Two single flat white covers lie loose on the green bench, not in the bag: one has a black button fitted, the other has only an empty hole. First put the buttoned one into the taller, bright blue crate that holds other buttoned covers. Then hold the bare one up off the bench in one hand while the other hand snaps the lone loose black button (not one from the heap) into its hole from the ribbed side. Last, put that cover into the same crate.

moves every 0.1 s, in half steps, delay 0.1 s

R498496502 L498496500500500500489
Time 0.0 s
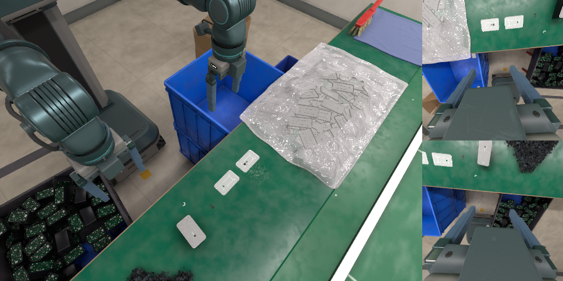C559 R452616298500600500432500427080e433553314 L505616356499600500432500427080e488553373

R496496503498500498500 L500496498502496498500
R493496505495498495500 L503496495503490493500
R487494508492496489500 L506494489506482489500
R483492509489494486500 L510492484510476484500
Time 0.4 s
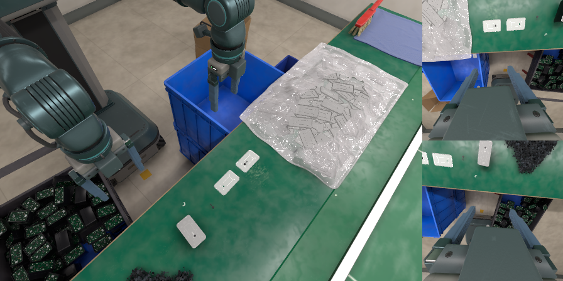C559 R452616299502600498433500426080e432553316 L506616355502600502435503424069e487553372

R482492511487494482500 L511490482513472482500
R482490511485494482500 L511488482513470480500
R482488511485496482500 L511486482511470478500
R483486509485496482500 L512484484510472476500
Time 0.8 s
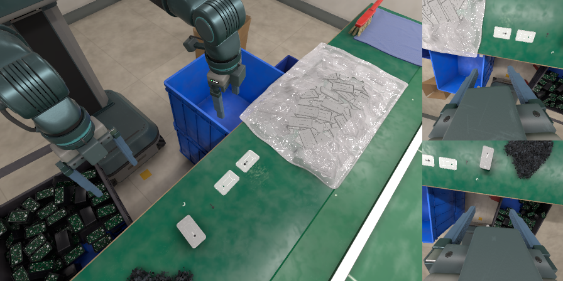C559 R448614301515598489436501423080e421553323 L509614351514598513454518413069e483553363

R483484509485496482500 L513480484510474474500
R483482509485496482500 L512478484508474474500
R484478511485496484500 L512476484508474474500
R484476511483496485500 L512472484508474472500
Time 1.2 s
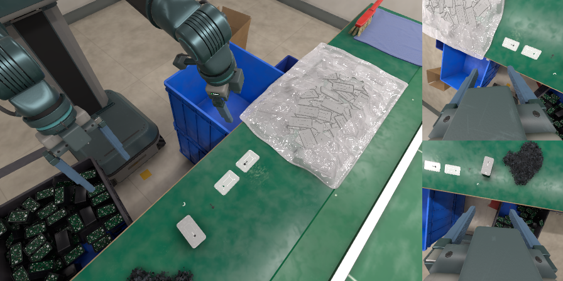C559 R445612302528594479439500421080e410553331 L511611347529593523477530408069e479553353

R485476509483496483500 L512470484506476473500
R483474509485496482500 L510470484505476471500
R483472509485498482500 L512468484503476471500
R486470511485498482500 L512466484503476471500
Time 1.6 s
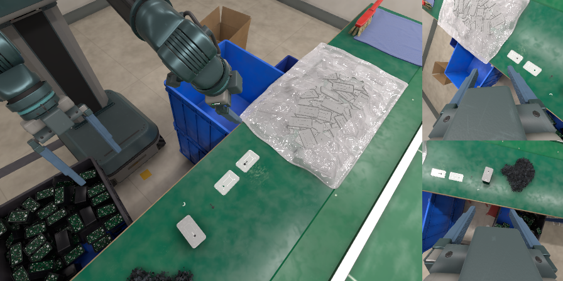C559 R442607304539587470441499419080e400553339 L514606343541584534501537407069e474553344

R486468511485498482500 L510464486501478469500
R484466511485498482500 L510462486501478469500
R484464511485498482500 L510462484499478470500
R484464511485500482500 L510462484499478470500
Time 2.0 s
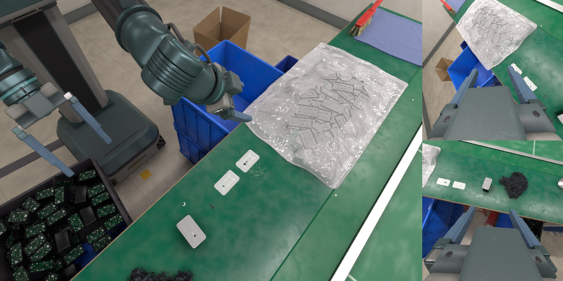C559 R438600306552576460442497419080e387553348 L517598339553572544527534410069e470553333

R484462511485500482500 L510460486497480468500
R482460511485500482500 L508460485495482468500
R482460511487500482500 L508462485495482468500
R482458511487502480500 L510460484493482469500
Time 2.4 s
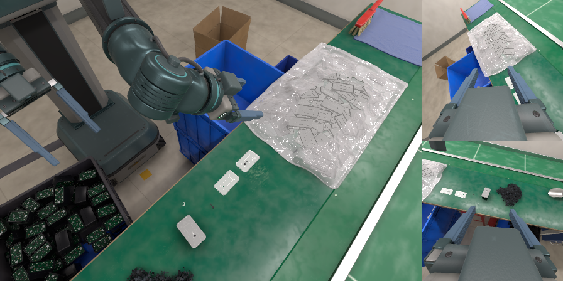C559 R435594308560566454441497419080e381553353 L519592336561562549544525414069e468553328

R480456512487502480500 L510460484493482469500
R480456513488502480500 L508460485491482469500
R482460513491502481500 L506464487491484471500
R486468511493502485500 L504472489492488477500
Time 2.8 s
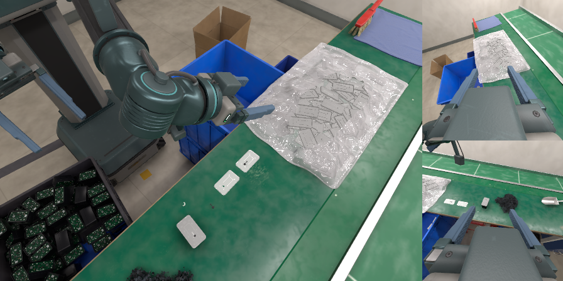C559 R431586310568552448440499420080e372553360 L521584332567550555560508420069e467553321

R489478508494502491500 L503480495495494485500
R494488503 L502488500
R498494502500500498500
hold
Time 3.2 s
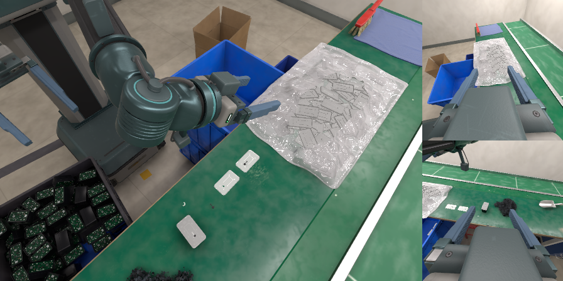C559 R429582311570547446439500421080e368553363 L521582331569546556563500422069e466553318

hold
hold
hold
R499496504 L499496504
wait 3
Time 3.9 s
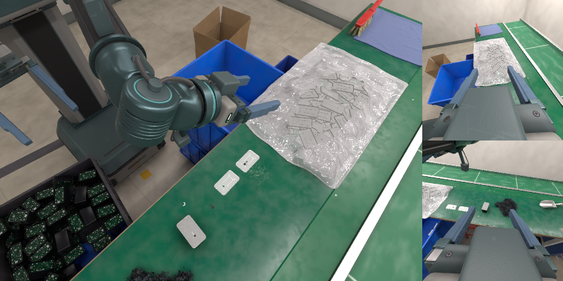C559 R429582311570547446439500421080e368553363 L521582331569546556563500422069e466553318

R498498502 L498498502
R498504502e500508500 L498504502e502508498
R498512502e500516500 L498512502e502516498
R500522502e502526500 L500520502e502526498
R500528502e502532500 L500528502e502532498
R498536502e502538500 L498536502e502538498
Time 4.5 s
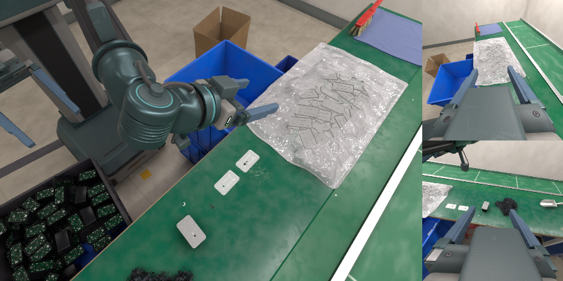C559 R429585311570547446439500421080e368555363 L521585331569546556563500422069e466555318

R498544502e502542498 L498544502e502542500
R498552502e504544497 L498550502e504544499
R500552502e504546497 L500552502e504546499
R500552502e504544497 L500552502e504544499
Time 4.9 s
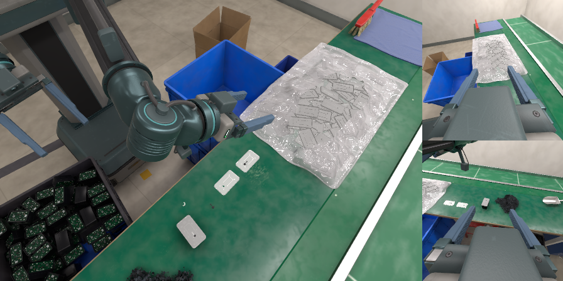C559 R429595312570548447439500421080e368565363 L521594332569547556563500422069e466565319

R498548502e502544498 L498548502e502544498
R498548502e502544498 L498546502e502544498
R498546500e502544498 L498546500e502544498
R498546500e502544498 L500546500e502544498
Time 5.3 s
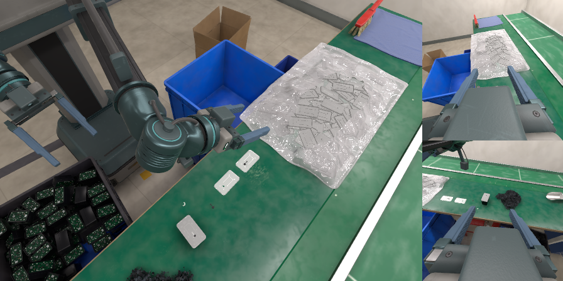C559 R429606312569549447439500421080e368577363 L521606332568547556563500422069e466577319

R498546502e502544500 L498546502e502544498
R500546502e502544500 L498546502e502544500
R500546502e502546500 L498546502e502546498
R498548502e502544500 L500546500e502544498
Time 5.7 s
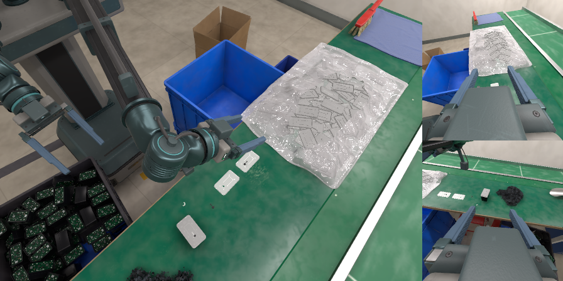C559 R429615311569548447439500421080e368585363 L521614332568547556563500422069e466585319

R498548502e502544500 L500546502e502544498
R498548502e502546498 L498548502e502546500
R500546502e502546498 L498548502e502546500
R498546502e502544500 L498546502e502544498
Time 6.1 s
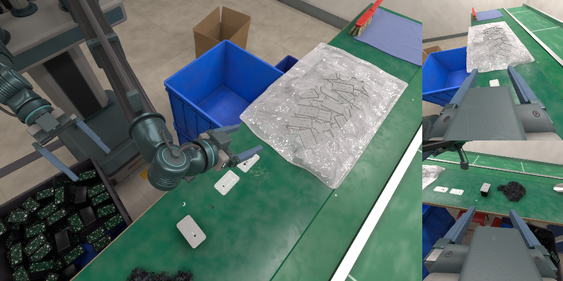C559 R429626312569548447439500421080e368597363 L521626332568547556563500422069e466597319

R498546500e502544500 L500544502e502544498
R498548500e502544498 L500546502e502544498
R500546502e502546500 L498546500e502546498
R500546502e502544500 L498546502e502544498
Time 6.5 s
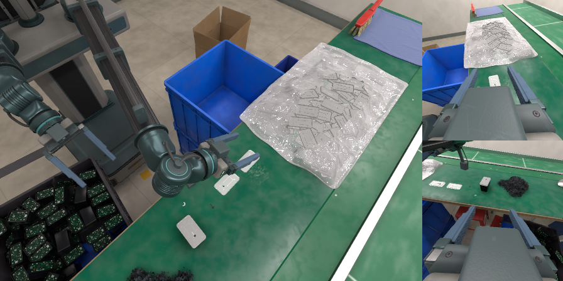C559 R429636311569548447439500421080e368607363 L521636332568547556563500422069e466607319

R498548502e502544500 L498548502e502544500
R498548502e502546498 L500546502e504546499
R500548502e502546498 L500548500e504546497
R500546500e502544498 L500546500e502544498
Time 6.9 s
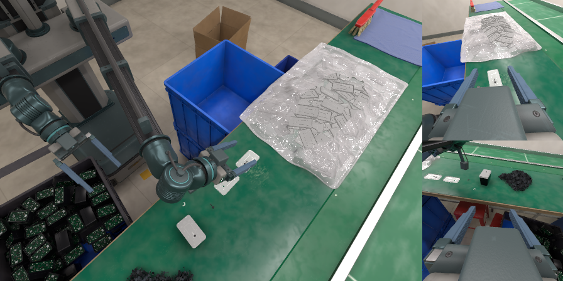C559 R429646312569548447439500421080e368617363 L521646332569547556563500422069e466617319

R498546500e500544500 L498544502e502544498
R498540502e498544500 L498540502e500544498
R498532502e498544502 L498534502e499544496
R500524502e498532502 L500524500e499532496
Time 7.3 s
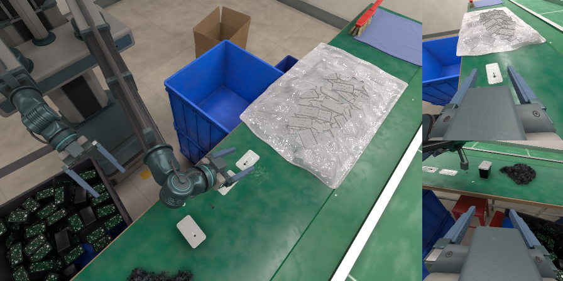C559 R429655311570548447439500421080e368625363 L521654332569547556563500422069e466625319

R500514500e500518500 L498512500e502518498
Re502508500 L498504502e502508498
R498498502 Le502502500
L500496502
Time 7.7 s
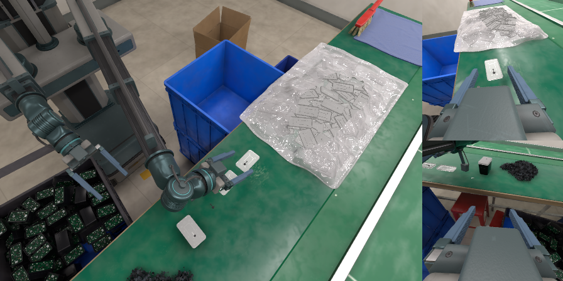C559 R429659311570547446439500421080e368629363 L521658331569546556563500422069e466629318

hold
hold
L503502504498500502500
L505506505497500505500
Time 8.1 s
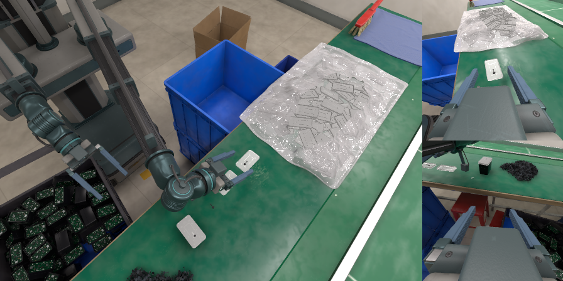C559 R429659312570547446439500421080e368629363 L521658332569546556563500422069e466629318

L509512507495498507500
L512516508493498507500
L510516509493500507500
L508512509495500507500
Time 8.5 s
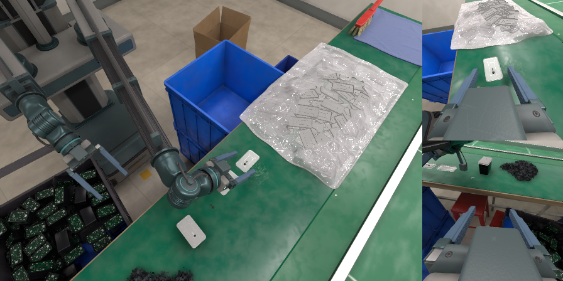C559 R429659312570547446439500421080e368629363 L524662333566552554564500423069e470629321

L505508505495500505500
L505506505496500503500
hold
hold
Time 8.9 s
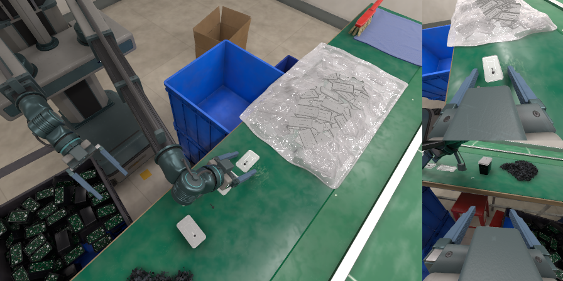C559 R429659312570547446439500421080e368629363 L525664334564555553564500423069e471629322

L498496500500500500460
L498496500500500500460
L500496500500500500460
L500496502
hold
L498496502500500500460
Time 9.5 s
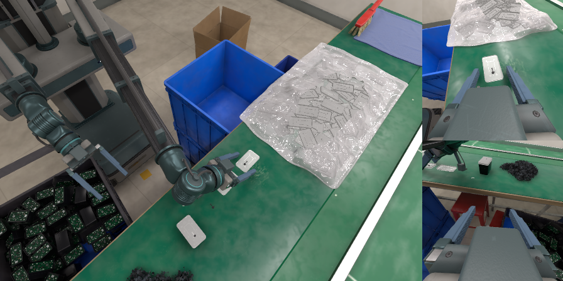C559 R429659312570547446439500421080e368629363 L525664334564555553564500423056e472629322

L498498502500500500460
L498496502500500500490
L500496502500500500490
L500496500500500500490
hold
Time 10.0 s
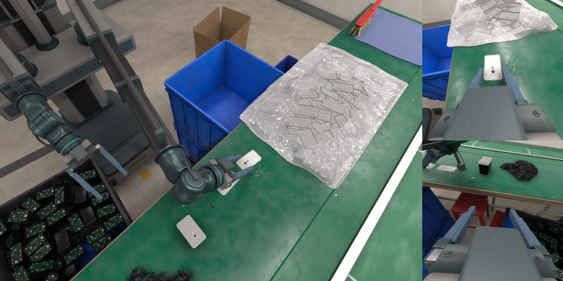C559 R429659312570547446439500421080e368629363 L525664334564555553564500423042e472629322

hold
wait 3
L493482509505500493500
L483468519508502488500
L463466545510504486500
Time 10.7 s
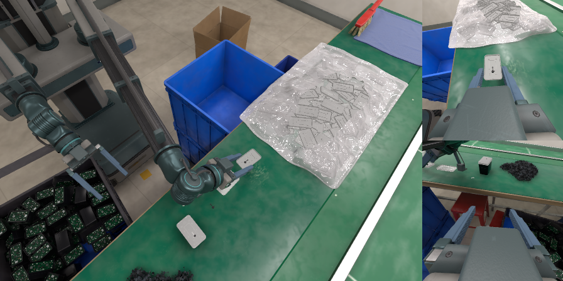C559 R429659312570547446439500421080e368629363 L524662335566552554563500423042e471629322

L445470572508506488500
L435478586505508493500
L436488588504508497500
L442502591501508504500
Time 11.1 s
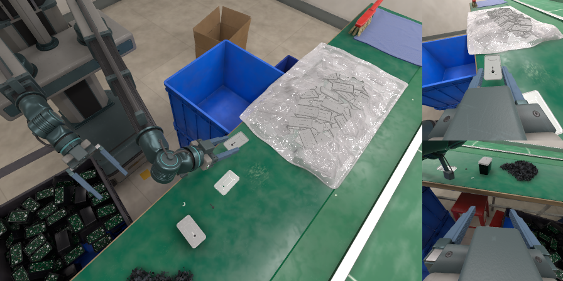C559 R429659312570547446439500421080e368629363 L513658349572545553559500420042e457629335

L448514592500510510500
R505498507 L457528594497512517500
R511498516500498500500 L465538593496514523500
R516498526 L471546592494516527500
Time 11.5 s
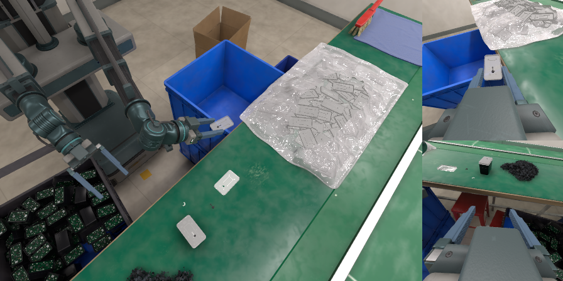C559 R430659312570547446439500421080e368629363 L502662369572552547552504415042e446629358

R521500531500496500500 L476550589491518530500
R524500535500496502500 L487554579487516531500
R524500535500496502500 L497554569485514531500
R524500535500496500500 L506552562485514533500
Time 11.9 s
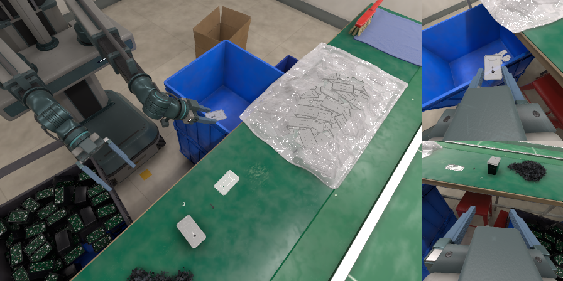C559 R435659320571548448441500419080e372629368 L499674388562572532539507408042e445629388

R524500537500494500500 L508548561485512533500
R524500535 L509544565483510533500
R524500535500496500500 L508540570481508532500
R524500535500496500500 L509536578483508531500
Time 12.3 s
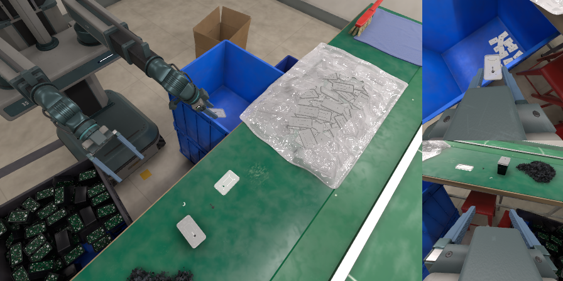C559 R440660326572548450444499417080e374629371 L500683400547586520531505405042e452629402

R522500535500496500500 L508530582483508533500
R522500535500496502500 L507526590486508535500
R524500535500494502500 L508518598489508534500
R524500535 L511514602492510536500
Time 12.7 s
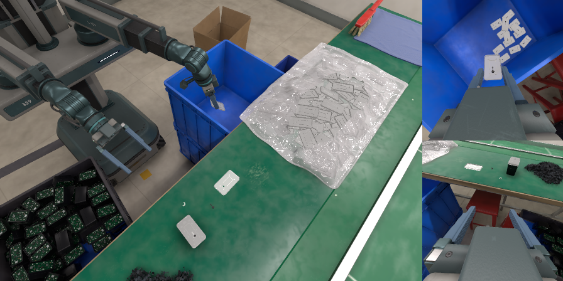C559 R446660334573549453447499415080e379629377 L502691420522597505523500403042e467629429

R522500533502496500500 L514510599493510534500
R519498529 L517504580494510527500
R513498520502498500500 L515500556497508521500
R506498511 L509498529
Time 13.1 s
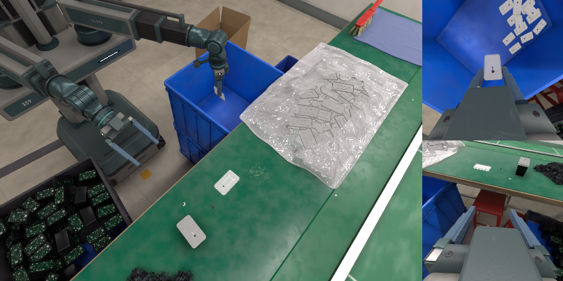C559 R450661340574550455448500415080e381629380 L506692436503600500517499401042e479629444

L502496512501500504500
hold
hold
hold
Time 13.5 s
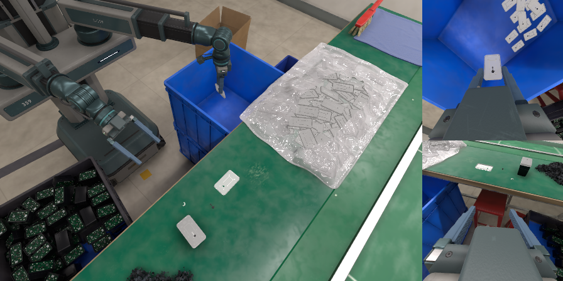C559 R450661340574550455448500414080e382629380 L506692439500600500516500401042e483629447

hold
R498498498
hold
R498496498
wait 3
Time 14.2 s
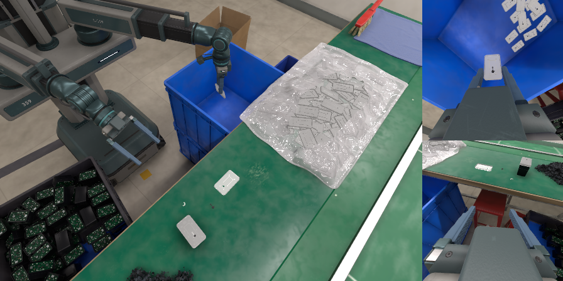C559 R450661340574550455448500414080e382629380 L506692439500600500516500401042e483629447

R498500500 L498500500
R498508500e500510500 L498506500e498510500
R498518500e500520500 L498518500e500520500
R498528500e500532500 L500528500e500532500
R498538500e500538500 L500540500e500538500
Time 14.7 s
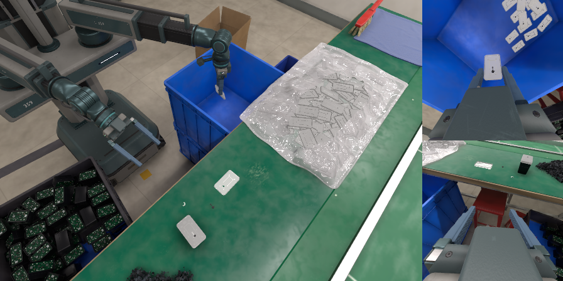C559 R450664340574550455448500414080e382631380 L506695439500600500516500401042e483631447

R498548500e502544498 L498548500e500544500
R498556500e506546497 L498558500e498546500
R498554500e504546497 L498556500e498546500
R500548500e502544500 L498554500e500544500
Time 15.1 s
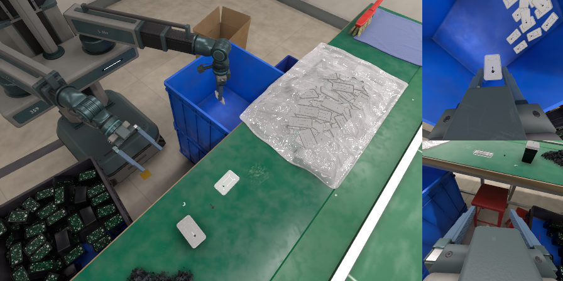C559 R450676340573552456448500414080e382643380 L506706439500600500516500401042e483643447

R500548502e502544500 L498556500e500544500
R498548502e500544500 L500556500e500544500
R498548500e500544500 L500554500e500544500
R498546500e500544500 L498554500e500544500
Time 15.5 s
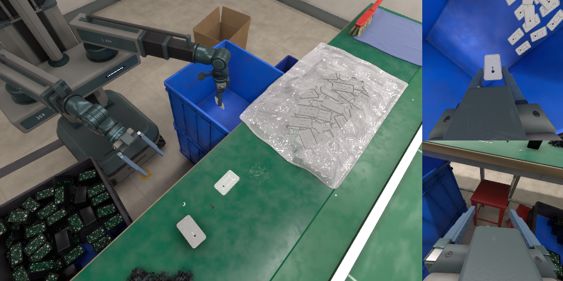C559 R450684340573552456448500414080e382651380 L506715439500600500516500401042e483651447

R498548500e500544498 L498556500e498544500
R498548500e500546500 L498556500e500546500
R498548500e502544498 L500556500e500544500
R500548500e502544500 L500556500e500544500
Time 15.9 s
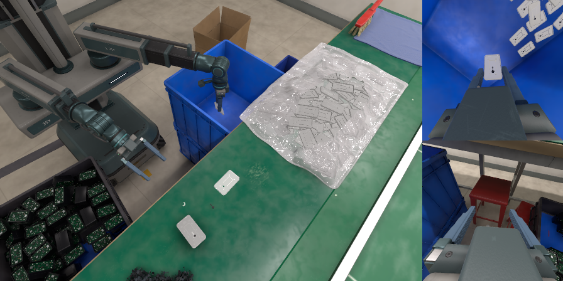C559 R450694340573551456448500414080e382661380 L506725439500600500516500401042e483661447

R500548500e502544500 L500556500e500544500
R498548500e500544500 L498556500e498544500
R498546500e498544500 L498554500e498544500
R498546500e500544500 L498554500e498544500
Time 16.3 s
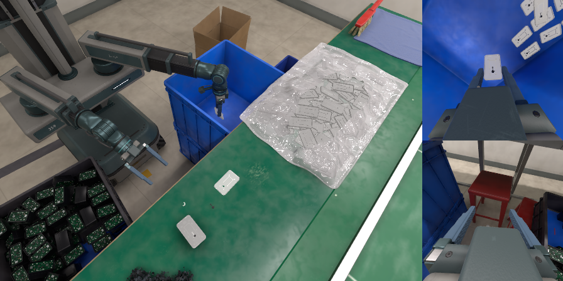C559 R450704340573552456448500414080e382671380 L506735439500600500516500401042e483671447

R498542500e498544500 L500548500e500544500
R498532500e496542503 L500538500e500542500
R500520500e498528500 L498524500e498528502
R500508500e500512500 L498508500e498512502
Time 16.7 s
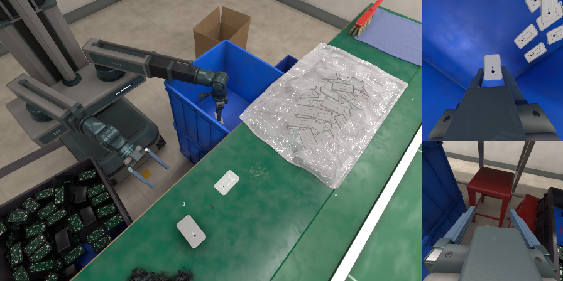C559 R450713340574550455448500414080e382680380 L506744439500600500516500401042e483680447

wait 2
L498496500500500500524
hold
L500498500
hold
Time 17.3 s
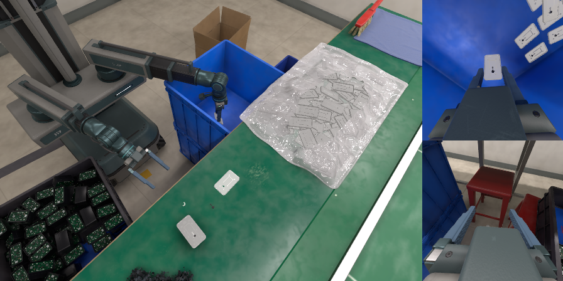C559 R450713340574550455448500414080e382682380 L506745439500600500516500401042e483682447

hold
hold
hold
hold
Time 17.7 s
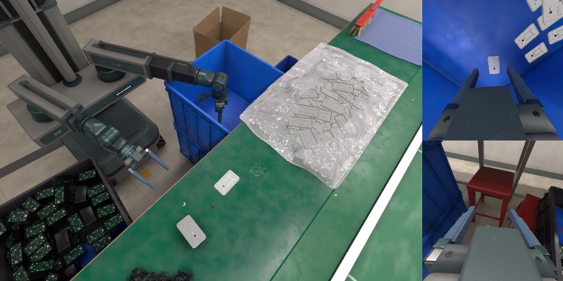C559 R450713340574550455448500414080e382682380 L506745438500600500516500401066e483682447

hold
R498494500 L498494500
R498488500e498490500 L498488500e498490502
R498476500e498480500 L498478500e498480502
R498466500e500468500 L500466500e498468500
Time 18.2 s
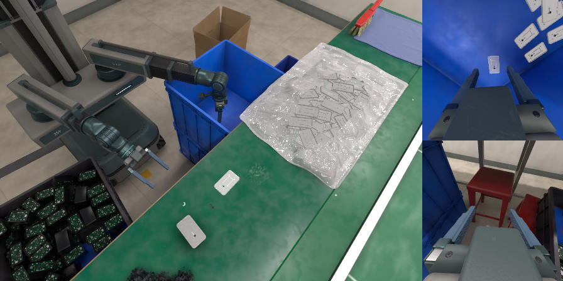C559 R450712340574550455448500414080e382681380 L506743439500600500516500401066e483681447

R498454500e498460500 L500454502e500460500
R498446500e498456502 L500446502e498456500
R498438502e496454503 L498438500e498454500
R500440502e496454503 L498438500e498454500
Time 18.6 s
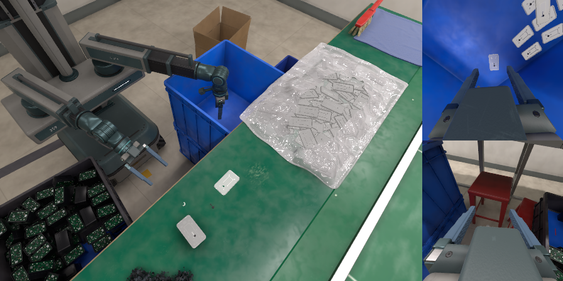C559 R450703340575549455448500414080e382673380 L506734439500600500516500401066e483673447

R500444500e498456500 L498438500e498456500
R500446500e500456500 L500440500e498456500
R498448500e500456500 L500440500e498456500
R498444500e498456500 L498438500e498456500
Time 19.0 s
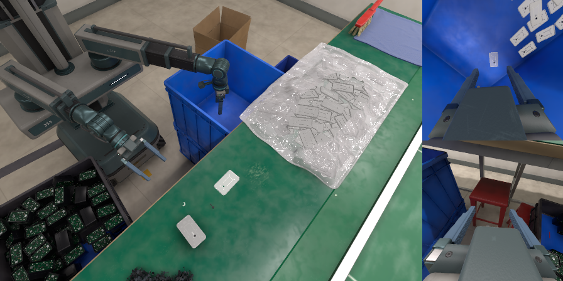C559 R450691340575549455448500414080e381660380 L506723439500600500516500401066e483660447

R498446500e498456500 L498438500e498456500
R498446500e500456500 L498438500e498456500
R498448500e500456500 L500440500e498456500
R498446500e500456500 L500438500e498456500
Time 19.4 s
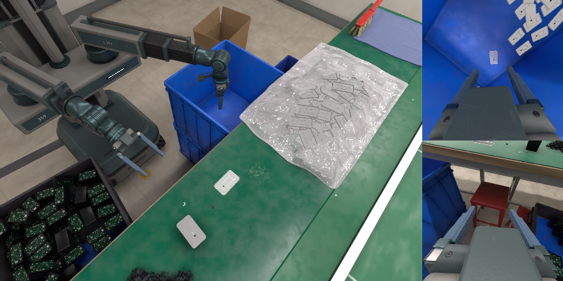C559 R450681340575549455448500414080e381650380 L506713439500600500516500401066e483650447

R500446500e500456500 L498438500e498456500
R500446500e500454500 L498438500e498454500
R498448500e500456500 L498440500e498456500
R498446500e498454500 L500438500e498454500
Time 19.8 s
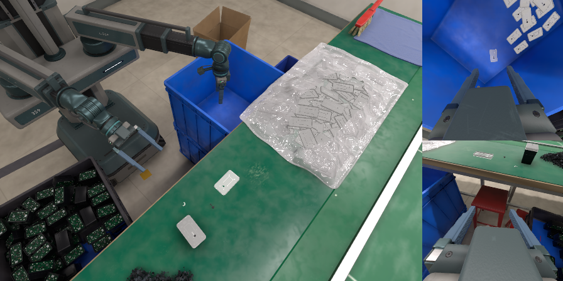C559 R450672340575549455448500414080e381643380 L506704439500600500516500401066e483643447

R498446500e498456500 L498440500e498456500
R498450500e500456500 L498444500e498456500
R498458500e504454497 L498450500e498454500
R498470500e504466497 L500464500e500466500
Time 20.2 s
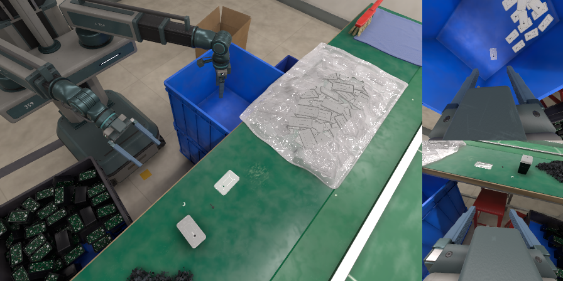C559 R450663340575549455448500414080e381633380 L506694439500600500516500401066e483633447

R498482500e502484500 L500480500e500484500
hold
hold
hold
hold
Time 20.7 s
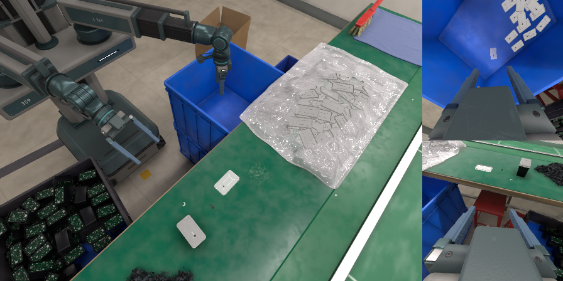C559 R450660340574550455448500414080e382628380 L506691439500600500516500401066e483628447

L495498495497508496500
L494496489495516493500
L491496481492524489500
L490494475490528488500
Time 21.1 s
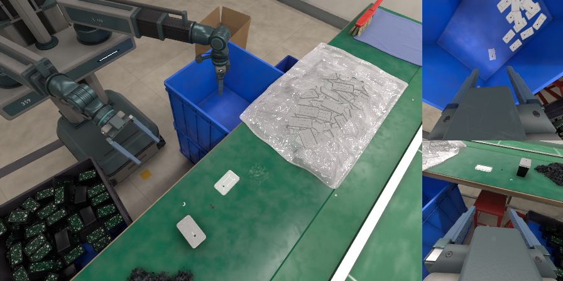C559 R450660340574550455448500414080e382628380 L506691436504600496506496400066e479628447

L487494472489532486500
L487492470491532483500
L487490470491532483500
L487490470491532483500
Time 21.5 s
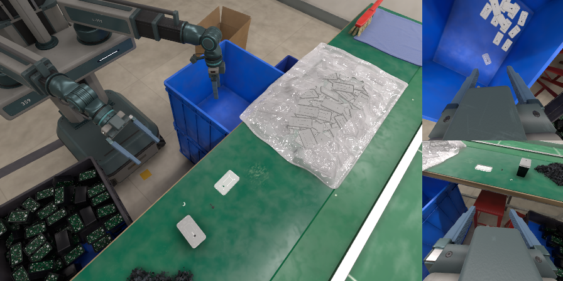C559 R450660340574550455448500414080e382628380 L503690431512599489485491402066e473628446

L488488467491534483500
L488488464491534483500
L487486460489532484500
L487486456489532486500
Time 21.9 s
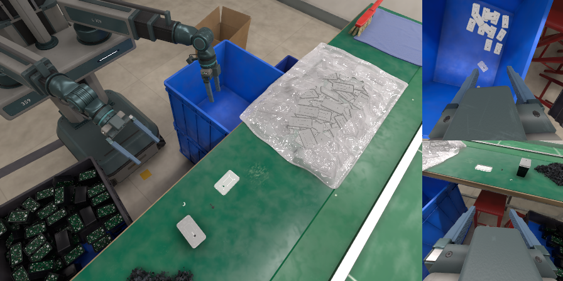C559 R450660340574550455448500414080e382628380 L501688423520596478460488409066e466628446

L486484454489534486500
L486484452488534486500
L486482450488532486500
L487480445486532486500
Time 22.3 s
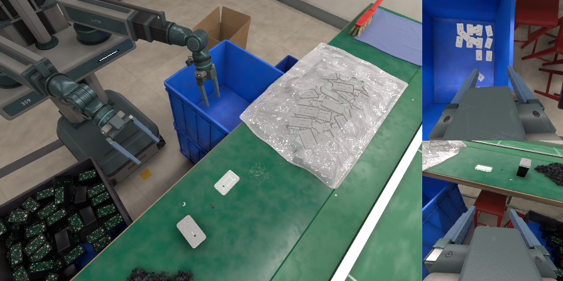C559 R450660340574550455448500414080e382628380 L498685412523590464435486425066e461628444

L486478441484532488500
L486476441484532488500
L486474439484532487500
L486470439482532487500
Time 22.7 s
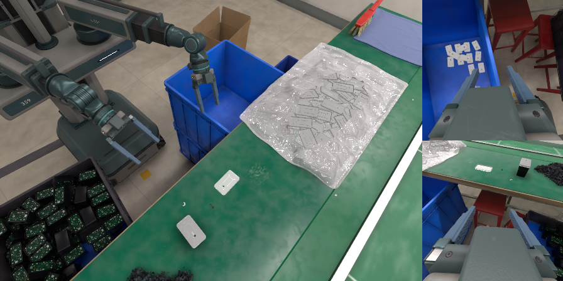C559 R450660340574550455448500414080e382628380 L496681401521585451420485441066e460628442

L486468438480530489500
L485466436478530491500
L487464431478530491500
L487462431477530494500
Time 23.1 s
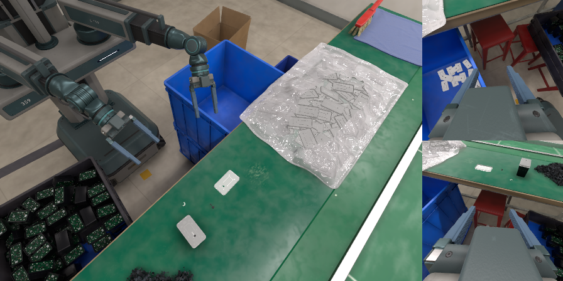C559 R450660340574550455448500414080e382628380 L493675387514575435408485463066e461628439

L488462429477530496500
L492462428479530495500
L498462425479532495500
L500464425481532495500
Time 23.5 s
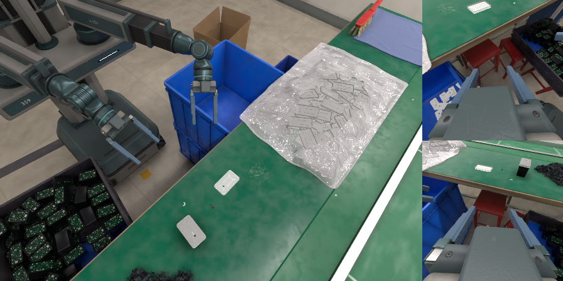C559 R450660340574550455448500414080e382628380 L491668372501563423402485487066e467628433

L504466424481532493500
L504466424481532493500
L508466424483534493500
L512468423483534493500
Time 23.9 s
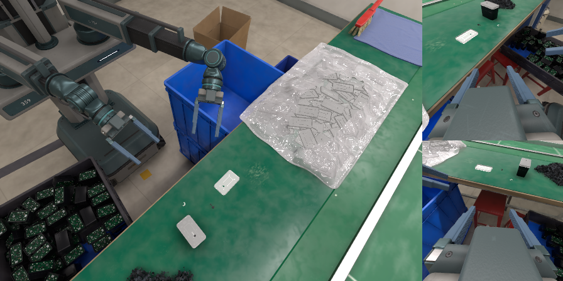C559 R450660340574550455448500414080e382628380 L493661353482552416402491515066e482628418

L517472422485532492500
L521476421487534492500
L529482420489536494500
L537488419493536495500
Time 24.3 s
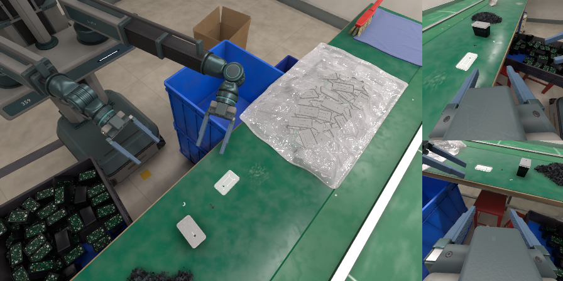C559 R450660340574550455448500414080e382628380 L497657339466545418407498537066e495628406

L546496421497536496500
L551500427500536498500
L543500440502530500500
L532500458502522500500
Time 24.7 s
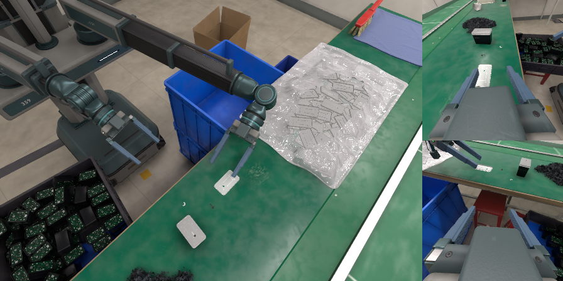C559 R450660340574550455448500414080e382628380 L507657322446545429420500560066e517628384

L515498481
hold
hold
hold
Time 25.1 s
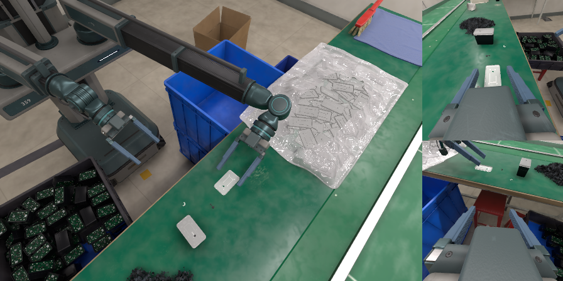C559 R450660340574550455448500414080e382628380 L510657318442546433425500566066e526628375

L500496500
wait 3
R500496502485490509460 L498500498502500498500
R500496502469478519460 L497508494503502495500
R498498500450466531460 L495514493507502493500
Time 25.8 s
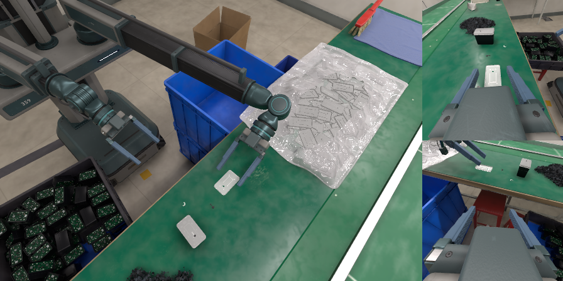C559 R450660340574550455451496413080e382628380 L510658318442546433424500565066e526628375

R498498500438458539460 L494518491509500492500
R498496500432454542460 L492518491509500492500
R498496500430452542462 L493514493507500493500
R498496500430452542500 L495510495505500495500
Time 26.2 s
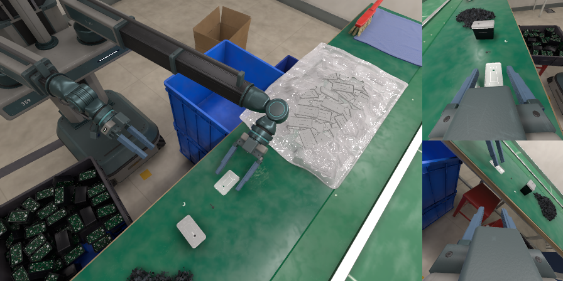C559 R450660340574550456483450415040e382628380 L509662316444553436425500566066e524628371

R498496500432454542500 L495506497504500497460
R500498500443462534500 L498502498502500498460
R500498502460472525500 L498498500500500500460
R498496502478486514500 L498496500500500500500
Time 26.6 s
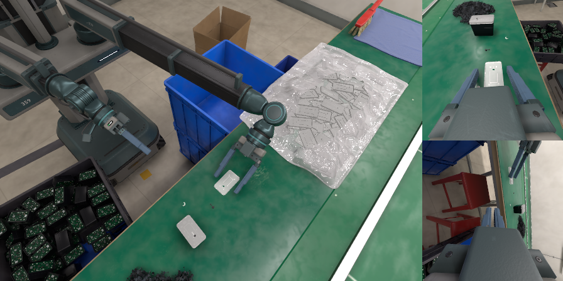C559 R450660340574550456526418450005e382628380 L508664315445556438425500566066e523628370

L498496500500500500460
R498496500 L498496500500500500460
L500496500500500500490
L500496500500500500490
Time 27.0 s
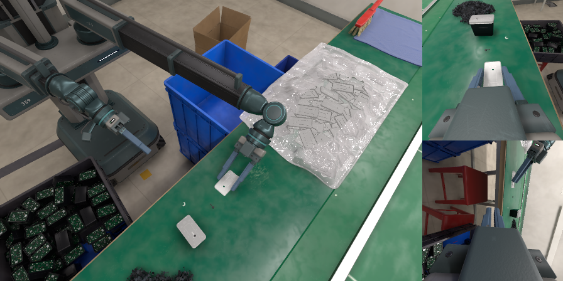C559 R450660340574550456534415460005e382628380 L508664315445556438425500566042e523628369

L498496500500500500490
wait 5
R500496502
hold
hold
hold
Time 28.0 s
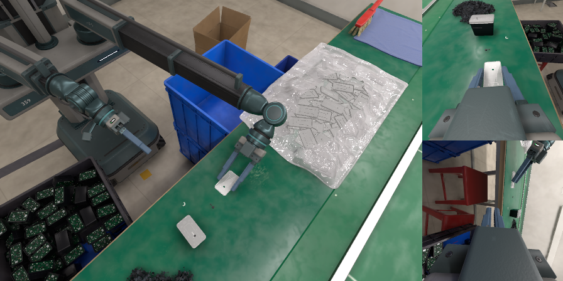C559 R450660340574550456533415460005e382628380 L508664315445556438425500566042e523628369

R498492500 L498492500
R498482500e500486500 L498480500e498486502
R498466500e500470500 L498464500e498470502
R498450500e498460500 L498450502e501460504
R498440500e496454501 L498440502e503454504
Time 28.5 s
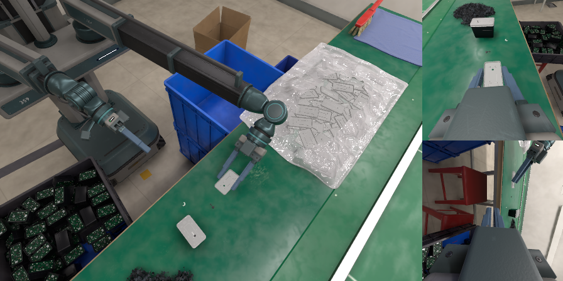C559 R450657340574550456533415460005e382625380 L508661315445556438425500566042e523625369

R498438502500500500500e496454503 L498438502e503454504
R498440502e498456502 L500440500e503456504
R498446500e500456500 L500444500e502456502
R500446500e500456498 L498444500e500456500
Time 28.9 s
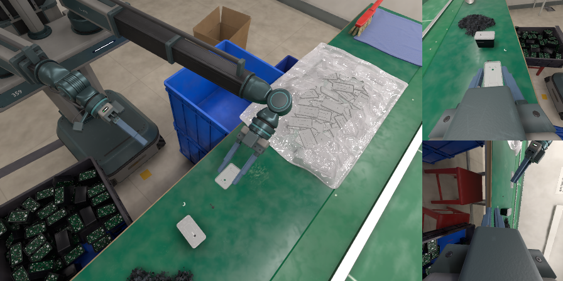C559 R450646340575549455532414460005e381615380 L508650315445555437425500566042e523615370

R500448500e502456498 L498446500e498456500
R498456502e504456497 L498454500e498456498
R498470500e504466497 L498470500e495466497
hold
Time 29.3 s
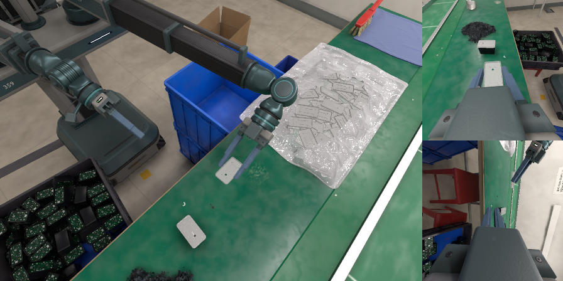C559 R450636340575550455533414460005e382605380 L508640315445556438425500566042e523605370

hold
hold
hold
R505502495495496505500 L503500520502500498500
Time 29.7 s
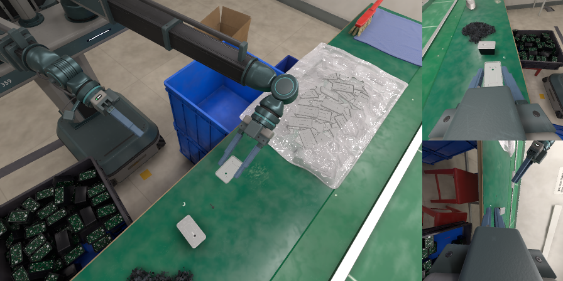C559 R450635340574550455533415460005e382603380 L508639315445556438425500566042e523603369

R514508488490492512500 L507506539503500495500
R523514480487488520500 L512510563505502493500
R530520475484484525500 L513514577507504493500
R534522472482482527500 L516518585509504492500
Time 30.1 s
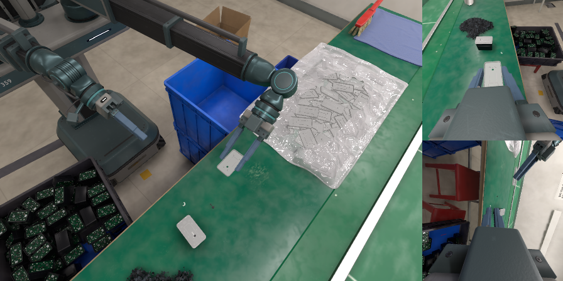C559 R453637337572553456542416467005e386603377 L510641323447559439425501566042e523603375

R534522472480482528500 L516518583509502490500
R532520472480482528500 L511514569507502493500
R532520472482480527500 L509508551505502495500
R532522470484480527500 L504502526
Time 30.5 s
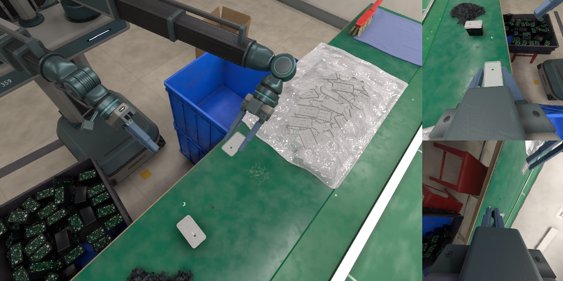C559 R461642331566562457562423485005e397603370 L513645339449566444426501568042e524603388

R532522470484478527500 L502500510502500500500
R532520470484478527500
R532520472486478527500 L498496500
R532520472488478526500
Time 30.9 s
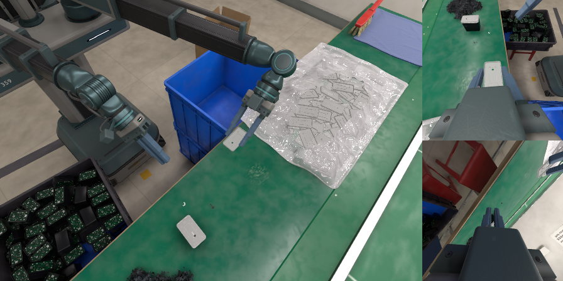C559 R469648324559571460579439507005e412603361 L514646343450567445427500568042e524603390

R532520472488476528500
R532520472488476528500
R532518472490476526500
R532516472490474526500
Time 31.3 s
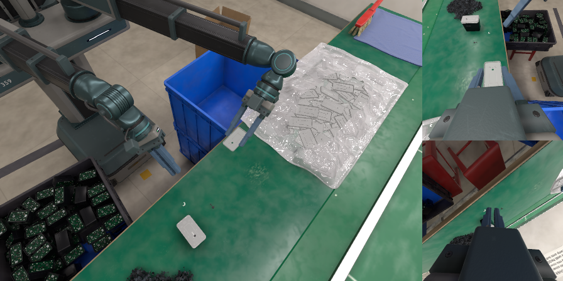C559 R475652319551578463586455524005e421603355 L514646343450567445427500568042e524603390

R532516470492474526500
R530518471494474527500
R530518473494474527500
R530516473494472527500
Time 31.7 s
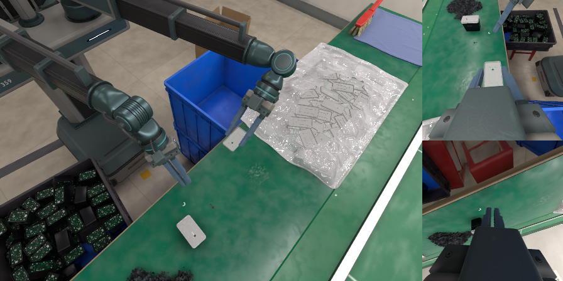C559 R482657313542585467586474543005e434603346 L514646343450567445427500568042e524603390

R530514475496472525500
R528514475500474526500
R526514475502474524500
R521510480501478520500
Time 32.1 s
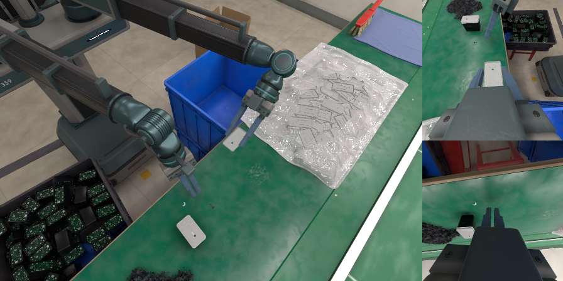C559 R489661307531591472579492560005e448603337 L514646343450567445427500568042e524603390

R514504486500484514500
R507500493499492508500
hold
hold
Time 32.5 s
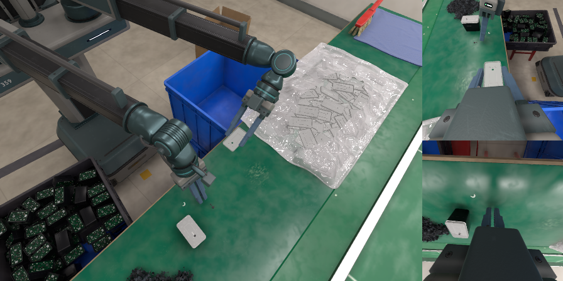C559 R493663304523594476572500570005e456603331 L514646343450567445427500568042e524603390

hold
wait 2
L498496498
hold
hold
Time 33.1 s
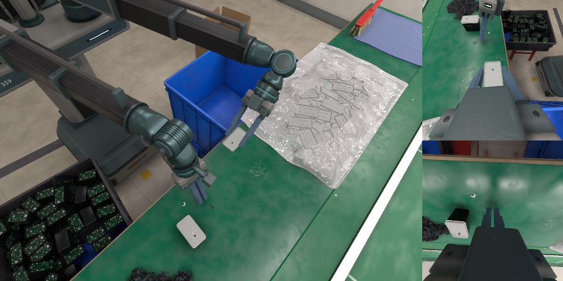C559 R493663304523594476572500569005e456603332 L514646342450567445427500568042e524603390

hold
R500496502
R505496505502502500500
R508496509
R508496509500504500500
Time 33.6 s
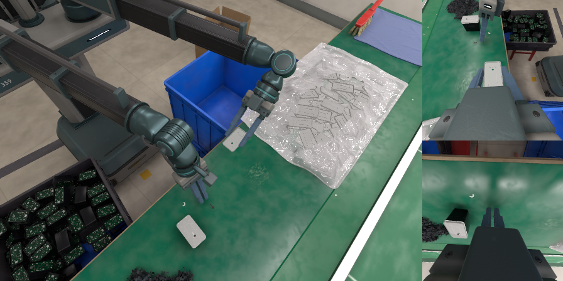C559 R494663305523595477573499569005e457603332 L514646342450567445427500568042e524603390

R507496505
R506498501502502502500
R506498497
R507498493503500504500
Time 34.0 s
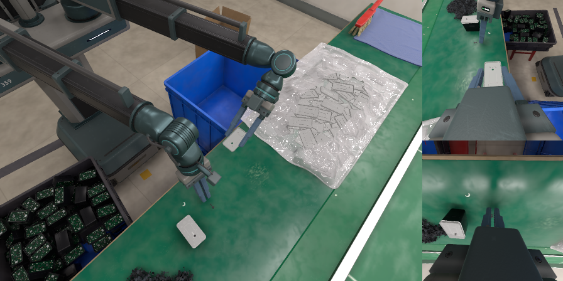C559 R495663305521595477574500567005e460603332 L514646342450567445427500568042e524603390

R505500493505500503500
R505500493505500505500
R503500493505500505500
R505500493505500505500
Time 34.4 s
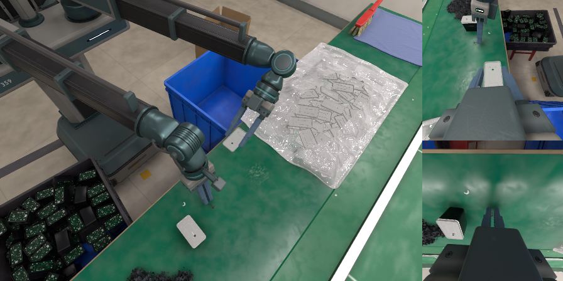C559 R497664304518596480574500567005e464603328 L514646342450567445427500568042e524603390

R503498493505500503500
R503498495505500503500
R501498496505500503500
R502498498505500503500
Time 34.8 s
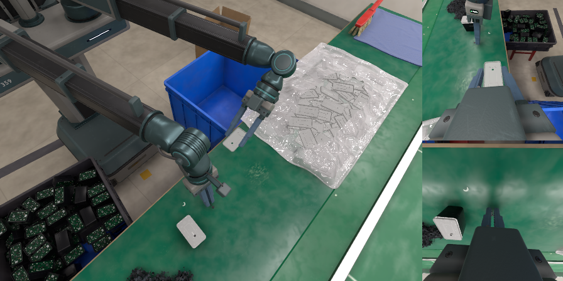C559 R498665302515598484574500567005e466603325 L514646342450567445427500568042e524603390

R500498500505500503500
R498498500505500505500
R498498500505500505500
R498498500505500505500
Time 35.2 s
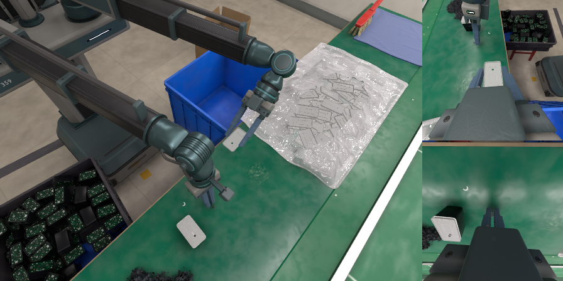C559 R498665302512598487574500567005e468603324 L514646342450567445427500568042e524603390

R498498500507500505500
R498498500507500505500
R498496500500500500500
hold
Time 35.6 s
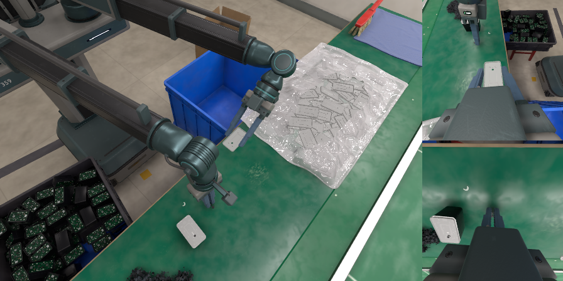C559 R498666302509599490574500567005e470603321 L514646342450567445427500568042e524603390

hold
hold
hold
hold
R498496500500500500497
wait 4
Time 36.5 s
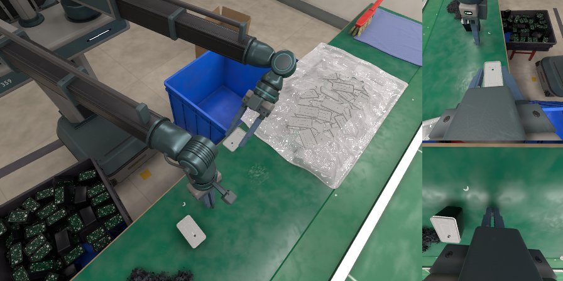C559 R498666302509599490574500567004e470603321 L514646342450567445427500568042e524603390

hold
R500494502 L498494500
R500484502e500488500 L498484500e502488500
R498466500e500472500 L498466500e502472498
R498450500e500458500 L498450502e502458500
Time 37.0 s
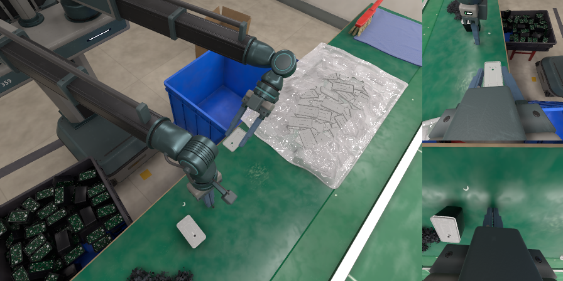C559 R498665302509599490574500567001e470602322 L514645342450567445427500568042e524602390

R498444500e500454500 L498446502e502454500
R498448500e500454500 L498450500e502454498
R498460500e500464498 L498460500e502464498
R498476500e502482498 L498478500e502482498
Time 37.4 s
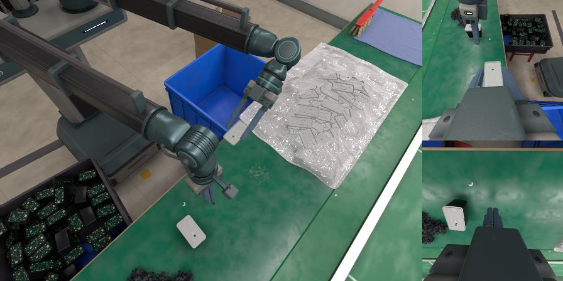C559 R498654302509599490574500567001e470591322 L514634342450567445427500568042e524591390

Re502496500 Le502496498
hold
hold
L498494500
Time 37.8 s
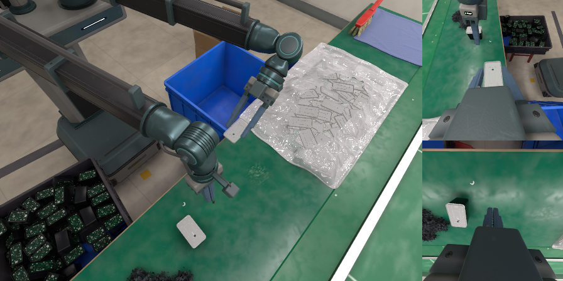C559 R498654302509599490574500567001e470591322 L514633342449567445427500568042e524591390

hold
R498494502502506498500 L495496497502500498500
R497496507507514495500 L493500493
R495496509511522492500 L488504490504500497500
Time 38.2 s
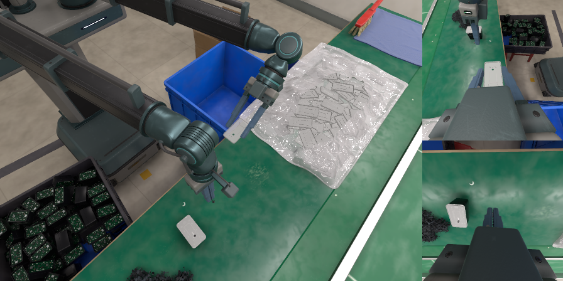C559 R498653303510599490576499565001e470591322 L513633342450567446427500568042e524591390

R494494511514528489500 L486506486505500495500
R494494513516532489500 L485508484505498495500
R494492511519532491500 L485506484505498495500
R494492511519532491500 L485506484505500495500
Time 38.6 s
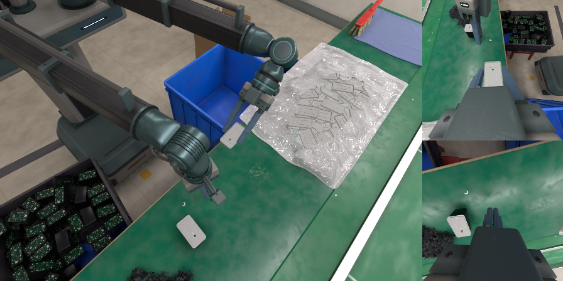C559 R497653305516599499587487547001e466591320 L511636339452571448426500567042e520591386

R494492511519532493500 L483508485507500495500
R494490513521530492500 L483508485507500495500
R496488513521530492500 L485506484505500495500
R494488513521530494500 L485506484505500495500
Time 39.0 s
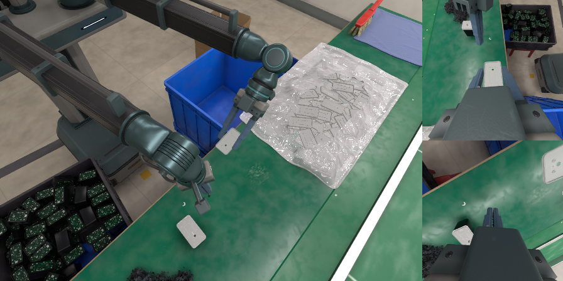C559 R496652307522597509594476523001e462591316 L508638335455575451426499568042e516591381

R494486513522530496500 L485506484505500495500
R494486513524530496500 L485506484505500495500
R496484515524530496500 L485506484505500493500
R496484513524530496500 L485506484505500493500
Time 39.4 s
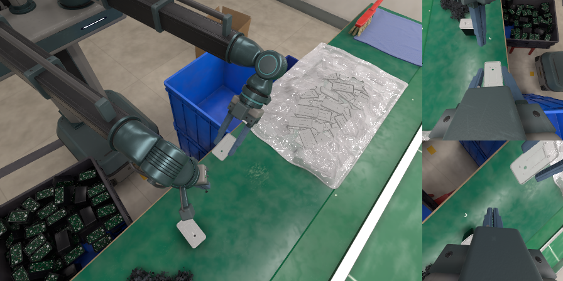C559 R495650310528594519596472497001e457591313 L505640332458578455426499568042e512591376

R494482513524528498500 L483506485505500495500
R494482513524528500500 L485504484505500495500
R496480515524528500500 L485504484505500495500
R497478517525528502500 L485504484505500493500
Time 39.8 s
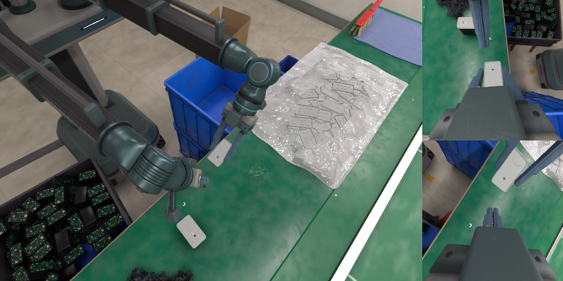C559 R494648313534590528592474472001e453591310 L502642328461582457426500568042e508591372

R497478517527528502500 L483504485505500493500
R499478516527526502500 L486504488505502495500
R499478516527526504500 L490502491
R499478520527526506500 L495498495502500498500
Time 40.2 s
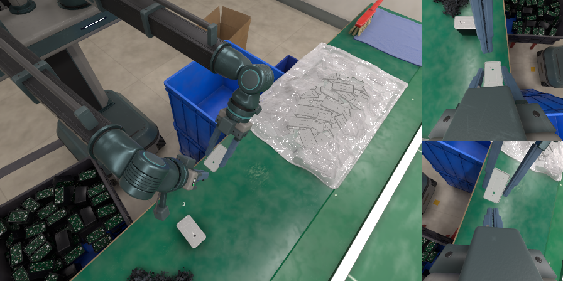C559 R494644316539584538585483450001e450591308 L499644325464585461427500568042e504591367

R502478526525526506500
R511482531521522507500
R520486535515516508500
R524492533509510505500
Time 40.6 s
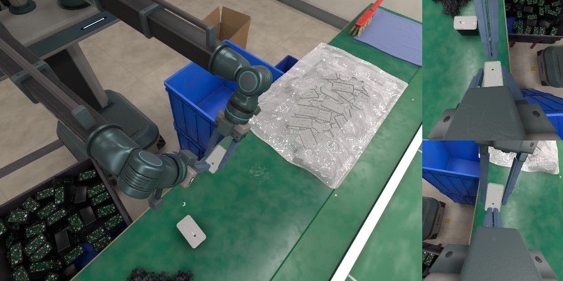C559 R497641323542579545574499433001e450591310 L499645325464585461427500568042e503591366

R523498529501504504500
R513498518
hold
hold
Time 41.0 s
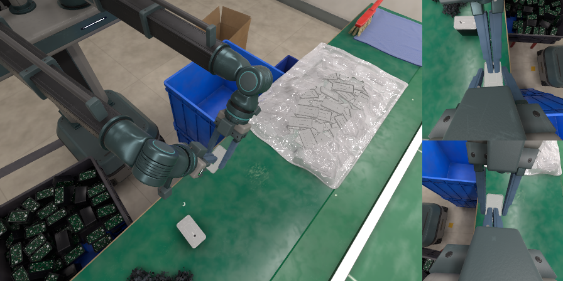C559 R500641327541579545573500432001e453591313 L499645325464585461427500568042e503591366

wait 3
R500498502498500500500
R502500502496500503500
R505502503496500503500
R504502501497500505500
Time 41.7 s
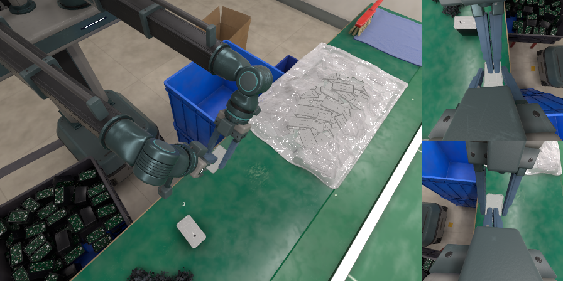C559 R500641327541580544573500432001e454591314 L499645325464585461427500568042e503591366

R505502503496500503500
R502500502496500503500
R500498502
hold
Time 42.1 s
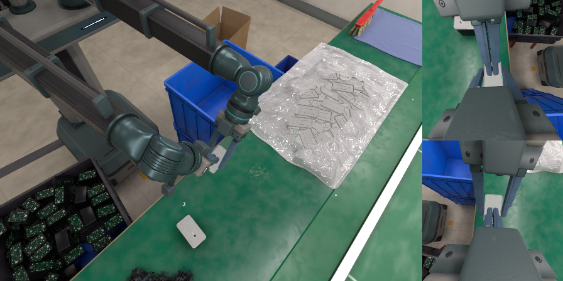C559 R501643327539582542573500432001e456591315 L499645325464585461427500568042e503591366

hold
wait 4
R500496502498500500500
R500498502
R501498504498500502500
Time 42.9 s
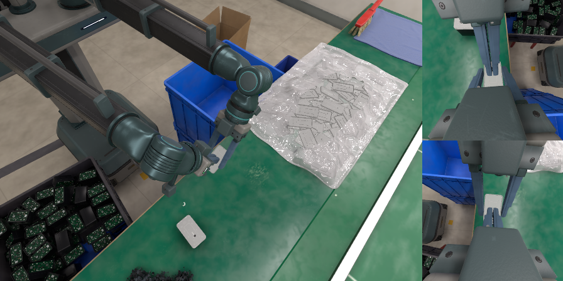C559 R501643327539583541573500432001e456591316 L499645325464585461427500568042e503591366

R498498502498500502500
R498498502
R498498502498500502500
R500498502
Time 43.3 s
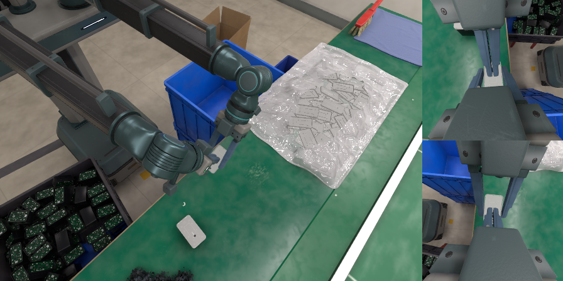C559 R502644327538583540573500432001e457591316 L499645325464585461427500568042e503591366

R500498500498500500500
R498496500500500500500
R498494502500500500500
hold
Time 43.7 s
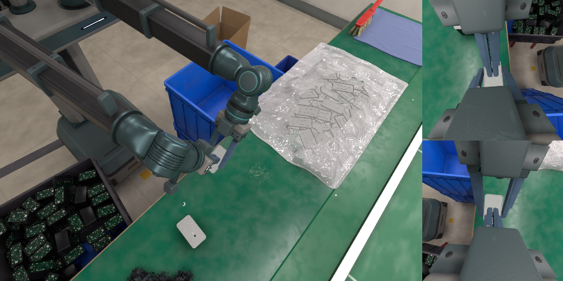C559 R502644327537584540573500432001e458591317 L499645325464585461427500568042e503591366

hold
hold
hold
R498494500500500500508
R500496500
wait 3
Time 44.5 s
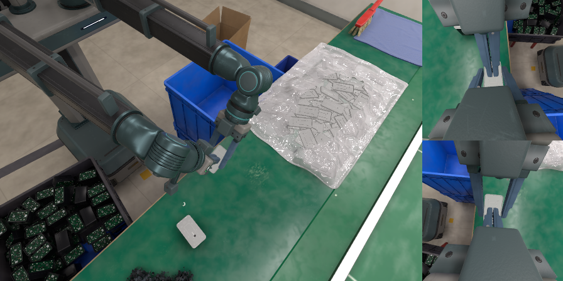C559 R502644327537584540573500432001e458591317 L499645325465585461427500568042e503591366

hold
hold
R498494500
R496490501502500498500
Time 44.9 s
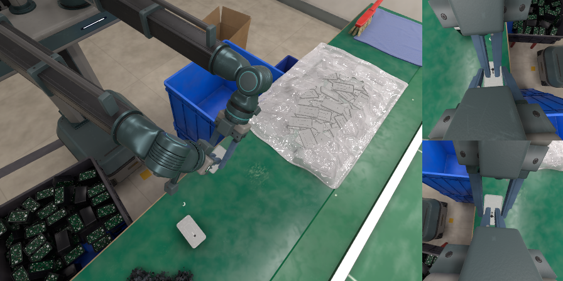C559 R502644327537584540573500432009e458591317 L499644325464585461427500568042e503591366

R496488499503500495500
R496488499503500495497
R495492497
R493496495
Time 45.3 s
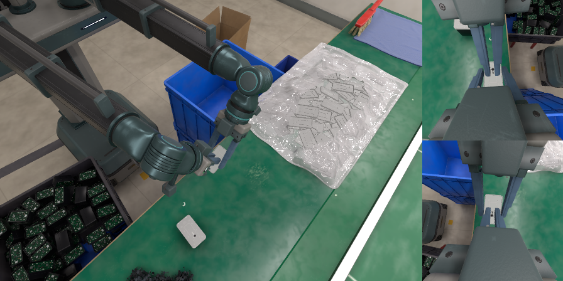C559 R501643327539582541573500432009e456591315 L499645325464585461427500568042e503591366

R493498495498500502500
R493500495496500503500
R493500495496500503497
R493500495
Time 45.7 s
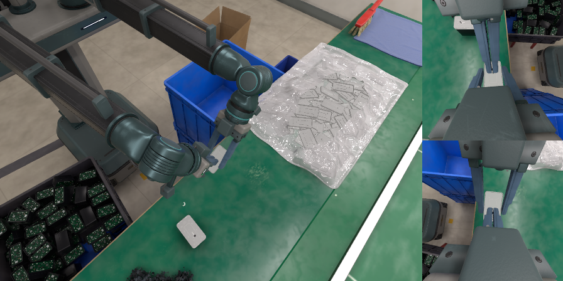C559 R500643326538583540573500432000e456591315 L499645325464585461427500568042e503591366

R495498497498500502500
hold
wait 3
R498496502
R498498502498498500500
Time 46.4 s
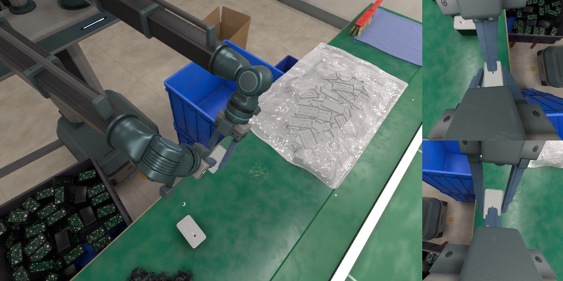C559 R500644325537584540573500432000e456591315 L499645325464585461427500568042e503591366

R498498502
R499500504496500503500
hold
R500498502
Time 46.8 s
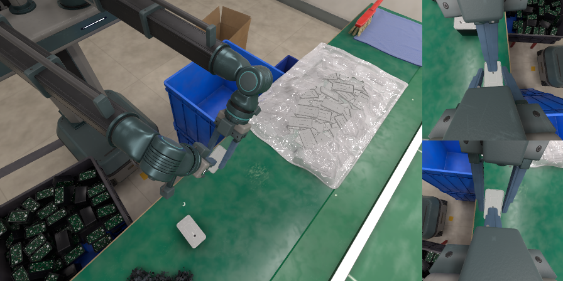C559 R500645325536585538574500432000e456591316 L499645325464585461427500568042e503591366

R500498500498500502500
hold
hold
R498496502498500500500
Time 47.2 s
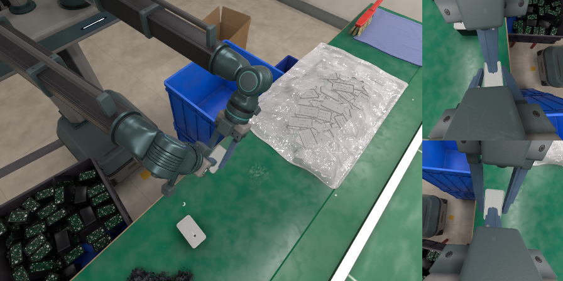C559 R500645326534586537574500432000e457591316 L499645325464585461427500568042e503591366

R498498502
hold
hold
hold
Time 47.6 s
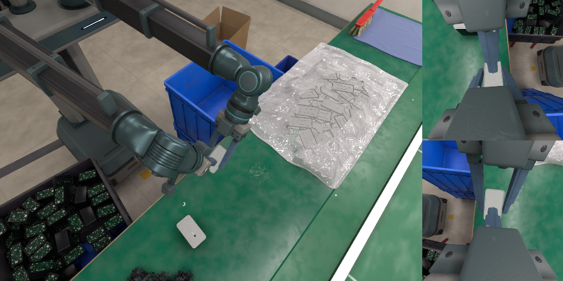C559 R500645326534587537574500432000e457591317 L499645325465585461427500568042e503591366

hold
hold
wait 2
R493490495504500497500
R486484488507502493500 L499496504
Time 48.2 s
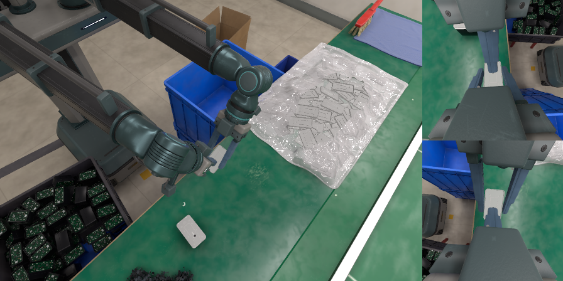C559 R500645326534586537574500432000e457591317 L499645325464585461427500568042e503591366

R475476482512504488500 L501496516
R464468480516508485500 L503498532502498498500
R455464483515518481500 L506500550504496497500
R448464492513528480500 L507502566505496495500
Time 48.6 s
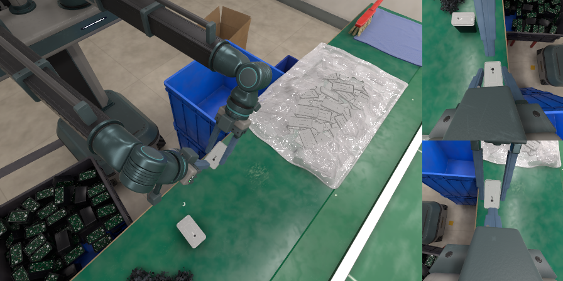C559 R494641321544579543570500429000e449591311 L500645329466586462426500567042e503591369

R448466503509532482500 L512504585505496495500
R450470506510534486540 L515504601507496495500
R457476511509536490540 L516506607507498495500
R462482514509538494540 L516506607509500492500
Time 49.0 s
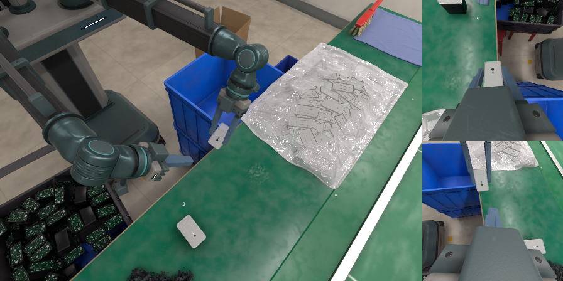C559 R484635322562570536551499414000e428591315 L503647348470588464424500565042e502591383

R464486516510538496540 L516506607509498492500
R466488516510538496540 L516506607509498492500
R466488518510538496540 L515506605509498494500
R467488520510538496540 L517506605511496494500
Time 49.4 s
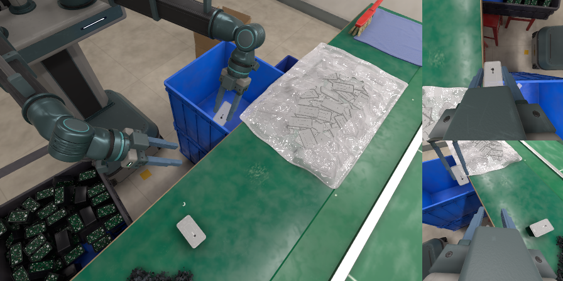C559 R476633325572567521525504403046e414591327 L506649370475592469423501564042e501591401

R467488520510538496526 L518506607511492494500
R467486520509536494500 L518506607513488494500
R467486520509536494500 L518506607513486496500
R467486520507538495500 L518504607515486495500
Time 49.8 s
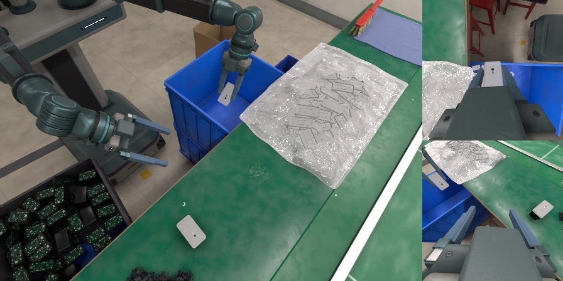C559 R469631329578563503495512401079e401591343 L511651395481595476418498558042e500591421

R465486522505538493500 L518504609515484493500
R463484522503538491500 L518504607515480493500
R462484527501538492500 L518506607515478493500
R458482527494536491500 L520504606515476493500
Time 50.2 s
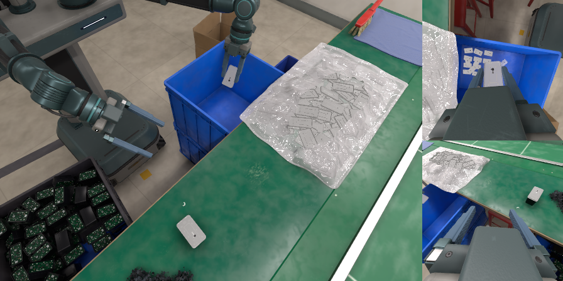C559 R462628333579560485471515405079e394591355 L514652415486598483412496547042e499591433

R455478532485532492500 L520502606517476493500
R455474532479528495500 L518502607517474491500
R462476527477520498500 L518500609517472491500
R473482519482512501500 L517500605515472491500
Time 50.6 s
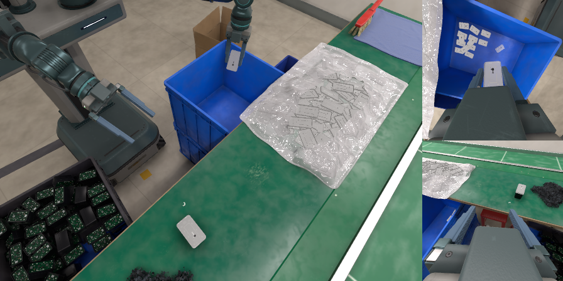C559 R452624340575552460450505413079e384591378 L519654441495600494404497527042e498591451

R486488511488504502500 L514498585511476492500
R494494503 L508496561509484492500
R498498498500500500500 L503496532505492495500
R498498498
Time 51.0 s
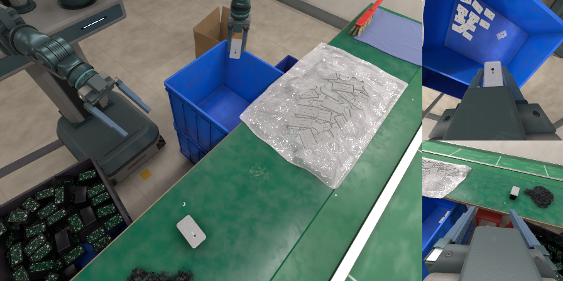C559 R451622341574550456449500414079e382591381 L521654454500600500401500514042e497591459

hold
L498498500
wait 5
R498498500 L498498498
R498504500 L498504498
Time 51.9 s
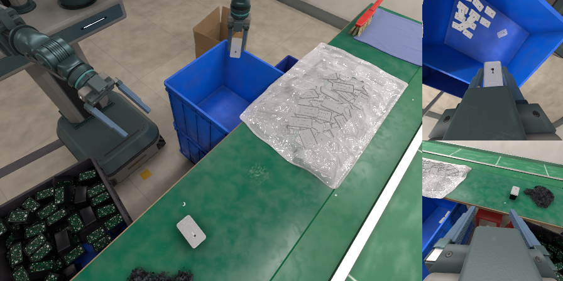C559 R451623341574550456449500414079e382591381 L522654455500600500401500514042e497591460

R498512500e500514502 L498510500e502514500
R498518500e500522502 L498518500e502522500
R498526500e500528502 L498526500e502528500
R498532500e500536500 L498532500e502536500
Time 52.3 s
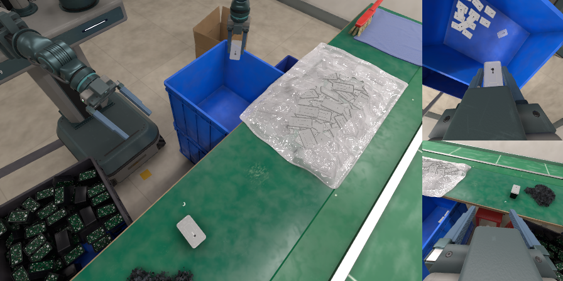C559 R451626341574550456449500414079e382593381 L522657455500600500401500514042e497593460

R498540500e500540500 L500538500e502540500
R498546500e502544500 L500546500e502544500
R498552500e502546500 L498552500e502546500
R498554500e504546499 L498556500e500546500
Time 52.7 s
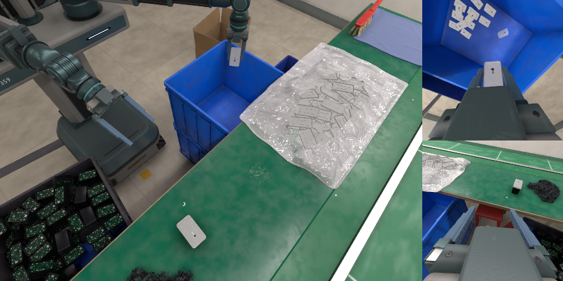C559 R451635341574551456449500414079e382602381 L522666454500600500401500514042e497602459

R498552500e502544500 L498554500e500544500
R498550500e502544500 L498556500e500544500
R498546500e500544500 L498554500e500544500
R498548500e500544500 L498556500e500544500
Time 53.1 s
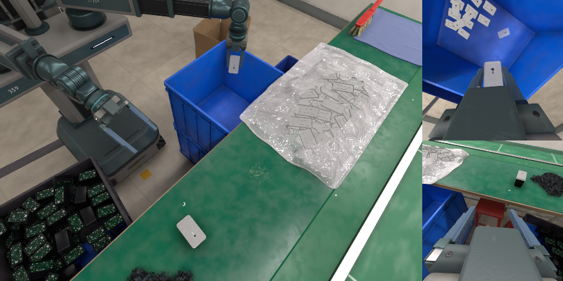C559 R451647341573552456449500414079e383614381 L522677455500600500401500514042e497614460

R498548500e500544500 L498556500e502544500
R498548500e500544500 L498554500e500544500
R498548500e500544500 L498554500e502544500
R498548500e500544500 L498556500e502544500
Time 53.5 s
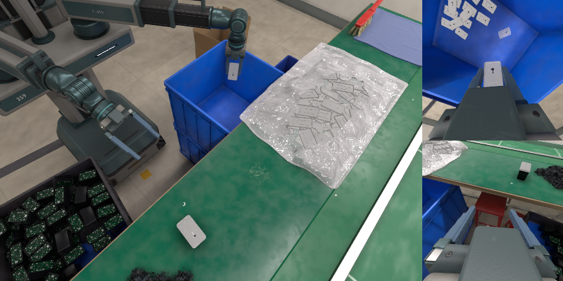C559 R451656341573552456449500414079e383622380 L522686455500600500401500514042e497622460

R498548500e500544500 L498556500e502544500
R498548500e500546500 L498556500e502546500
R498550500e500544500 L498556500e502544500
R498546500e500544500 L500554500e502544500
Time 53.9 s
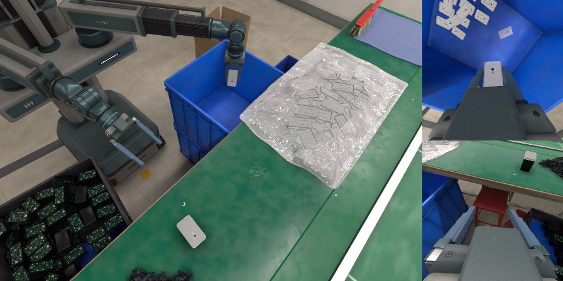C559 R451666341573552456449500414079e383632380 L521696455500600500401500514042e497632460

R498546500e500544502 L500554500e502544500
R498548500e500544500 L498554500e502544500
R498548500e500544500 L498554500e500544500
R498548500e500544500 L498554500e502544500
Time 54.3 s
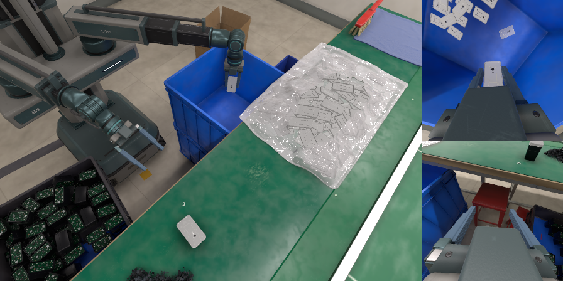C559 R451676341573552456449500414079e383642381 L522706455500600500401500514042e497642460

R498546500e500544500 L498554500e502544500
R498550500e502544500 L498556500e502544500
R498548500e500544500 L500556500e502544500
R498548500e502544500 L500556500e502544500
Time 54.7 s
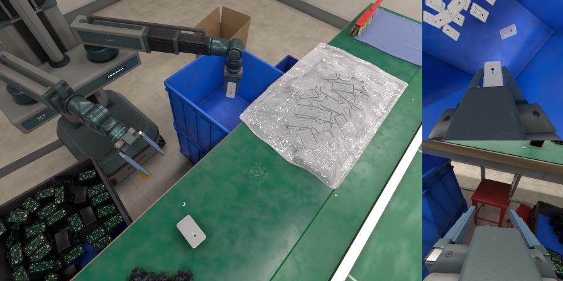C559 R451686341573552456449500414079e383652381 L521716455500600500401500514042e497652460

R498548500e502544500 L498556500e502544500
R498548500e502544500 L498556500e500544500
R498546500e500544500 L498554500e502544500
R498546500e500544500 L500554500e502544500
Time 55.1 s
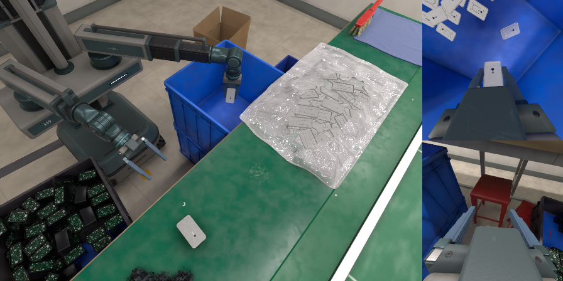C559 R451696341573552456449500414079e383662381 L522726455500600500401500514042e497662460

R498548500e502544500 L500554500e502544500
R500548500e502546500 L498554500e502546500
R500546500e500544500 L498552500e500544500
R498540500e498544502 L498546500e500544500
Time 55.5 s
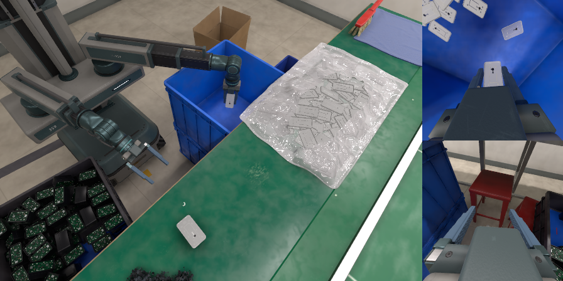C559 R451706341573552456449500414079e383672381 L521736455500600500401500514042e497672460

R498532500e496542503 L500538500e502542500
R498524500e498530502 L500526500e502530500
R498514500e500518500 L498514500e502518500
R498506500e500510500 L498506500e500510500
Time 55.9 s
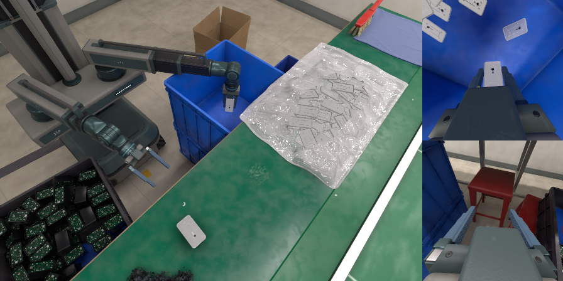C559 R451713341574550456449500414079e382680381 L522744455500600500401500514042e497680460

hold
hold
hold
L498498500500500500538
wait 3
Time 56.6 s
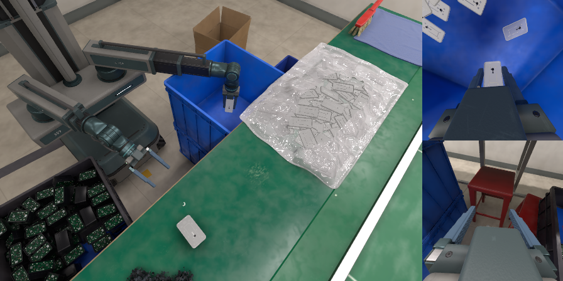C559 R451713341574550456449500414079e382682381 L521744455500600500401500514042e497682460

hold
hold
hold
hold
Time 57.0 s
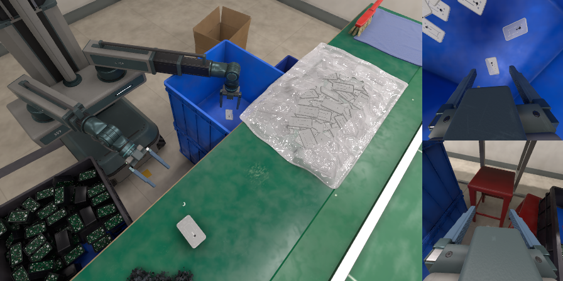C559 R451713341574550456449500414079e382682381 L521744455500600500401500514080e497682460

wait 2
L500496500
R498490500e500494500 L500490500e502494500
R498480500e500482500 L500480500e502482500
R498468500e500472500 L498468500e500472500
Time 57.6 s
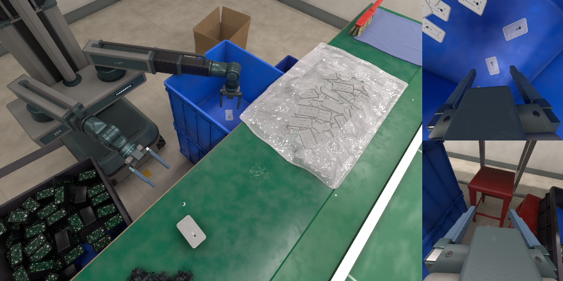C559 R451712341574550456449500414079e382681381 L522744455500600500401500514080e497681460

R500460500e500462500 L498458500e500462500
R500450500e500456502 L498450500e500456500
R498442500e496454503 L500442500e502454500
R498438502e495454505 L500436500e502454500
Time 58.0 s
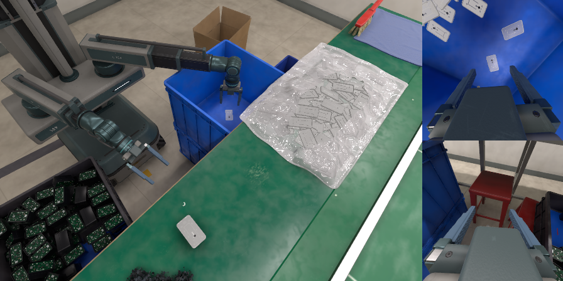C559 R451704341574550456449500414079e382674381 L521735455500600500401500514080e497674460

R498444500e498456502 L498440500e500456500
R500446500e500456500 L498438500e500456500
R500446500e500456500 L498440500e500456500
R498444500e498456502 L500436500e502456500
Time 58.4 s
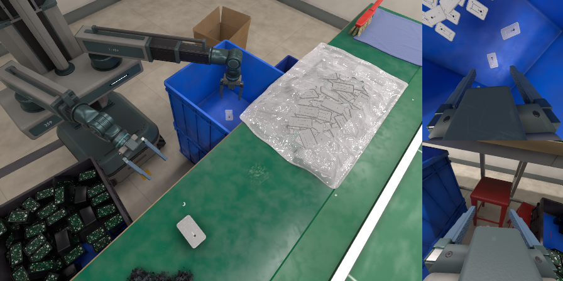C559 R451693341575549455449500414079e382663381 L521725455500600500401500514080e497663460

R498444500e498456502 L500438500e502456500
R498446500e498456500 L498438500e500456500
R498448500e500456500 L498438500e500456500
R498448500e500454500 L498438500e500454500
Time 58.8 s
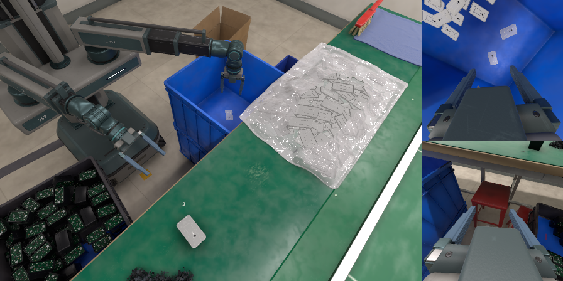C559 R451683341575549455449500414079e382654381 L521715455500600500401500514080e497654460

R498446500e500454500 L500438500e502454500
R498446500e500456500 L498438500e500456500
R498446500e500456500 L498438500e500456500
R500448500e500456500 L498440500e500456500
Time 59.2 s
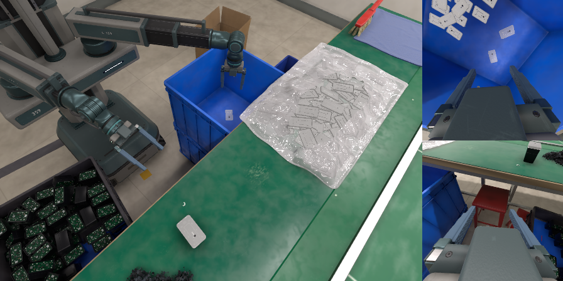C559 R451673341575549455449500414079e382644381 L521705455500600500401500514080e497644460

R500448500e500456500 L500440500e502456500
R498446500e500456500 L500438500e502456500
R498446500e498456502 L498440500e500456500
R498450500e500456500 L498444500e500456500
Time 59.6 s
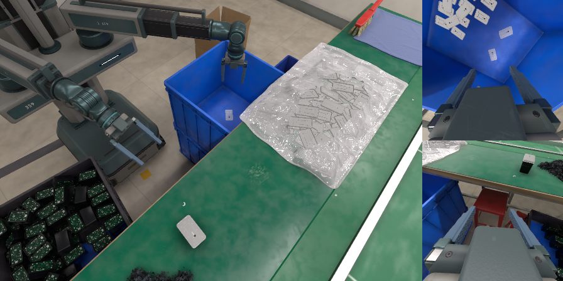C559 R451663341575549455449500414079e382634381 L522695455500600500401500514080e497634460

R498460500e504456497 L498452500e500456500
R498472500e502468500 L498466500e500468500
R498484500e500486500 L498482500e500486500
hold
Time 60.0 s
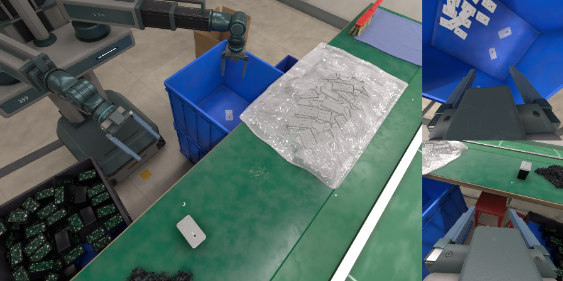C559 R451656341574550456449500414079e382625381 L522687455500600500401500514080e497625460

hold
R498498500
hold
hold
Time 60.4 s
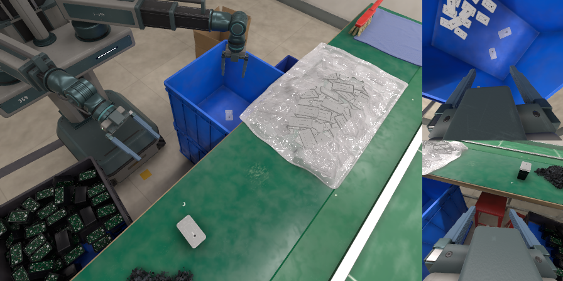C559 R451656341574550456449500414079e382624381 L522687455500600500401500514080e497624460

hold
hold
hold
hold
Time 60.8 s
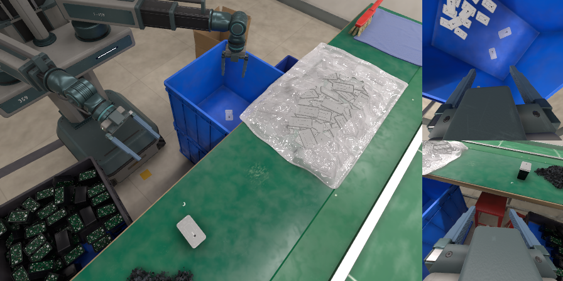C559 R451656341574550456449500414079e382624381 L522687455500600500401500514080e497624460

done
